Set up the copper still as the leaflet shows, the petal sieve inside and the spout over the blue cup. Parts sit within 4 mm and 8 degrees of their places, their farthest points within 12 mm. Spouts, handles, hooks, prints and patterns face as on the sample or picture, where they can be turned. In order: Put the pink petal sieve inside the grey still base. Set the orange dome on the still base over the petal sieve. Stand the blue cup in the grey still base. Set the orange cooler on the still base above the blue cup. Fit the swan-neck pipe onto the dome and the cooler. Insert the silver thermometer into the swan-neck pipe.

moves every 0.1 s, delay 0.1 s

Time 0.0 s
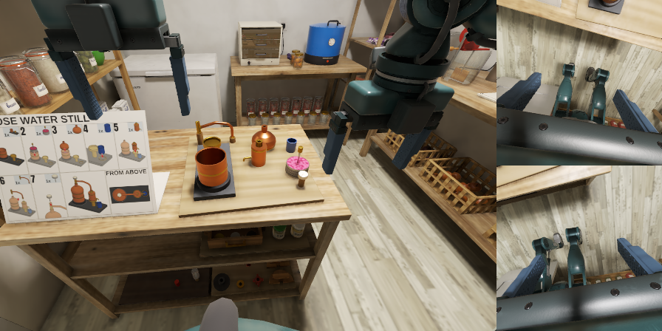C539 R547557316500600500599500511110e614512284 L463534319500600500599500511110e404493274

hold
B503500504
B512501516
B524503532
B536504546
B544505557
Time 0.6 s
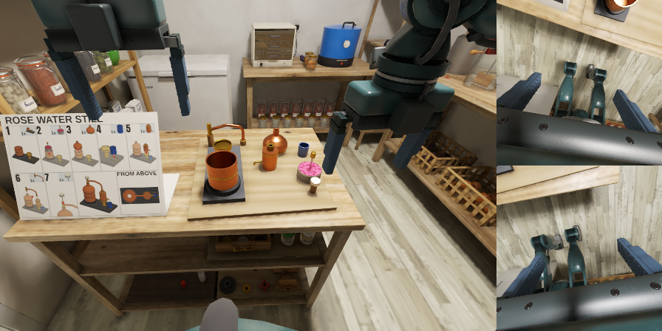C539 R547556316500600501599500511110e614513284 L463534319500600500599500511110e404493274

B550506564
B552507568
B552507568
B549507565
B544506557
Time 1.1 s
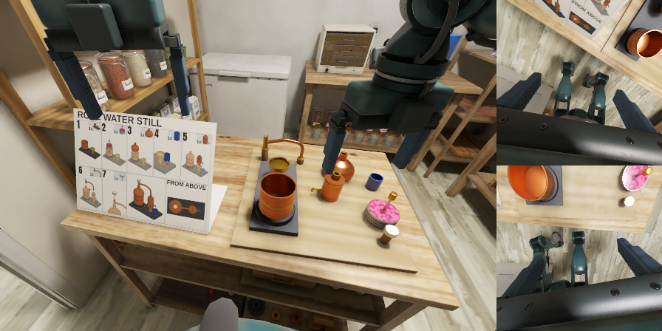C539 R547557316500600500599500511110e614512284 L463534319500600500599500511110e404493274

B535504546
B524503533
B513502518
hold
hold
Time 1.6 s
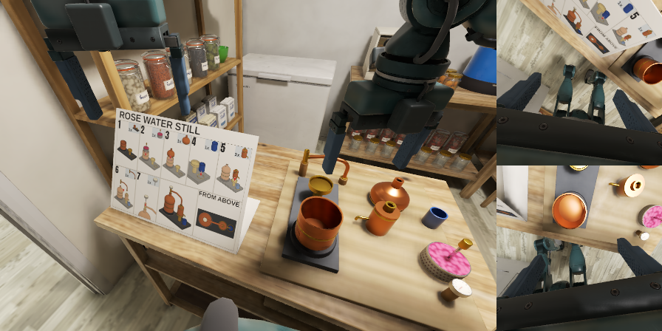C539 R547557316500600500599500511110e614512284 L463534319501600500599500511110e405493274

hold
hold
hold
hold
hold
R508505499500503500460
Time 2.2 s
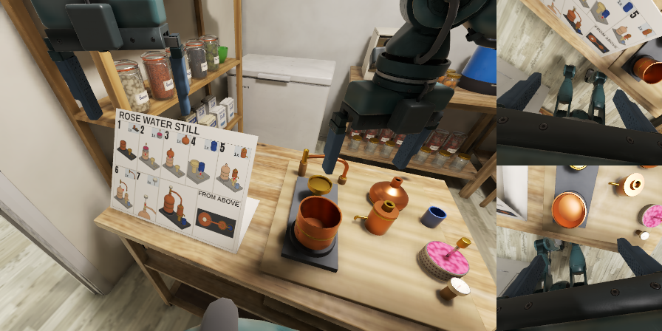C539 R547557316500600500599500511110e614512284 L463534319500600500599500511110e404493274

R518510499500506500460
R530516498500509500460
R538521497500511500460
R543524496500513500460
R545524496500514500460
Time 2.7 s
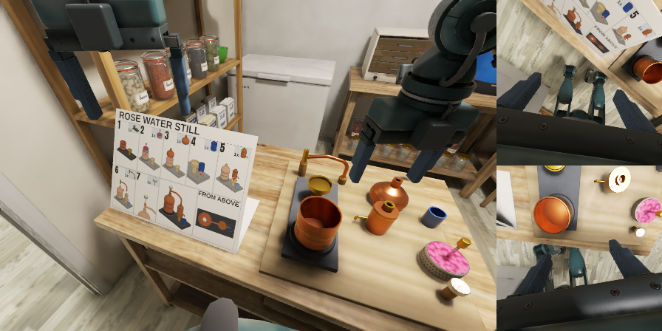C539 R561565315500600500600500496078e625524273 L463534319500600500599500511110e404493274

R546525496500515500464
R545525497500515500500
R545525497500514500500
R546524497500514500500
R546525496500514499500
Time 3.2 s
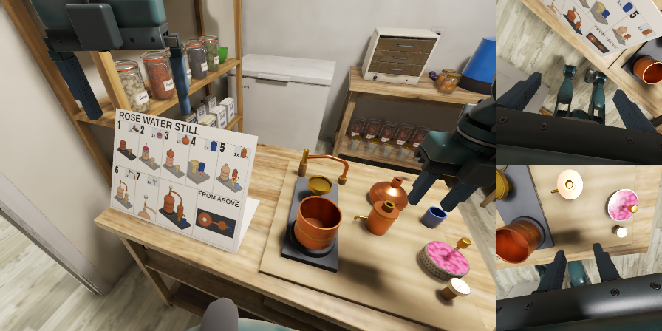C539 R587579313499600500595501468037e633541253 L463534319500600500599500511110e404493274

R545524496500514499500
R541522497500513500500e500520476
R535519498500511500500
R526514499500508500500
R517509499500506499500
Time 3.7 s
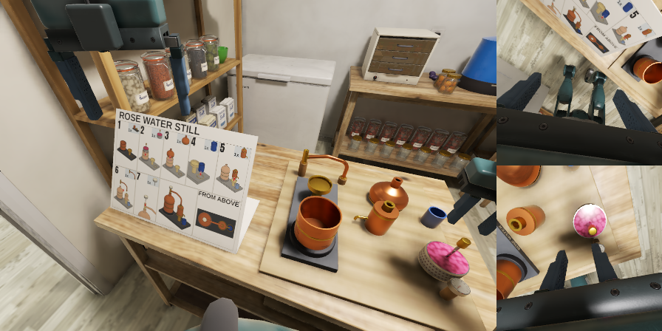C539 R609591311499600500584500446037e634550241 L463534319500600500599500511110e404493274

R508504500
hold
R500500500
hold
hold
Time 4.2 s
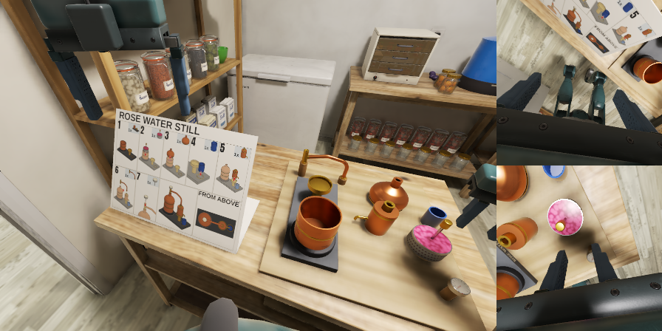C539 R612592311500600500582500443037e634550240 L463534319500600500599500511110e404493274

R499500507
R499501515
R500501522
R500501524
R500501521
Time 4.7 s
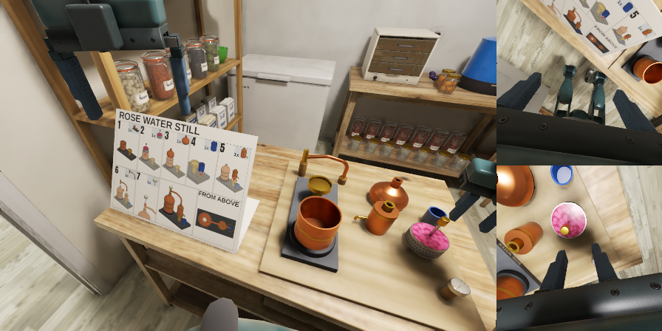C539 R612593318500600500583500444037e634545247 L463534319500600500599500511110e404493274

R500501515
R500500507
hold
hold
hold
hold
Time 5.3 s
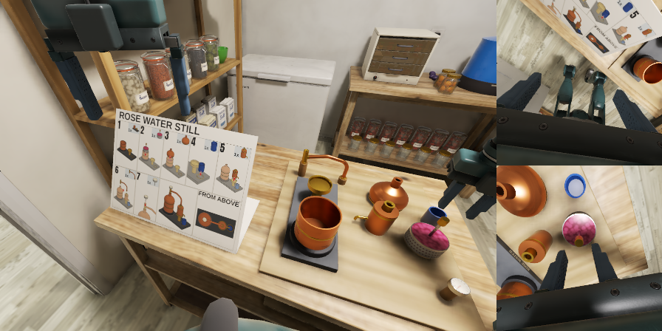C539 R612593323501600500583499444037e634543251 L463534319500600500599500511110e405493274

R500507501
R500515501
R501523501500500499500
R501526501
R500521501
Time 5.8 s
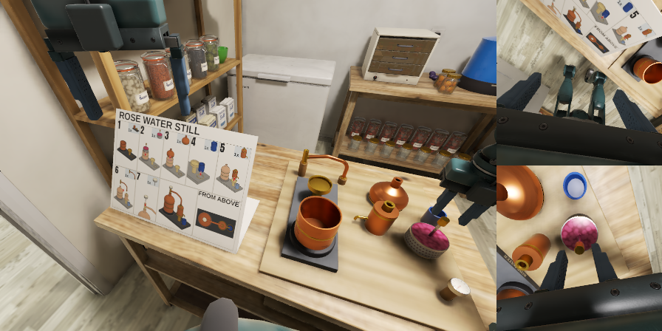C539 R613602324501600500583499444037e634543251 L463534319500600500599500511110e404493274

R500515500
R500507500
R500502500
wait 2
R500500500500500500462
hold
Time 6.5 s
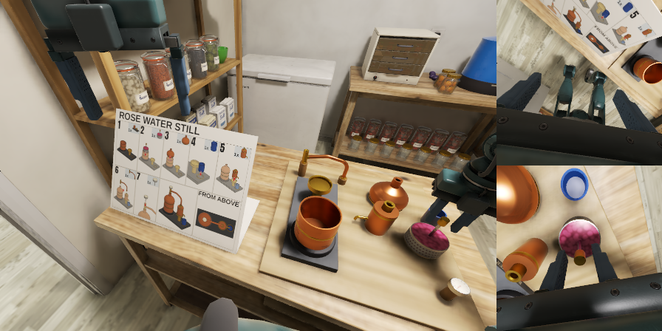C539 R613606324501600500583499444037e634543252 L463534319500600500599500511110e404493274

hold
hold
hold
hold
R500495500
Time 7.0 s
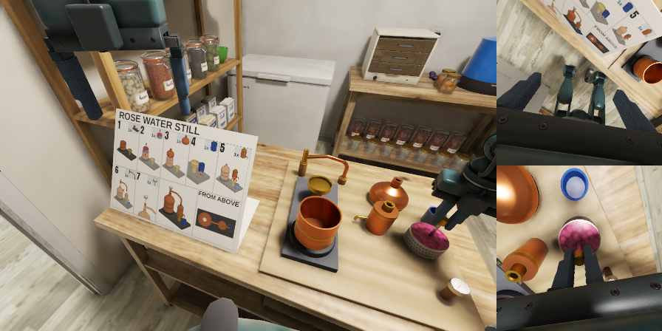C539 R613606324501600500583499444015e634543252 L463534319500600500599500511110e404493274

R500487500
R496476500
R491466499
R485459500
R480457501
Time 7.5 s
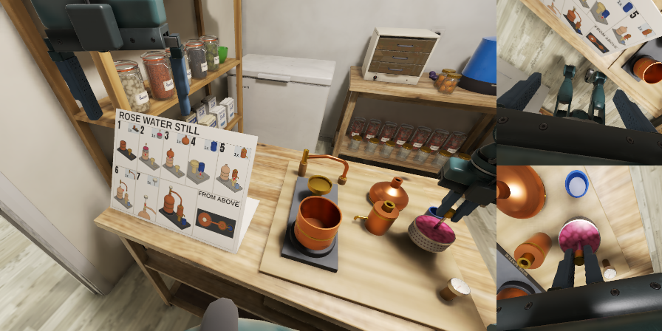C539 R610594324501600500583499444015e633542253 L463534319500600500599500511110e404493274

R473460500
R466466500
R460474501e493481521
R456482501e492478522
R453487501
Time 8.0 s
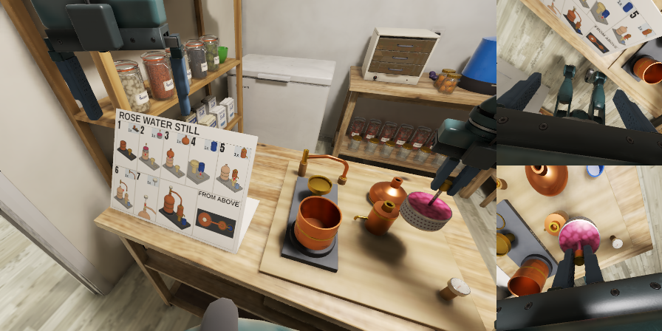C539 R592575324502600501582499443015e631533263 L463534319500600500599500511110e404493274

R452490501499500500500
R452491502
R452491501
R451493501e479478528
R451495501e475478529
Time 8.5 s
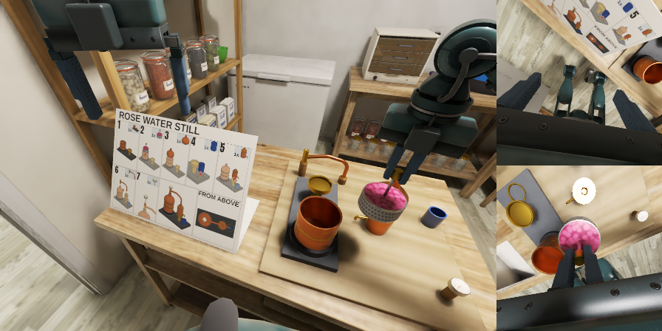C539 R565570325502600500582498443015e621521279 L463534319500600500599500511110e405493274

R454497502e474481527
R460499502e475485523
R470502501
R480505500
R489506500
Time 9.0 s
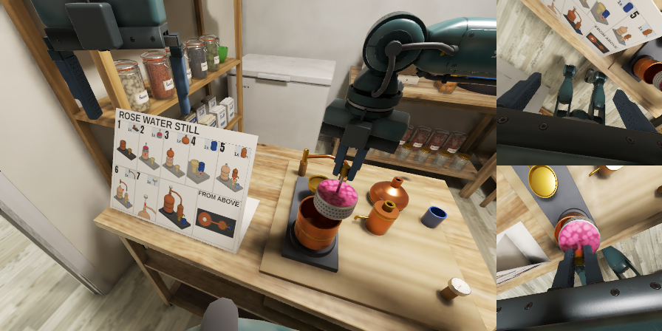C539 R543570325501600500582499443015e609514291 L463534319500600500599500511110e405493274

hold
hold
hold
hold
R499508502
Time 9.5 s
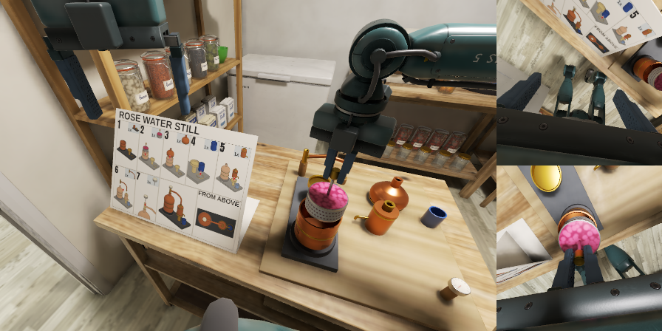C539 R541571326501600500582499443015e608514291 L463534319500600500599500511110e405493274

R499518503501500501500
R499526502
R500529501
R500531501
R500530500e498508505
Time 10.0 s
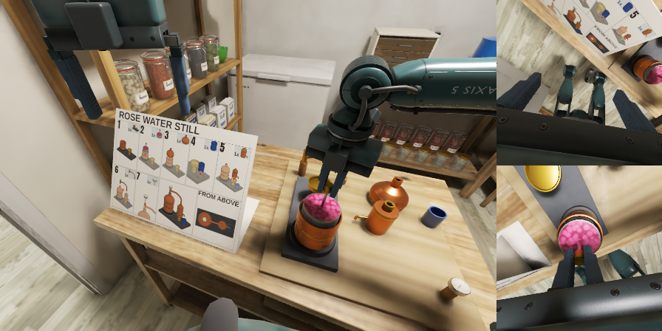C539 R541585327500600501583500444015e609520294 L463534319500600500599500511110e405493274

R500524500
R500518500
R500514500
R500510500
R500505500
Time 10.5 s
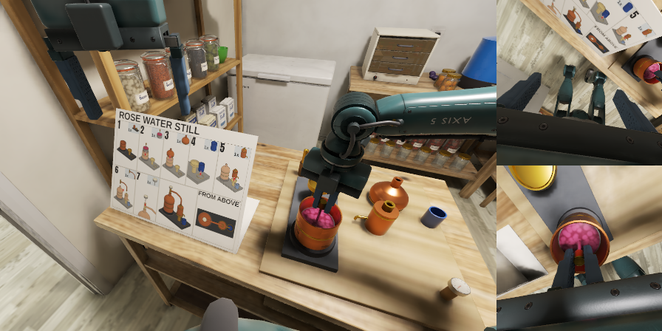C539 R541595326500600501583500444015e608523295 L463534319500600500599500511110e405493274

hold
hold
R500500500500500500513
hold
hold
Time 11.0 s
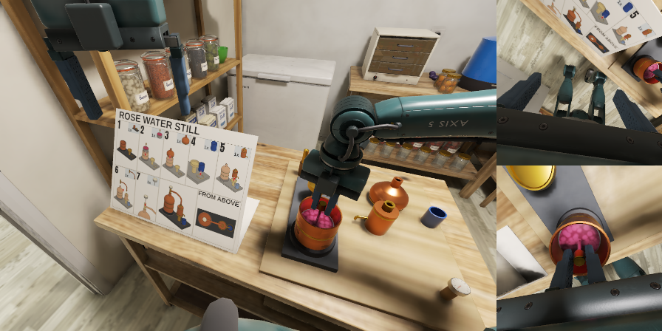C539 R541596326500600501583500444028e608523296 L463534319500600500599500511110e405493274

hold
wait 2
R500491500500500500518
R502482501
R510476505
R520476510
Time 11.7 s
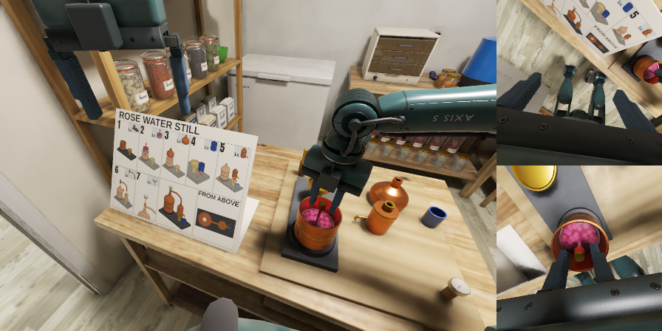C539 R542591327500600501583500444042e610521293 L463534319500600500599500511110e405493274

R532488516
R541503521e517508484
R545510523e515509485
R544510523e513510487
R544511523500500500500e511510489
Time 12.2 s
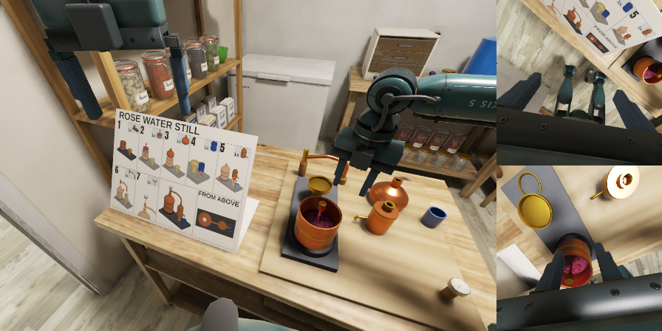C539 R562588337500600501583500444046e618525285 L463534319500600500599500511110e404493274

R545511523e508509492
R545510523e506508494
R545510523e503507498
R545510523e501505500
R544510523
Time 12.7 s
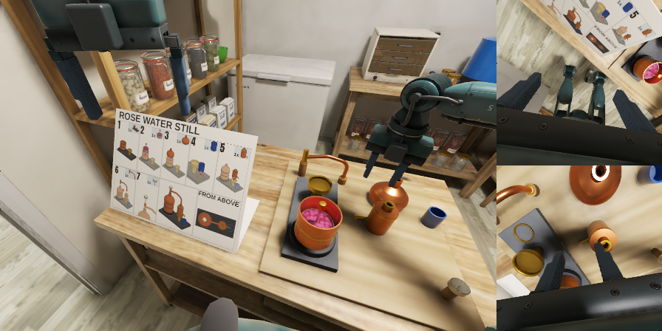C539 R587594350500600500583500444046e621530283 L463534319500600500599500511110e404493274

R539509521
R533508518
R524506513
R516503509
R508501505
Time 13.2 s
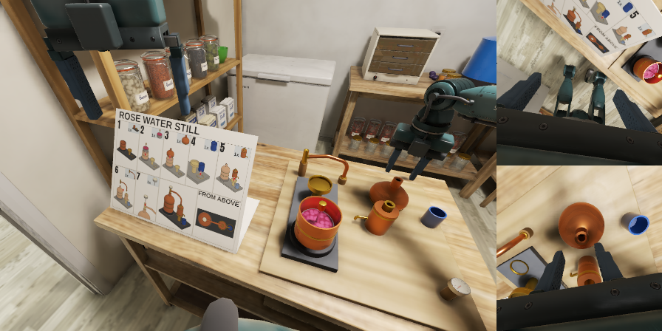C539 R606598359500600500583500444046e619532286 L463534319500600500599500511110e404493274

hold
hold
hold
R500506499
R500513499
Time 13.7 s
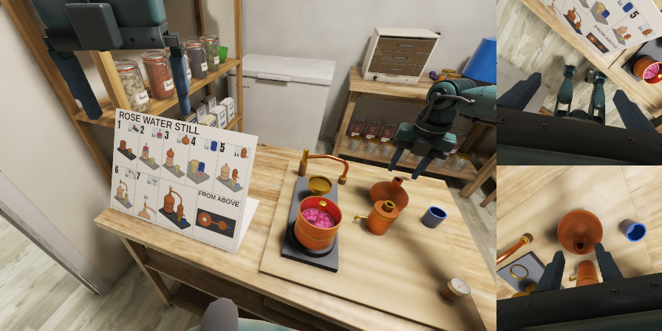C539 R607600360501600500583499444046e619532286 L463534319500600500599500511110e405493274

R500518499
R500520500
R500518500
R500512500
R500506500
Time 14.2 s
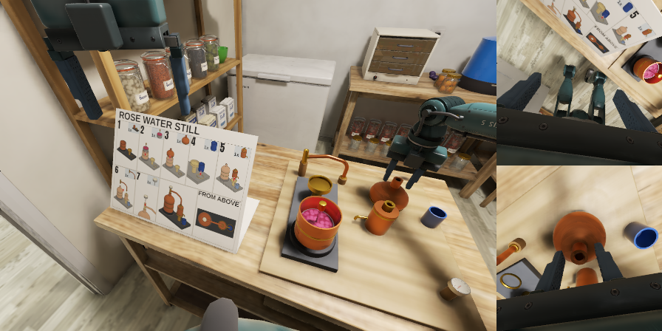C539 R607609359501600500583499444046e619535287 L463534319500600500599500511110e405493274

hold
hold
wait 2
R500500500500500499460
R500500500500500499460
R499500500500500500460
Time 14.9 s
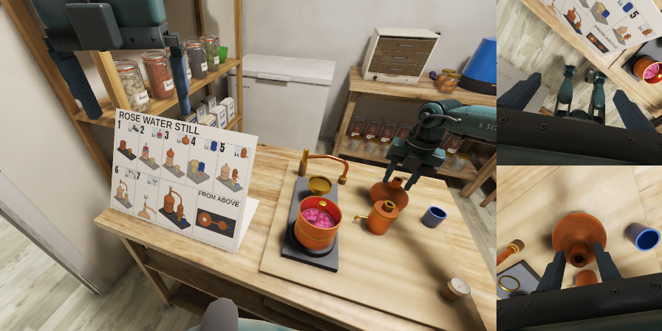C539 R607609359502600500583499444035e619536287 L463534319500600500599500511110e405493274

R500500500500500500465
R500500500
hold
R500498500
R500491500
R499482499
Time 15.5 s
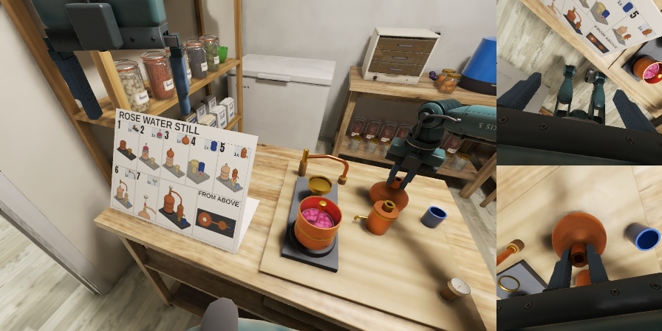C539 R607609359502600500583499444023e619535287 L463534319500600500599500511110e404493274

R495470497e502487495
R490461495
R485457493
R481457490
R474461487
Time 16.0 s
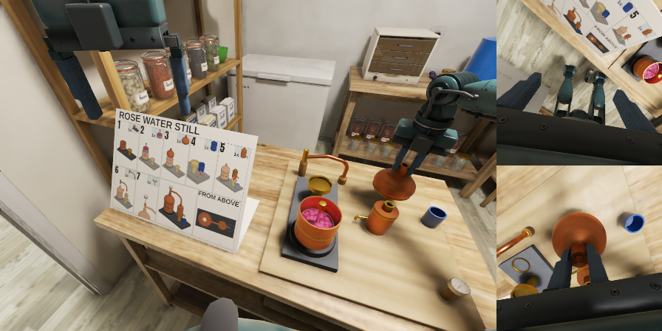C539 R602590357502600501583499444023e620528283 L463534319500600500599500511110e405493274

R469467484
R464475481
R460482479e498490499
R458485479e496489501
R458486479e494489504
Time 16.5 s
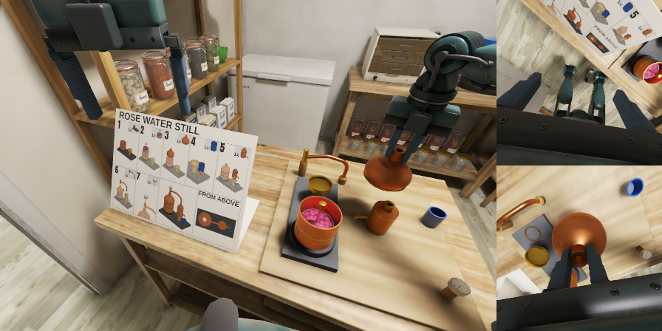C539 R582575347502600501582499443023e620523282 L463534319500600500599500511110e404493274

R458486479
R458485478500500500500
R458486478
R458488479499500500500
R458492479499500500500e483485512
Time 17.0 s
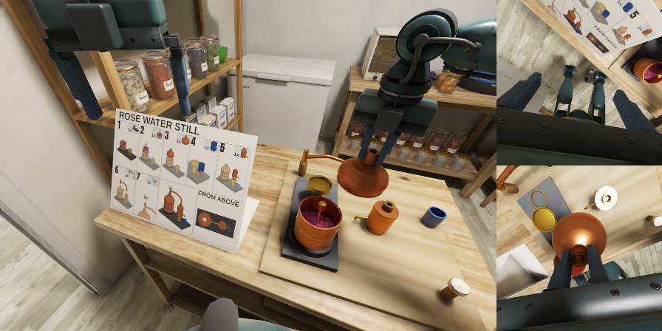C539 R559568335502600501582499443023e614517286 L463534319500600500599500511110e405493274

R459498479e482485512
R467508483500500500500
R477517489
R489519495
R497515499
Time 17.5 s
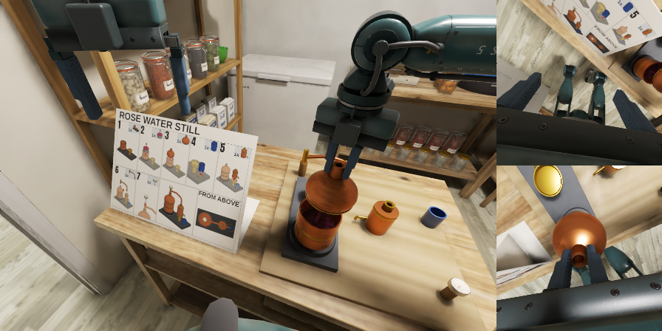C539 R541571326502600500582498443023e607514292 L463534319500600500599500511110e405493274

R500507500
R500502500
hold
hold
R500504500
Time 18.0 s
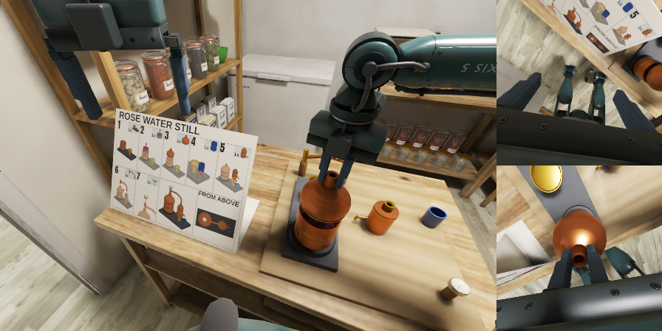C539 R541574326502600500582499443023e607514292 L463534319500600500599500511110e405493274

R500508499500500501500
R500510499
R500510500
R500509501
R500508500
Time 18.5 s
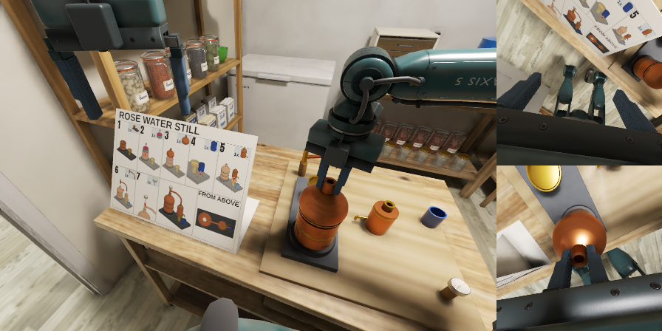C539 R541580326501600500582499443023e608517293 L463534319500600500599500511110e404493274

R500505500
hold
hold
hold
R500501500500500500513
hold
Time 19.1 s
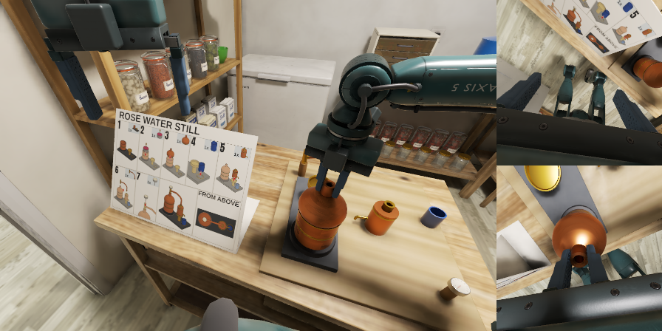C539 R541581326501600501582500443025e608517293 L463534319500600500599500511110e405493274

hold
hold
hold
hold
R500491500500500500526
R502482500
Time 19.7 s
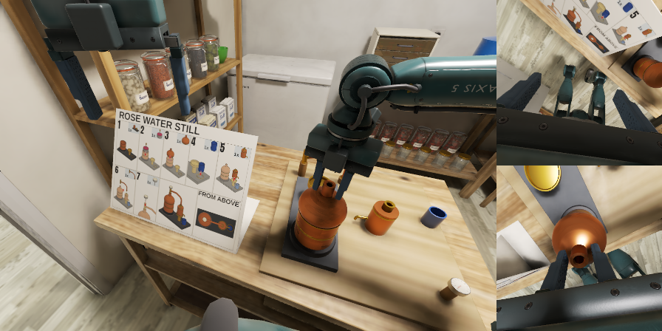C539 R541580326501600501582500443037e608517293 L463534319500600500599500511110e404493274

R511475502e505491490
R522475504
R535490505
R544508507
R547519508
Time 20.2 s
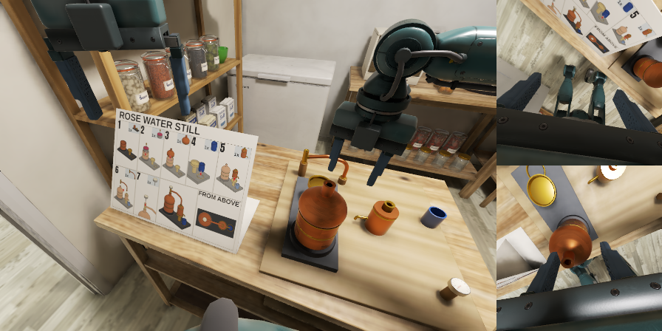C539 R555573329500600501582500443062e617519284 L463534319500600500599500511110e404493274

R546522508
R545523508e518517478
R544524508
R544523508501500500500
R545524507
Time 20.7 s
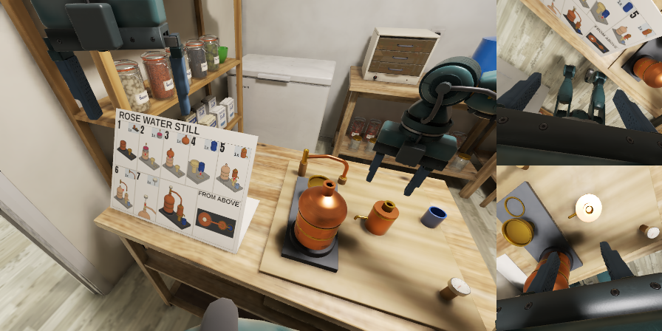C539 R581585333501600501582500443062e627530272 L463534319500600500599500511110e405493274

R545524508
R544523508500500500500
R544523508
R544523508
R545523508
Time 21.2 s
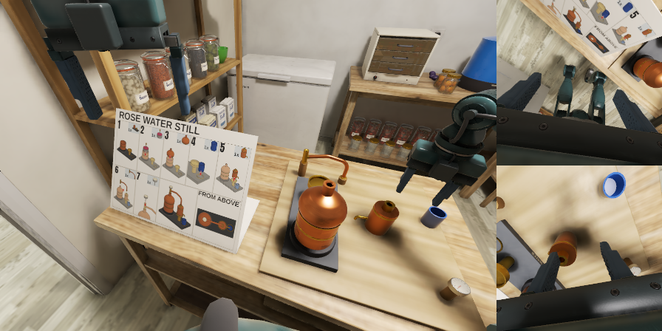C539 R606599337500600500583500444062e630537265 L463534319500600500599500511110e404493274

R544523508
R540521507e500502499
R534518506
R525512505
R516508503
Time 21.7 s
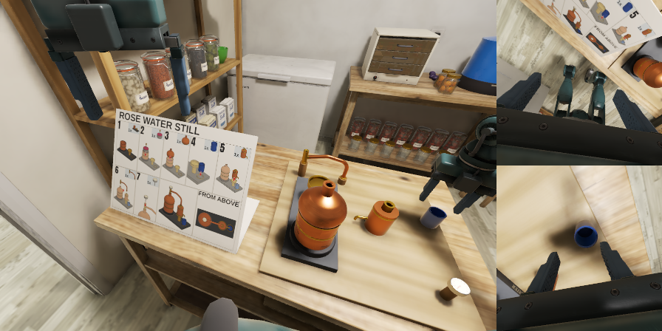C539 R626609340501600500583500444062e630539266 L463534319500600500599500511110e404493274

R507504502501500500500
R502501500
hold
hold
R499505499
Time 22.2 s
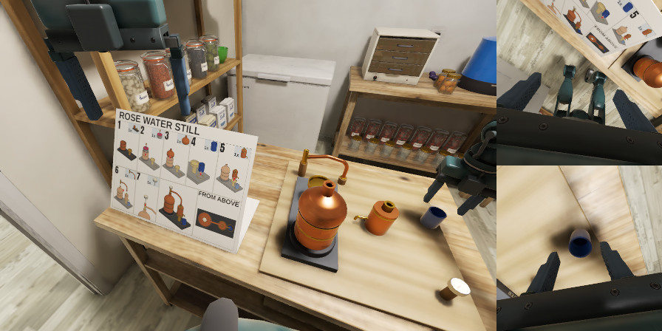C539 R628610340501600501583500444062e630539266 L463535319500600500599500511110e404493274

R499511498499501499500
R500516498
R500517500500500499500
R500515500
R500510500
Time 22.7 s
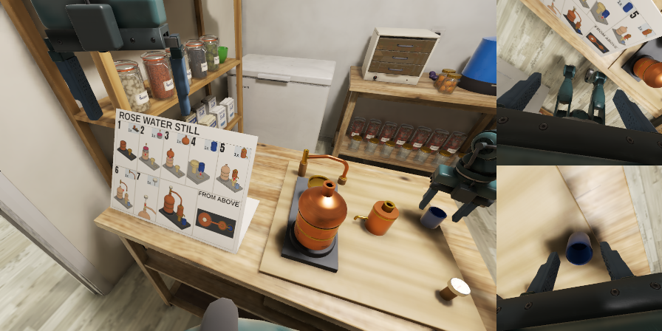C539 R628618340502600500582498443062e629540268 L463534319500600500599500511110e404493274

R500505500
hold
hold
R500500500500500500460
R500500500500500500460
R500500500500500500460
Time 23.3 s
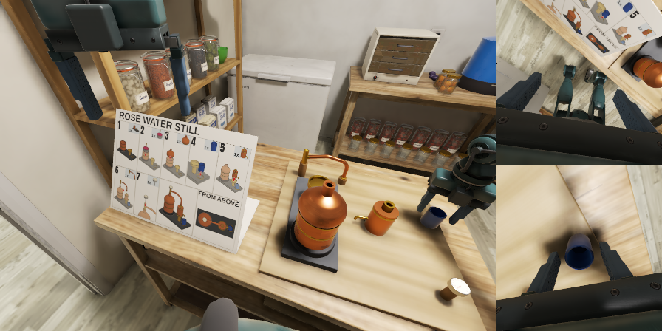C539 R628619340502600500582498443051e629540268 L463534319500600500599500511110e404493274

R500500500500500500460
R500500500500500500460
R500500500500500500490
R500499500500500500490
R499492500500500500490
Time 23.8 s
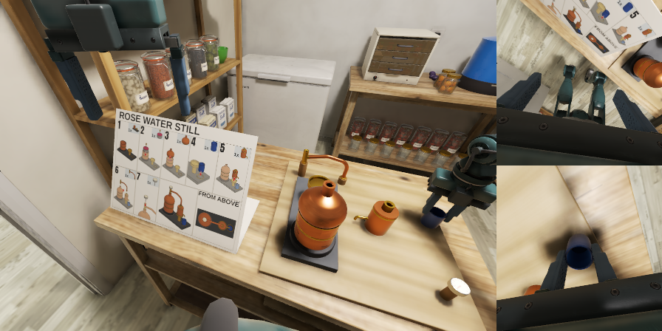C539 R628619340502600500582498444036e629540268 L463534319500600500599500511110e404493274

R496483501
R485478506
R473477512
R464480517
R459484519
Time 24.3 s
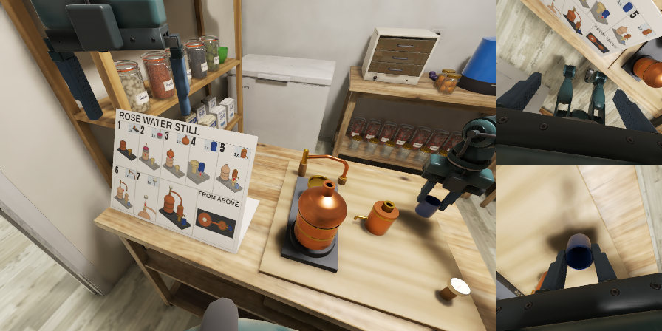C539 R617609345502600500582499443036e628538271 L463534319500600500599500511110e404493274

R457487519
R456487520e484488527
R456487519
R456486520500500500500
R457487520
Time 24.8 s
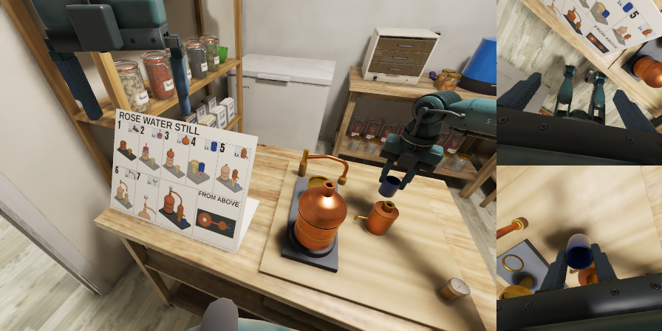C539 R593601356502600500582498443036e619532286 L463535319500600500599500511110e404493274

R457487520
R457487519
R457487519
R456487520
R457490520e466492524
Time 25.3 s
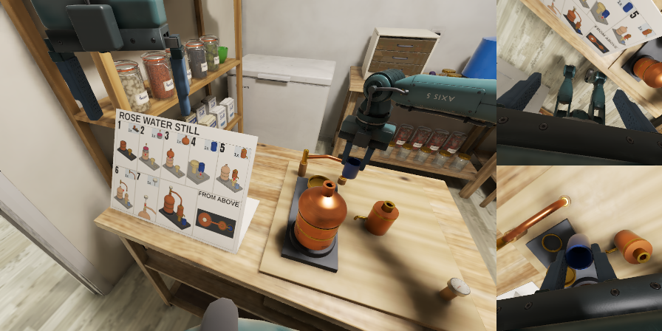C539 R569594367502600500582498443036e604529301 L463535319500600500599500511110e404493274

R463505517
R472520513
R486532507
R496534503
R500527500
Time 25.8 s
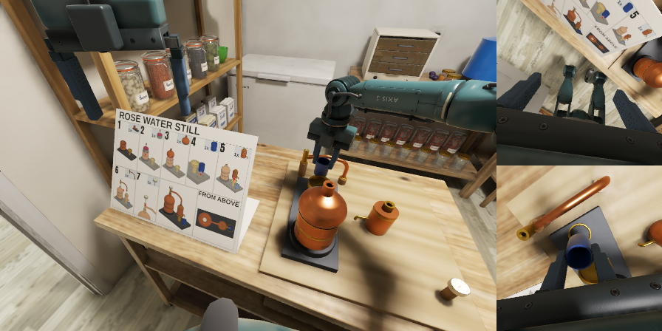C539 R556605372502600500582499443036e592533309 L463535319500600500599500511110e404493274

R501517500
R501508500
hold
R500500500
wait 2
R500503499
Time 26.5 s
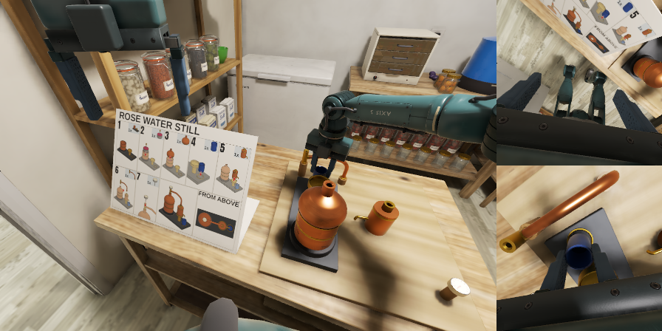C539 R556610372502600501582499443036e592535309 L463535319500600500599500511110e404493274

R500507498
R500509498
R500508499
R500507500
R500507500
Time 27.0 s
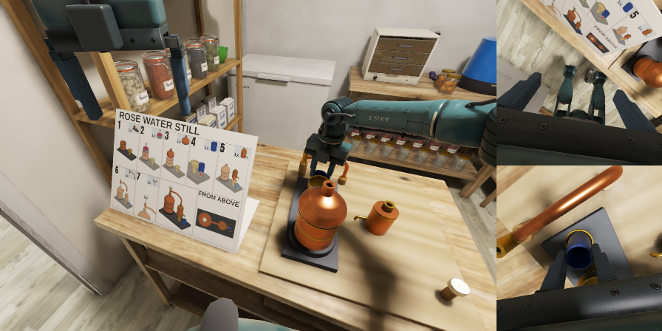C539 R556614372502600501582499443036e592537309 L463535319500600500599500511110e404493274

hold
hold
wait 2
R499501500500500500516
hold
hold
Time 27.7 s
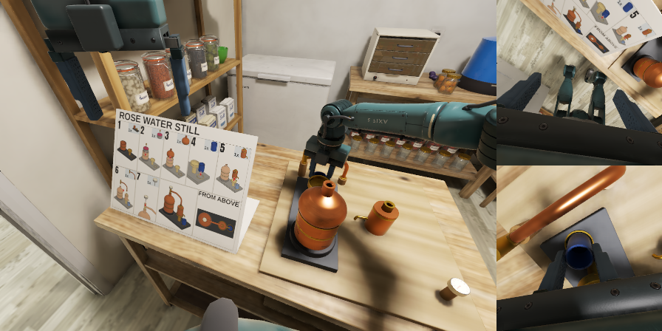C539 R556615372502600501583499444048e592538309 L463535319500600500599500511110e404493274

hold
hold
hold
R500491500
R501481499
R504470496
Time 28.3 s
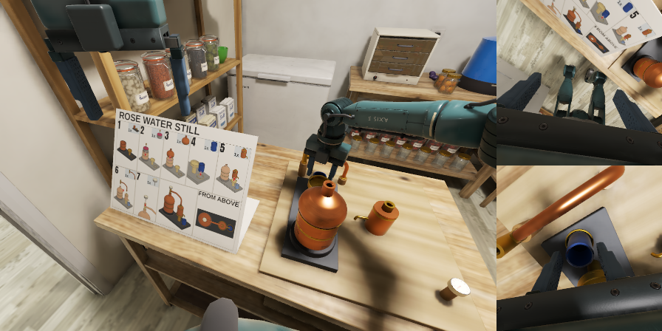C539 R556611372502600501582499443052e593536309 L463535319500600500599500511110e404493274

R509464491
R519473479e526483481
R529487468e537487471
R534495463
R535496463
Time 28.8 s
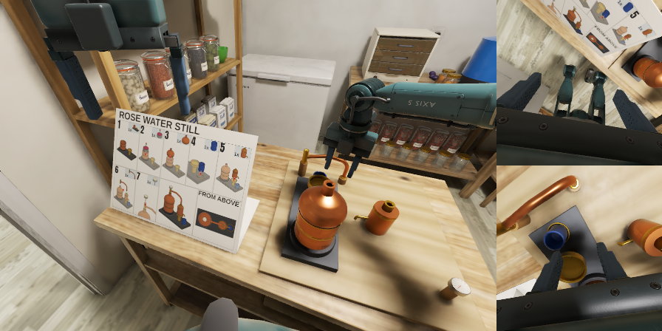C539 R568599359502600501582499443052e608529297 L463534319500600500599500511110e404493274

R535497463
R534498464500500501500
R531499467
R526499472
R519499479
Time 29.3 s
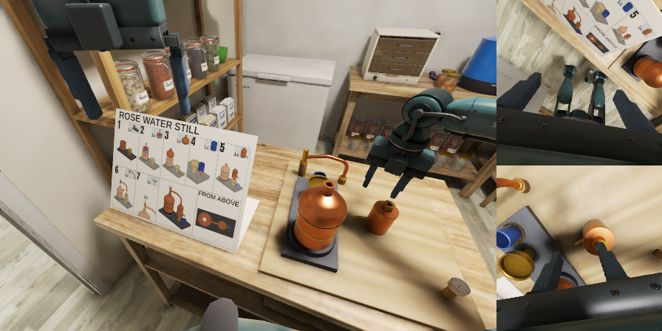C539 R585598340501600501582500443052e625533276 L463534319500600500599500511110e404493274

R512499487
R506500494
hold
hold
R500506500499499500500
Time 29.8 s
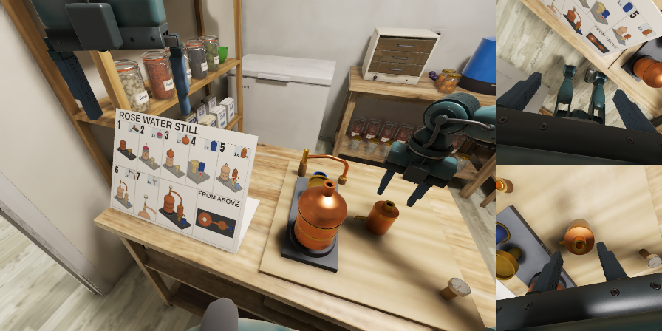C539 R589598337501600501582500443052e627534272 L463534319500600500599500511110e405493274

R501511500
R501516500499500499500
R500519500
R499516500
R500511500
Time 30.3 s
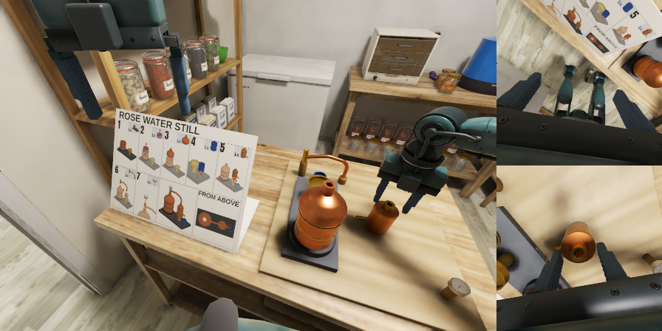C539 R589606336502600499583498444052e627536274 L463534319500600500599500511110e405493274

hold
R500501500
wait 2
R500500500500500500460
R500500500500500500460
R500500500500500500460
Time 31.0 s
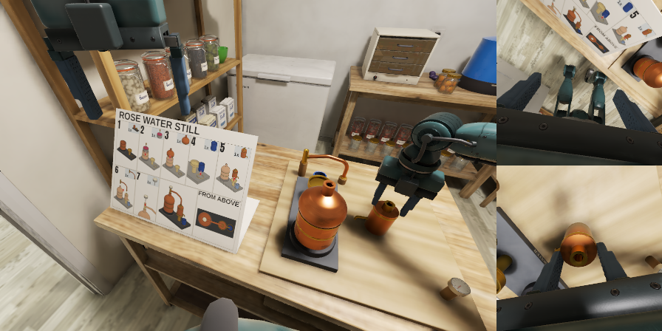C539 R589607337502600500583498444044e627536274 L463534319500600500599500511110e405493274

R500500500500500500461
hold
hold
hold
hold
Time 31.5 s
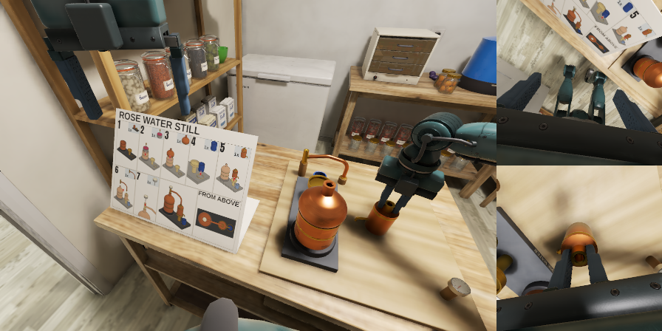C539 R589607337501600500583499444022e627536274 L463534319500600500599500511110e405493274

R500495500
R499486500e500494499
R493474504500503500500e497490504
R485464509500509500500e493488511
R477461513500514500500e489483516
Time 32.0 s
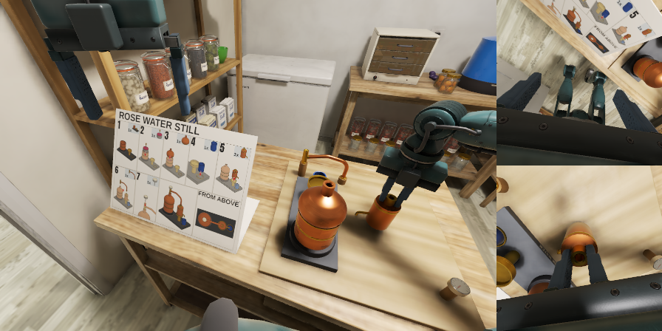C539 R586598338502600499579498439022e625533276 L463534319500600500599500511110e404493274

R471462516500517500500
R469467517500518500500
R469473517501518500500
R469481517501518500500
R469488517500518500500
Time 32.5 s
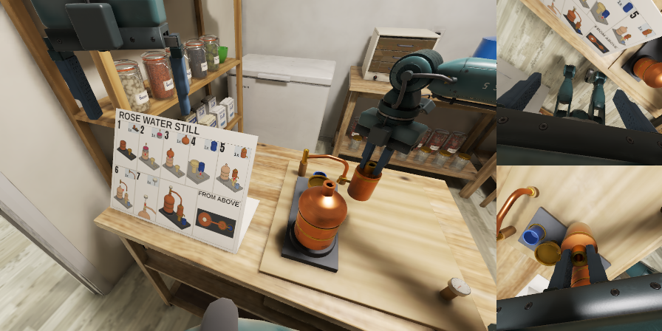C539 R569581348501600500554499416022e615523288 L463534319500600500599500511110e405493274

R469493518500518501500
R469497518500518501500
R471500516500517500500
R476503513500514500500
R484503509500515500500e485496510
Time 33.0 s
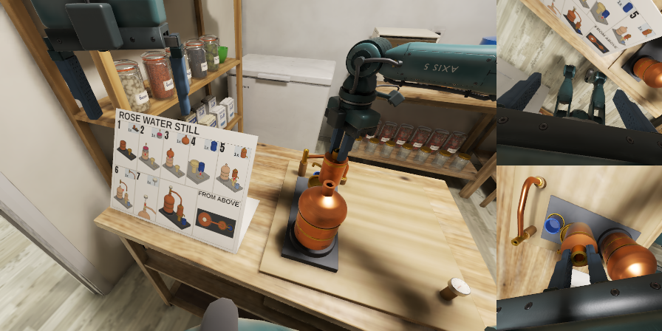C539 R553581357501600499524499403022e602520300 L463534319500600500599500511110e405493274

R493502504500520500500e493495503
R499499501500526500500e498496500
R501499499500531500500
R500499499500533499500
R500499500500533499500
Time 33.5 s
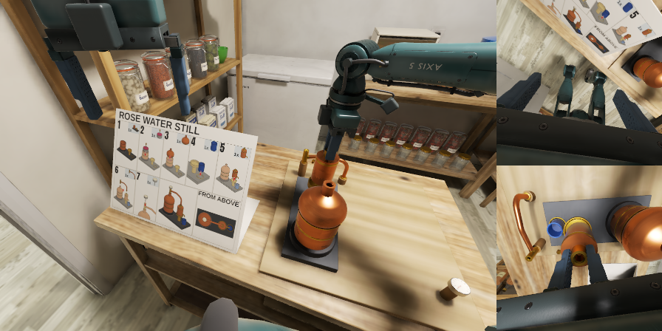C539 R551582358500600499474499404022e600519301 L463534319500600500599500511110e404493274

R500499500500528500500
R500499500500520500500
R500499500500512500500
hold
hold
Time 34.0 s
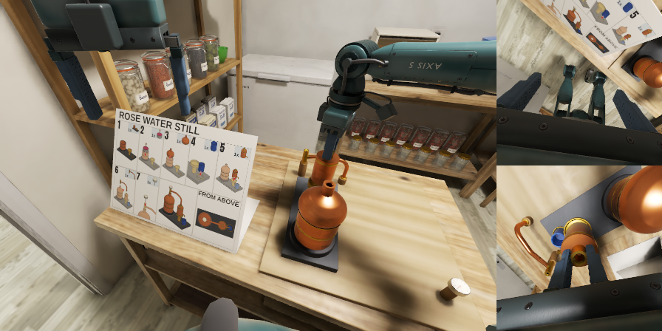C539 R551581358500600499444499417022e600518300 L463534319500600500599500511110e405493274

R500499500500500500500
hold
R500501500
R501506500501499499500
R502510500
R501510500e500501500
R500509501e499501501
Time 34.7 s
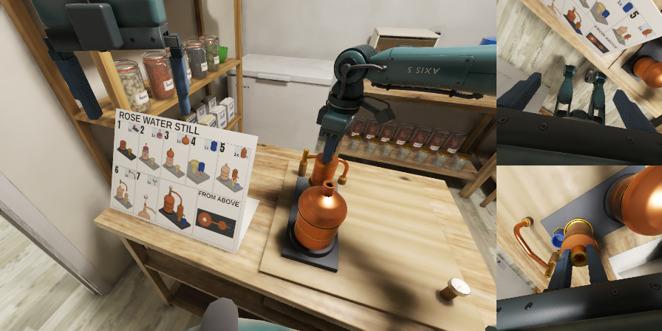C539 R552585358501600500444501417022e600519301 L463534319500600500599500511110e404493274

R499507501e500502501
R500506500e501502500
Re501500499
hold
R500500500500500500500
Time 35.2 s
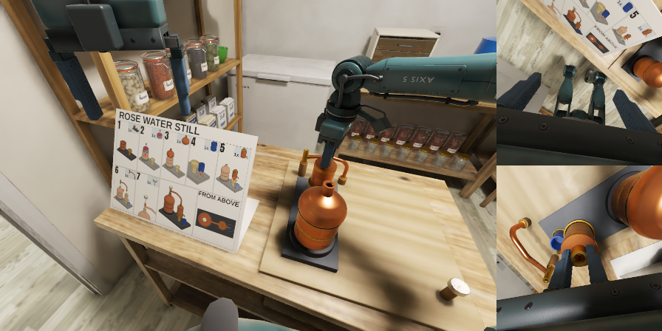C539 R552588358501600500444501417022e600520301 L463535319500600500599500511110e404493274

hold
R500500499500502500500
R500500499500505500500
R500500500500506500500
R500500500500506500500
R500500500500505500500
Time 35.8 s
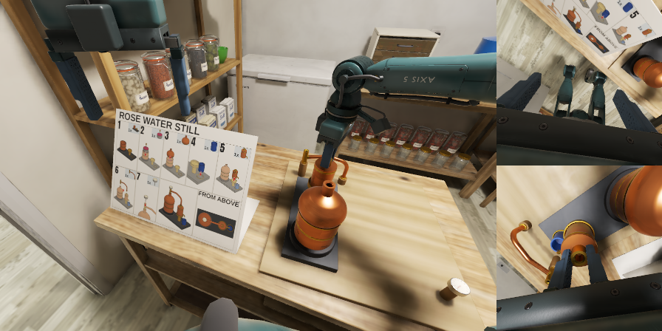C539 R552588358501600500439501421022e600520301 L463535319500600500599500511110e404493274

hold
hold
R500501500500500500514
hold
hold
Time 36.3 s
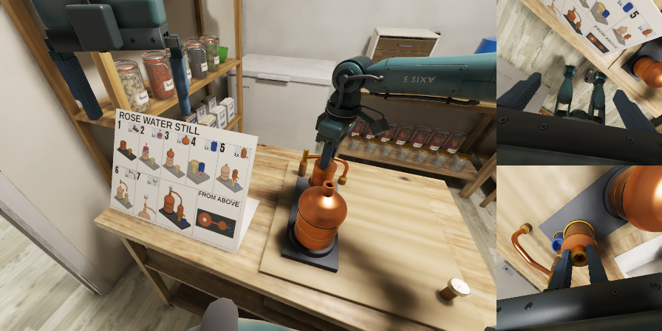C539 R552588358501600500436501423030e600520301 L463535319500600500599500511110e404493274

hold
hold
hold
R500491500
R501483502500499500500
R505477511500496500500
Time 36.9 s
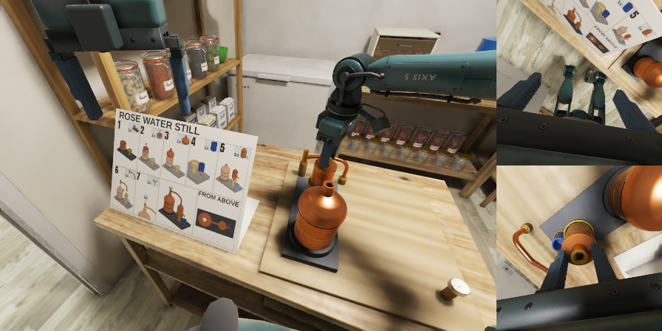C539 R552585358501600500436501423036e600519301 L463535319500600500599500511110e404493274

R509478521500492500500
R513492532500487500500
R516509539500485499500
R516523538501486500500
R514531533501487500500
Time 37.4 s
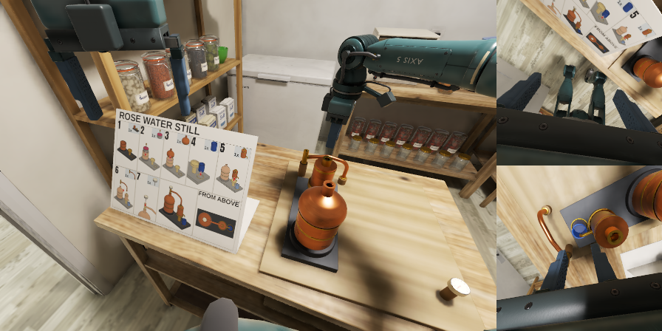C539 R559584375501600500455500411036e591523307 L463535319500600500599500511110e405493274

R513532527501489500500
R510529523501492500500
R506522517501494500500
R504515510501496499500
R502507504
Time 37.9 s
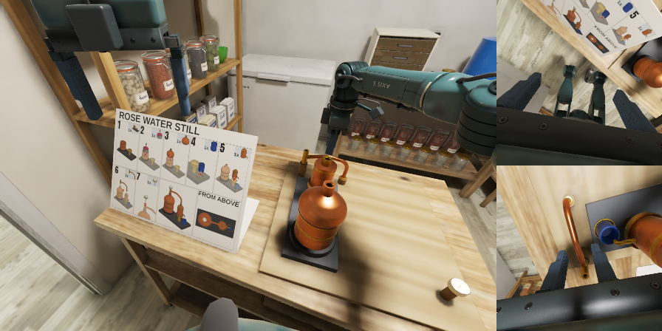C539 R564598386501600501469501405036e583533313 L463535319500600500599500511110e405493274

R501502501
R500500501500500500500
hold
hold
R500505500
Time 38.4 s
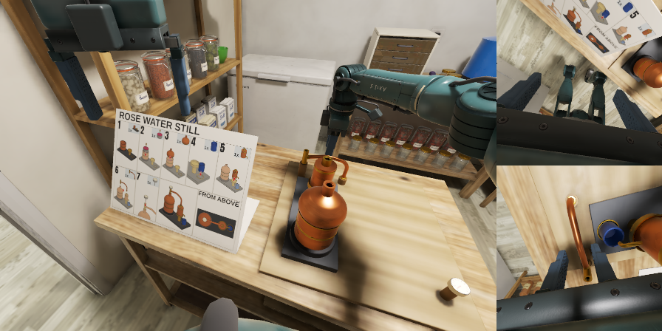C539 R564598386502600501469501405036e582534313 L463535319500600500599500511110e404493274

R500510500499499500500
R500515500
R500517500
R501515500
R501510500
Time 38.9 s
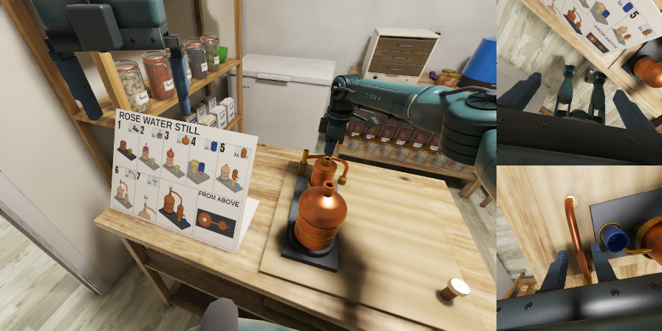C539 R564606386502600500470500405036e581538314 L463535319500600500599500511110e404493274

R500505500
hold
hold
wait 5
R501499499500500500464
hold
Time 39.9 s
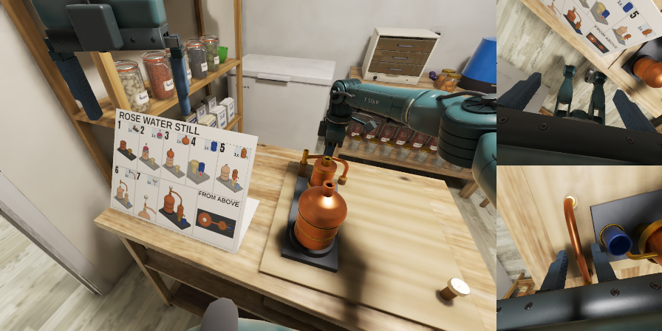C539 R564607386502600500470500405033e581538314 L463535319500600500599500511110e405493274

R500500500
hold
hold
hold
R500496500
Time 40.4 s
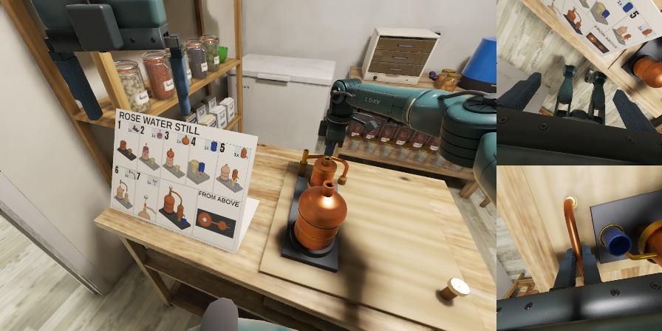C539 R564607386502600500470500405011e581538314 L463535319500600500599500511110e404493274

R500489500
R499479499500498500500
R498469496500496500500
R497466491500492500500e511477492
R495470486500486500500e514478491
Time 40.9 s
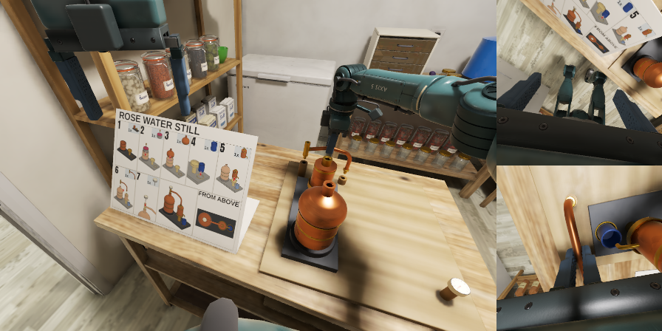C539 R563594384502600500477501403011e584531312 L463535319500600500599500511110e404493274

R494474483500483500500e516482490
R493476482500482501500e515483490
R492476482500482501500e513485490
R493477482500483500500
R493477482500483500500
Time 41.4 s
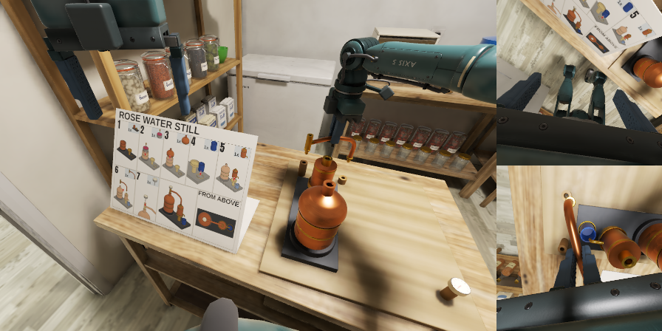C539 R560580375501600501510501401011e592521306 L463534319500600500599500511110e405493274

R493478482499482500500
R493480482500482500500
R493483482500482500500
R493486483500482500500
R493488483500483500500
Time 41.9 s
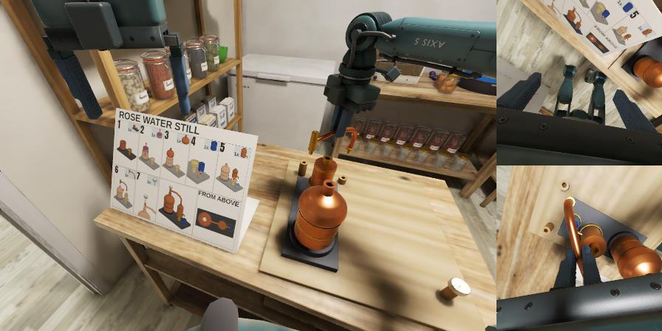C539 R556570365501600501544501410011e598517301 L463534319500600500599500511110e405493274

R493489483500483500500
R493488483500482500500
R493489482499482500500
R493489482499483500500
R493489482500483500500e505493493
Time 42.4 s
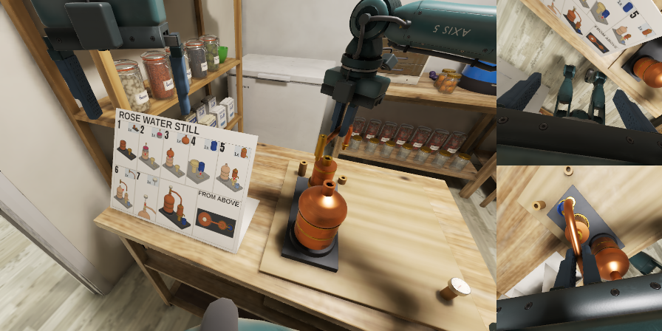C539 R552564355500600501571500429011e601515298 L463534319500600500599500511110e405493274

R493490482500482500500
R493491483500482500500
R493492483500482500500
R493494484500483500500
R494498485500486500500
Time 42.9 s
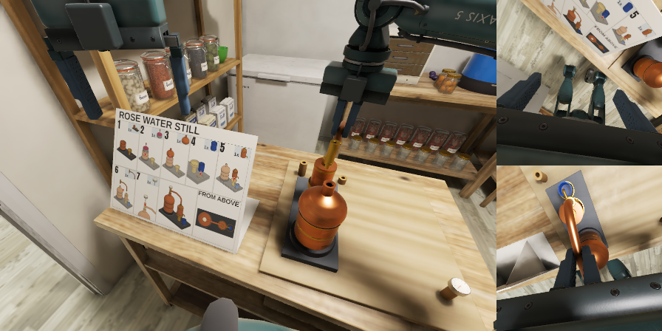C539 R548559346500600501590501457011e604513295 L463534319500600500599500511110e405493274

R496502488500489500500
R497504492500492500500
R498504496499495500500
hold
R500500500500500500500
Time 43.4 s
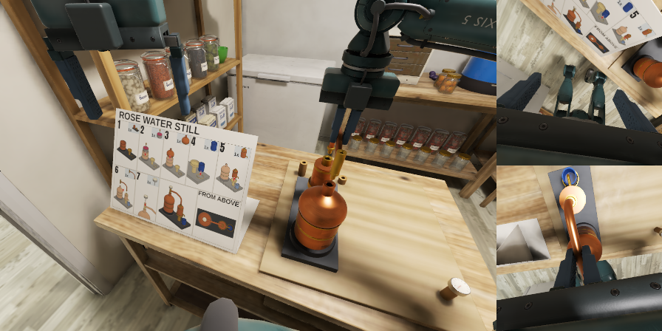C539 R546561342500600501595500470011e605514294 L463534319500600500599500511110e405493274

hold
hold
R500505501
R500510501500501499500
R500513501
R499512501
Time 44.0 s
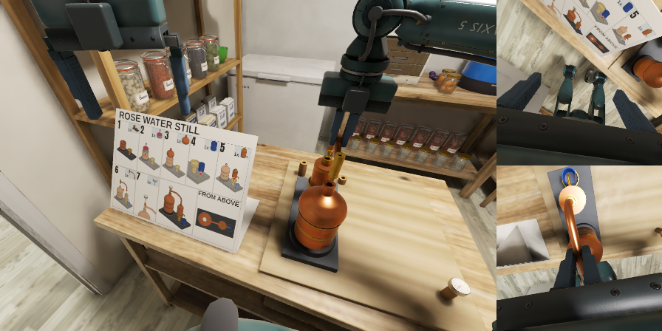C539 R546564342501600501595500469011e605516295 L463534319500600500599500511110e405493274

R500512500
R500512499e501501500
R500512499
R500513499
hold
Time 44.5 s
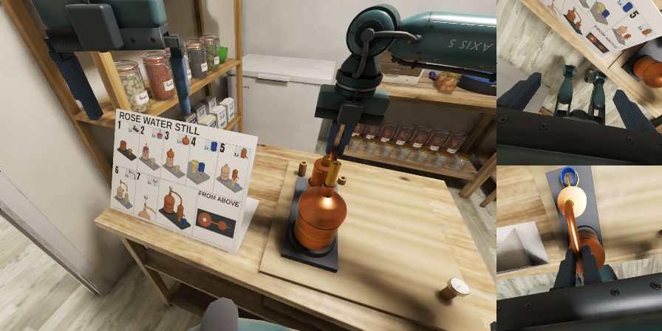C539 R546568343501600502595500469011e606517295 L463535319500600500599500511110e405493274

R501511501
hold
hold
R501506501
R501502501
R501499501
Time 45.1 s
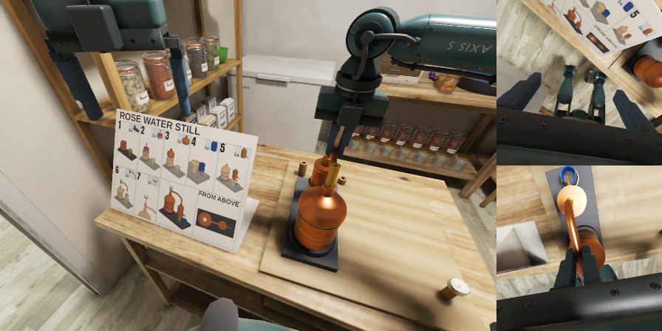C539 R546568342501600502595500469011e606517295 L463535319500600500599500511110e405493274

R501496500
R500495500
hold
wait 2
R500501500
R500503500
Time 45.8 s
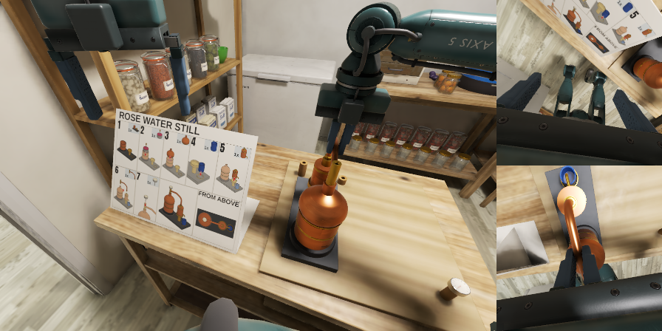C539 R546567342501600501595500469011e605516295 L463534319500600500599500511110e404493274

hold
hold
hold
R500500500500500500513
hold
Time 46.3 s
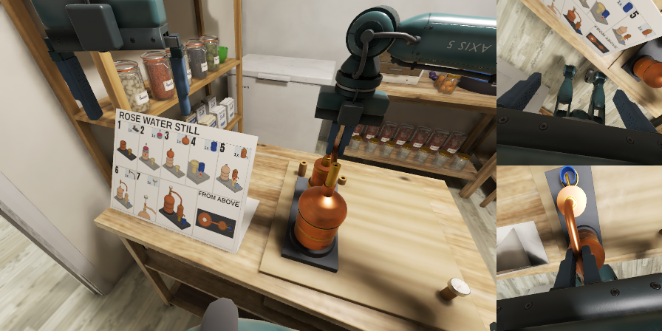C539 R546568342501600501595500469012e606517295 L463534319500600500599500511110e404493274

hold
hold
hold
hold
R500491500500500500530
R501482498500501500500
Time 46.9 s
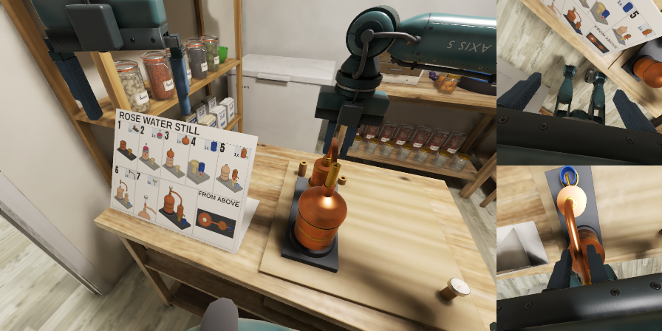C539 R546567342501600501595500469028e605516295 L463535319500600500599500511110e404493274

R508476493500503500500
R517476486499506500500
R527488478499510500500
R534504473500513500500e530509470
R536518472500514500500e532516467
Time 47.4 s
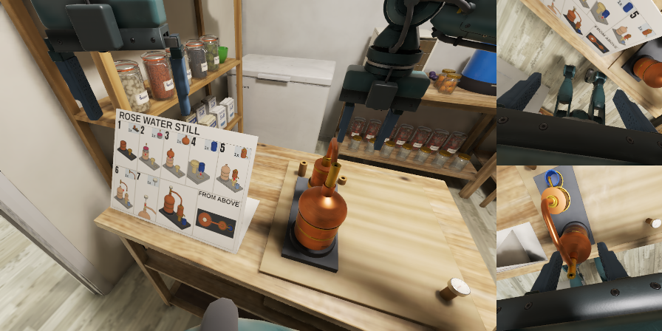C539 R557559333501600501590500455054e615516285 L463534319500600500599500511110e405493274

R533527473499513500500
R531531475499512500500
R530532476500512500500
R530532476500512500500
R530532476499512500500
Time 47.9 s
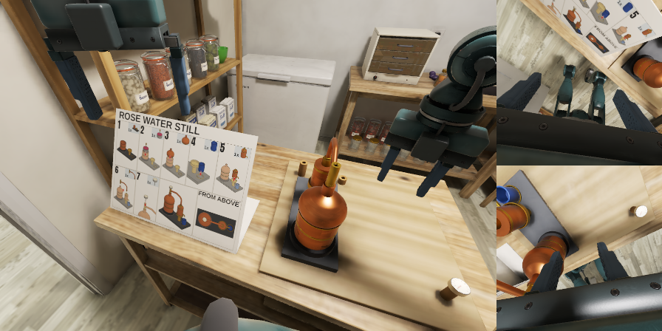C539 R575576319500600501576500435054e629531267 L463534319500600500599500511110e404493274

R530532476499511500500
R529532477500511499500
R529532477500512499500
R530532476499512500500
R530532476499512500500e500529456
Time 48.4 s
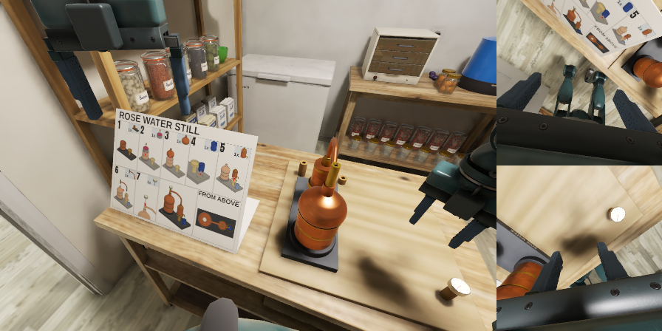C539 R592594306500600500560500420054e634547244 L463534319500600500599500511110e404493274

R529531477500511500500e496526457
R526527479500510500500e494519461
R523524482500509500500e493513468
R517518487500507500500e494509478
R511511492500504499500
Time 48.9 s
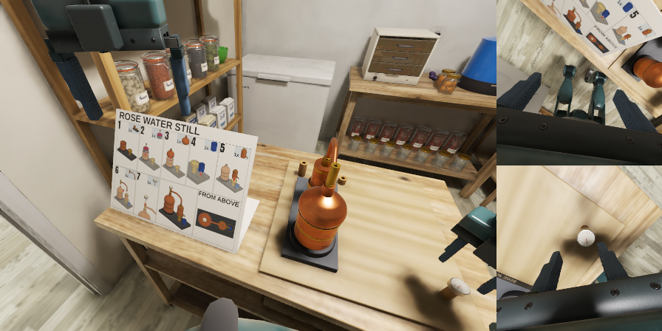C539 R605608295500600500544500410054e631557224 L463535319500600500599500511110e404493274

R505505496
hold
hold
hold
R500505501499500501500
R501511501
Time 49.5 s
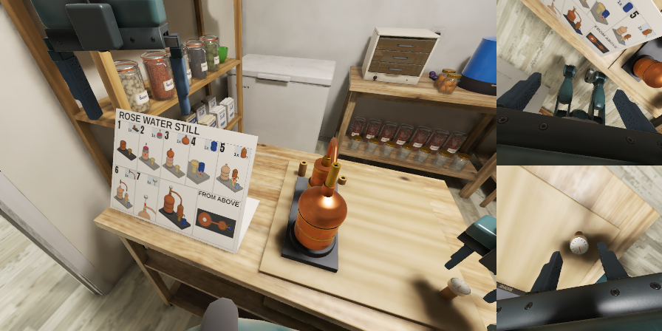C539 R606609294501600500543499410054e631557223 L463534319500600500599500511110e405493274

R501516500500501501500
R501517500
R500515500e499503501
R500510501e500502501
R500505501e500500501
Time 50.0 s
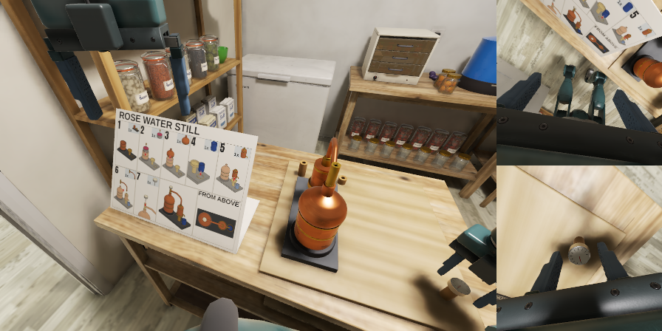C539 R607618294500600499543499410054e631557223 L463534319500600500599500511110e404493274

hold
R500500500
hold
R500500500500500500460
R500500500500500500460
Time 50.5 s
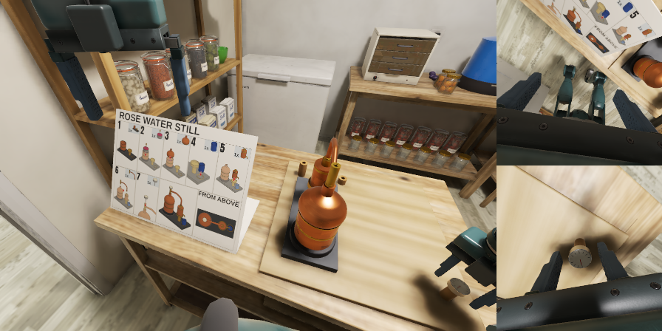C539 R607619294500600499543500410052e631557223 L463535319500600500599500511110e404493274

R500500500500500500460
R500500500500500500460
R500500500500500500466
hold
R500498500
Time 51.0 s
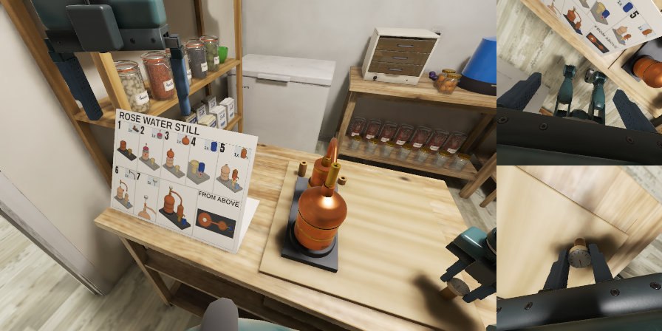C539 R607619294500600499543500410030e631557223 L463535319500600500599500511110e404493274

R500492500
R500486500
R500481499
R499478500500499500500
R497473501499497500500e501502506
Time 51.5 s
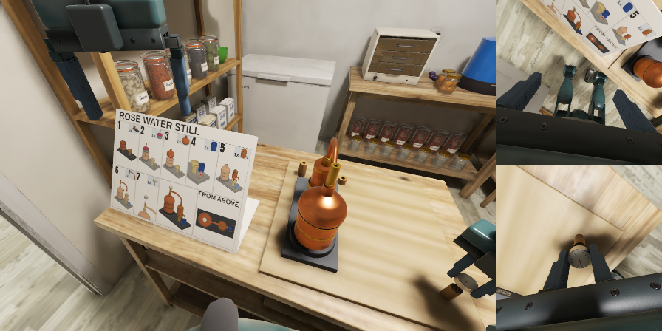C539 R607610294499600499543500410030e631557223 L463535319500600500599500511110e404493274

R493468503499495500500
R485468507500490500500
R477473511500484500500
R474476513500482500500
R474477513500482500500
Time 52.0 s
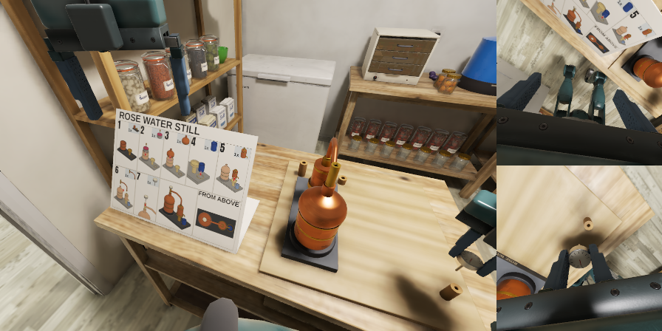C539 R597594299500600499562499422030e634552234 L463534319500600500599500511110e405493274

R474478512500482500500
R474478512500482500500
R474478512500482500500
R474478513500483501500
R474478513500483501500
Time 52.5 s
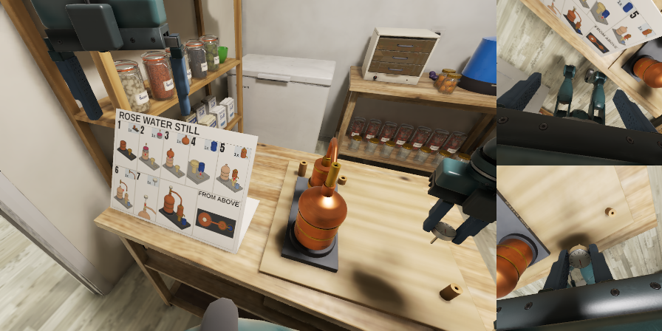C539 R583582306500600498585499447030e634541252 L463534319500600500599500511110e405493274

R474477513500482500500
R474477513500482500500
R474478512500482500500e488474528
R475478512500482500500
R475477513501483500500
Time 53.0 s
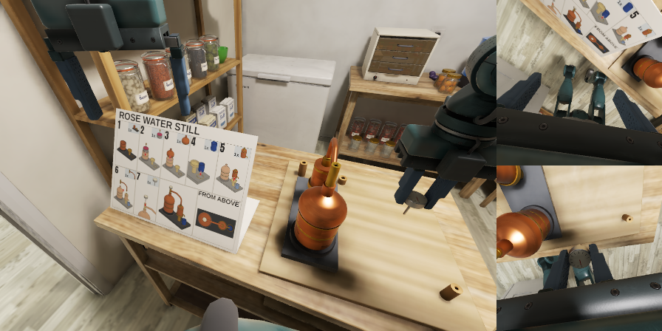C539 R568569313501600498598499479030e627528269 L463534319500600500599500511110e405493274

R474478513501483501500
R474478513500482501500
R474478512500482500500
R474478512500482500500
R474478513500482500500
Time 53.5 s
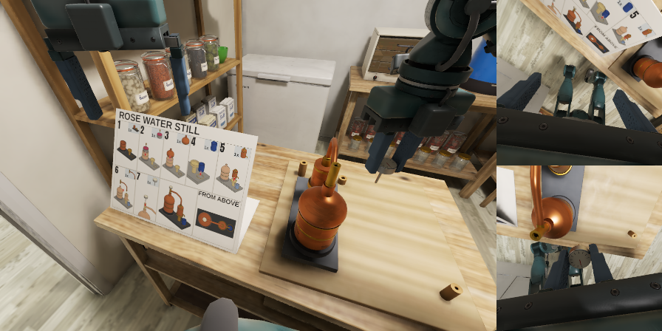C539 R553557320501600499599499514030e617517283 L463534319500600500599500511110e405493274

R475480513500483500500e477482518
R477486511500485500500e480486515
R480493509501487500500e483491513
R485500507501490500500e489496509
R491504505500493501500
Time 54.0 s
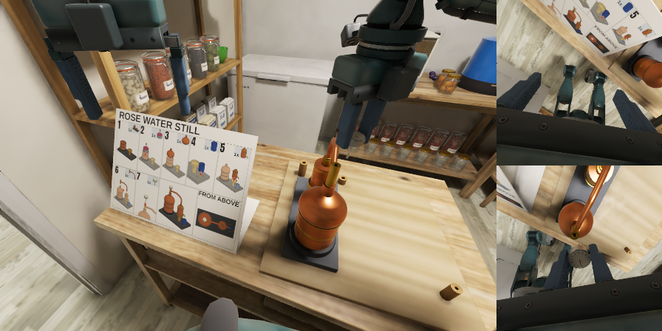C539 R542550325501600500592499540030e607510291 L463534319500600500599500511110e405493274

R496503503
R499501501500499500500
hold
hold
R501507501501501499500
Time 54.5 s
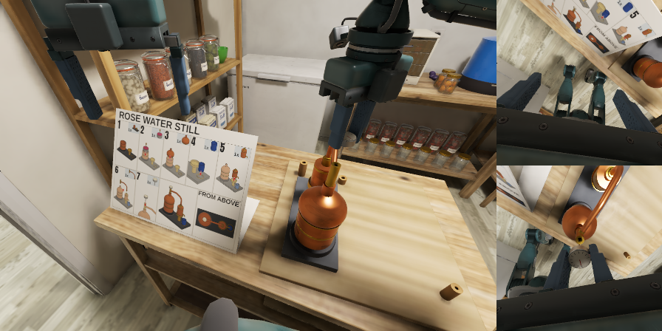C539 R540551326501600499590499543030e606510292 L463534319500600500599500511110e405493274

R501513502502502499500
R500516501
R500517500
R500517500
R500515501
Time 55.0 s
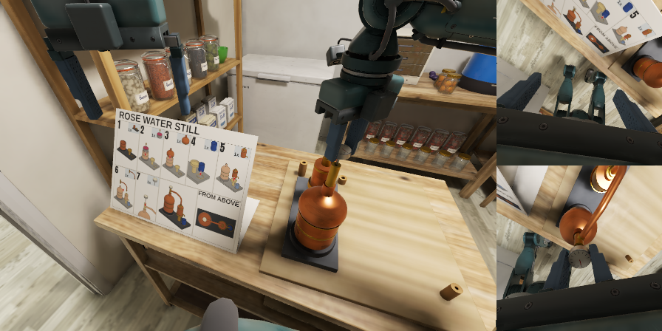C539 R541560326502600501591498541030e607514292 L463534319500600500599500511110e405493274

R500512500
R500510500
R500506500
hold
hold
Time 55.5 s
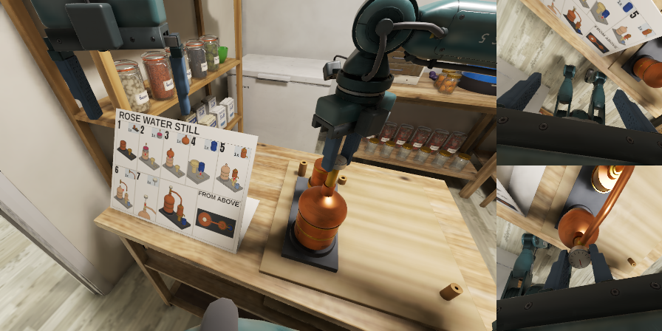C539 R541564327502600501591498541030e607516293 L463534319500600500599500511110e405493274

R500501500500500500513
hold
hold
hold
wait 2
R500492500500500500536
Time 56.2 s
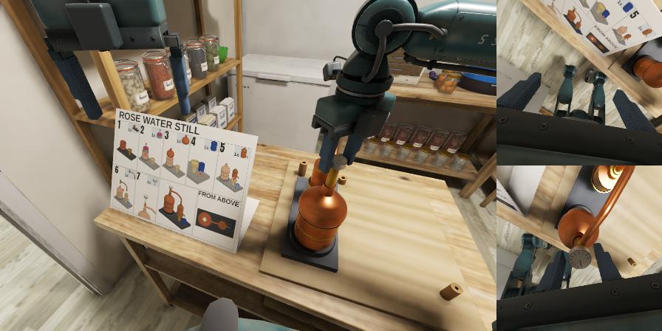C539 R541564327502600501591498541043e607516293 L463534319500600500599500511110e405493274

R501484499e498490497
R504476493
R509473484
R516479473
R522488464
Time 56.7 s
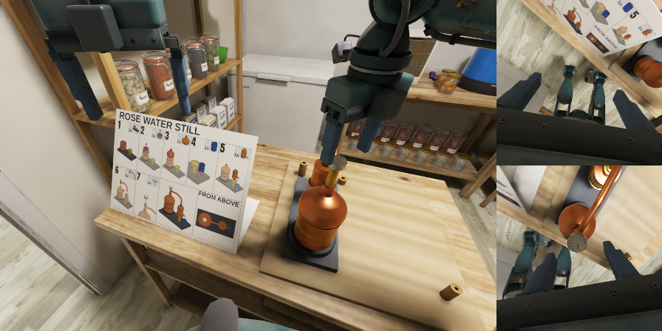C539 R543554322502600501591498541079e611512287 L463535319500600500599500511110e405493274

R524492461500500499500
R523493461e522507472
R520493465e519507474
R518494471e515508479
R513496479
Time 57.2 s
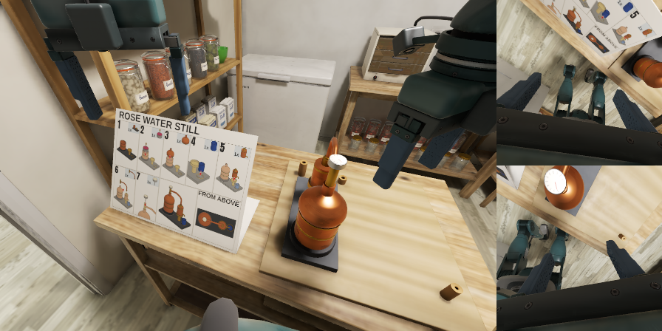C539 R555549302502600502591497541079e622517274 L463534319500600500599500511110e405493274

R508498486
R504499493
hold
hold
hold
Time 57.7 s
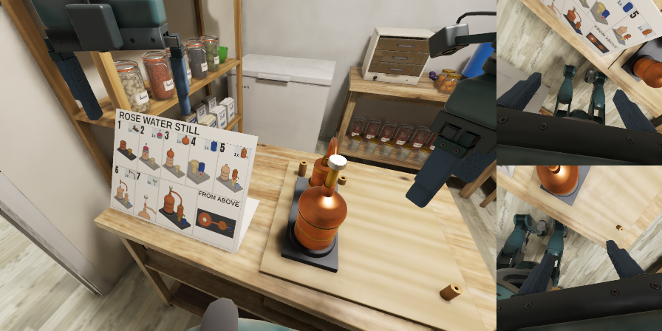C539 R559548296502600501591497541079e624518271 L463534319500600500599500511110e404493274

hold
hold
hold
hold
hold
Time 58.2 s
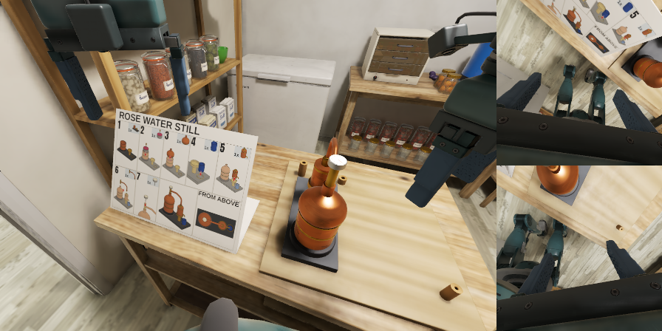C539 R559548296502600501591497541079e624518271 L463534319500600500599500511110e404493274

hold
hold
hold
hold
hold
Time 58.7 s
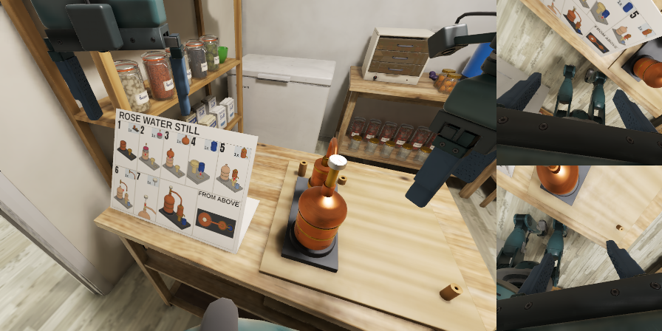C539 R559548296502600501591497541079e624518271 L463534319500600500599500511110e404493274

done
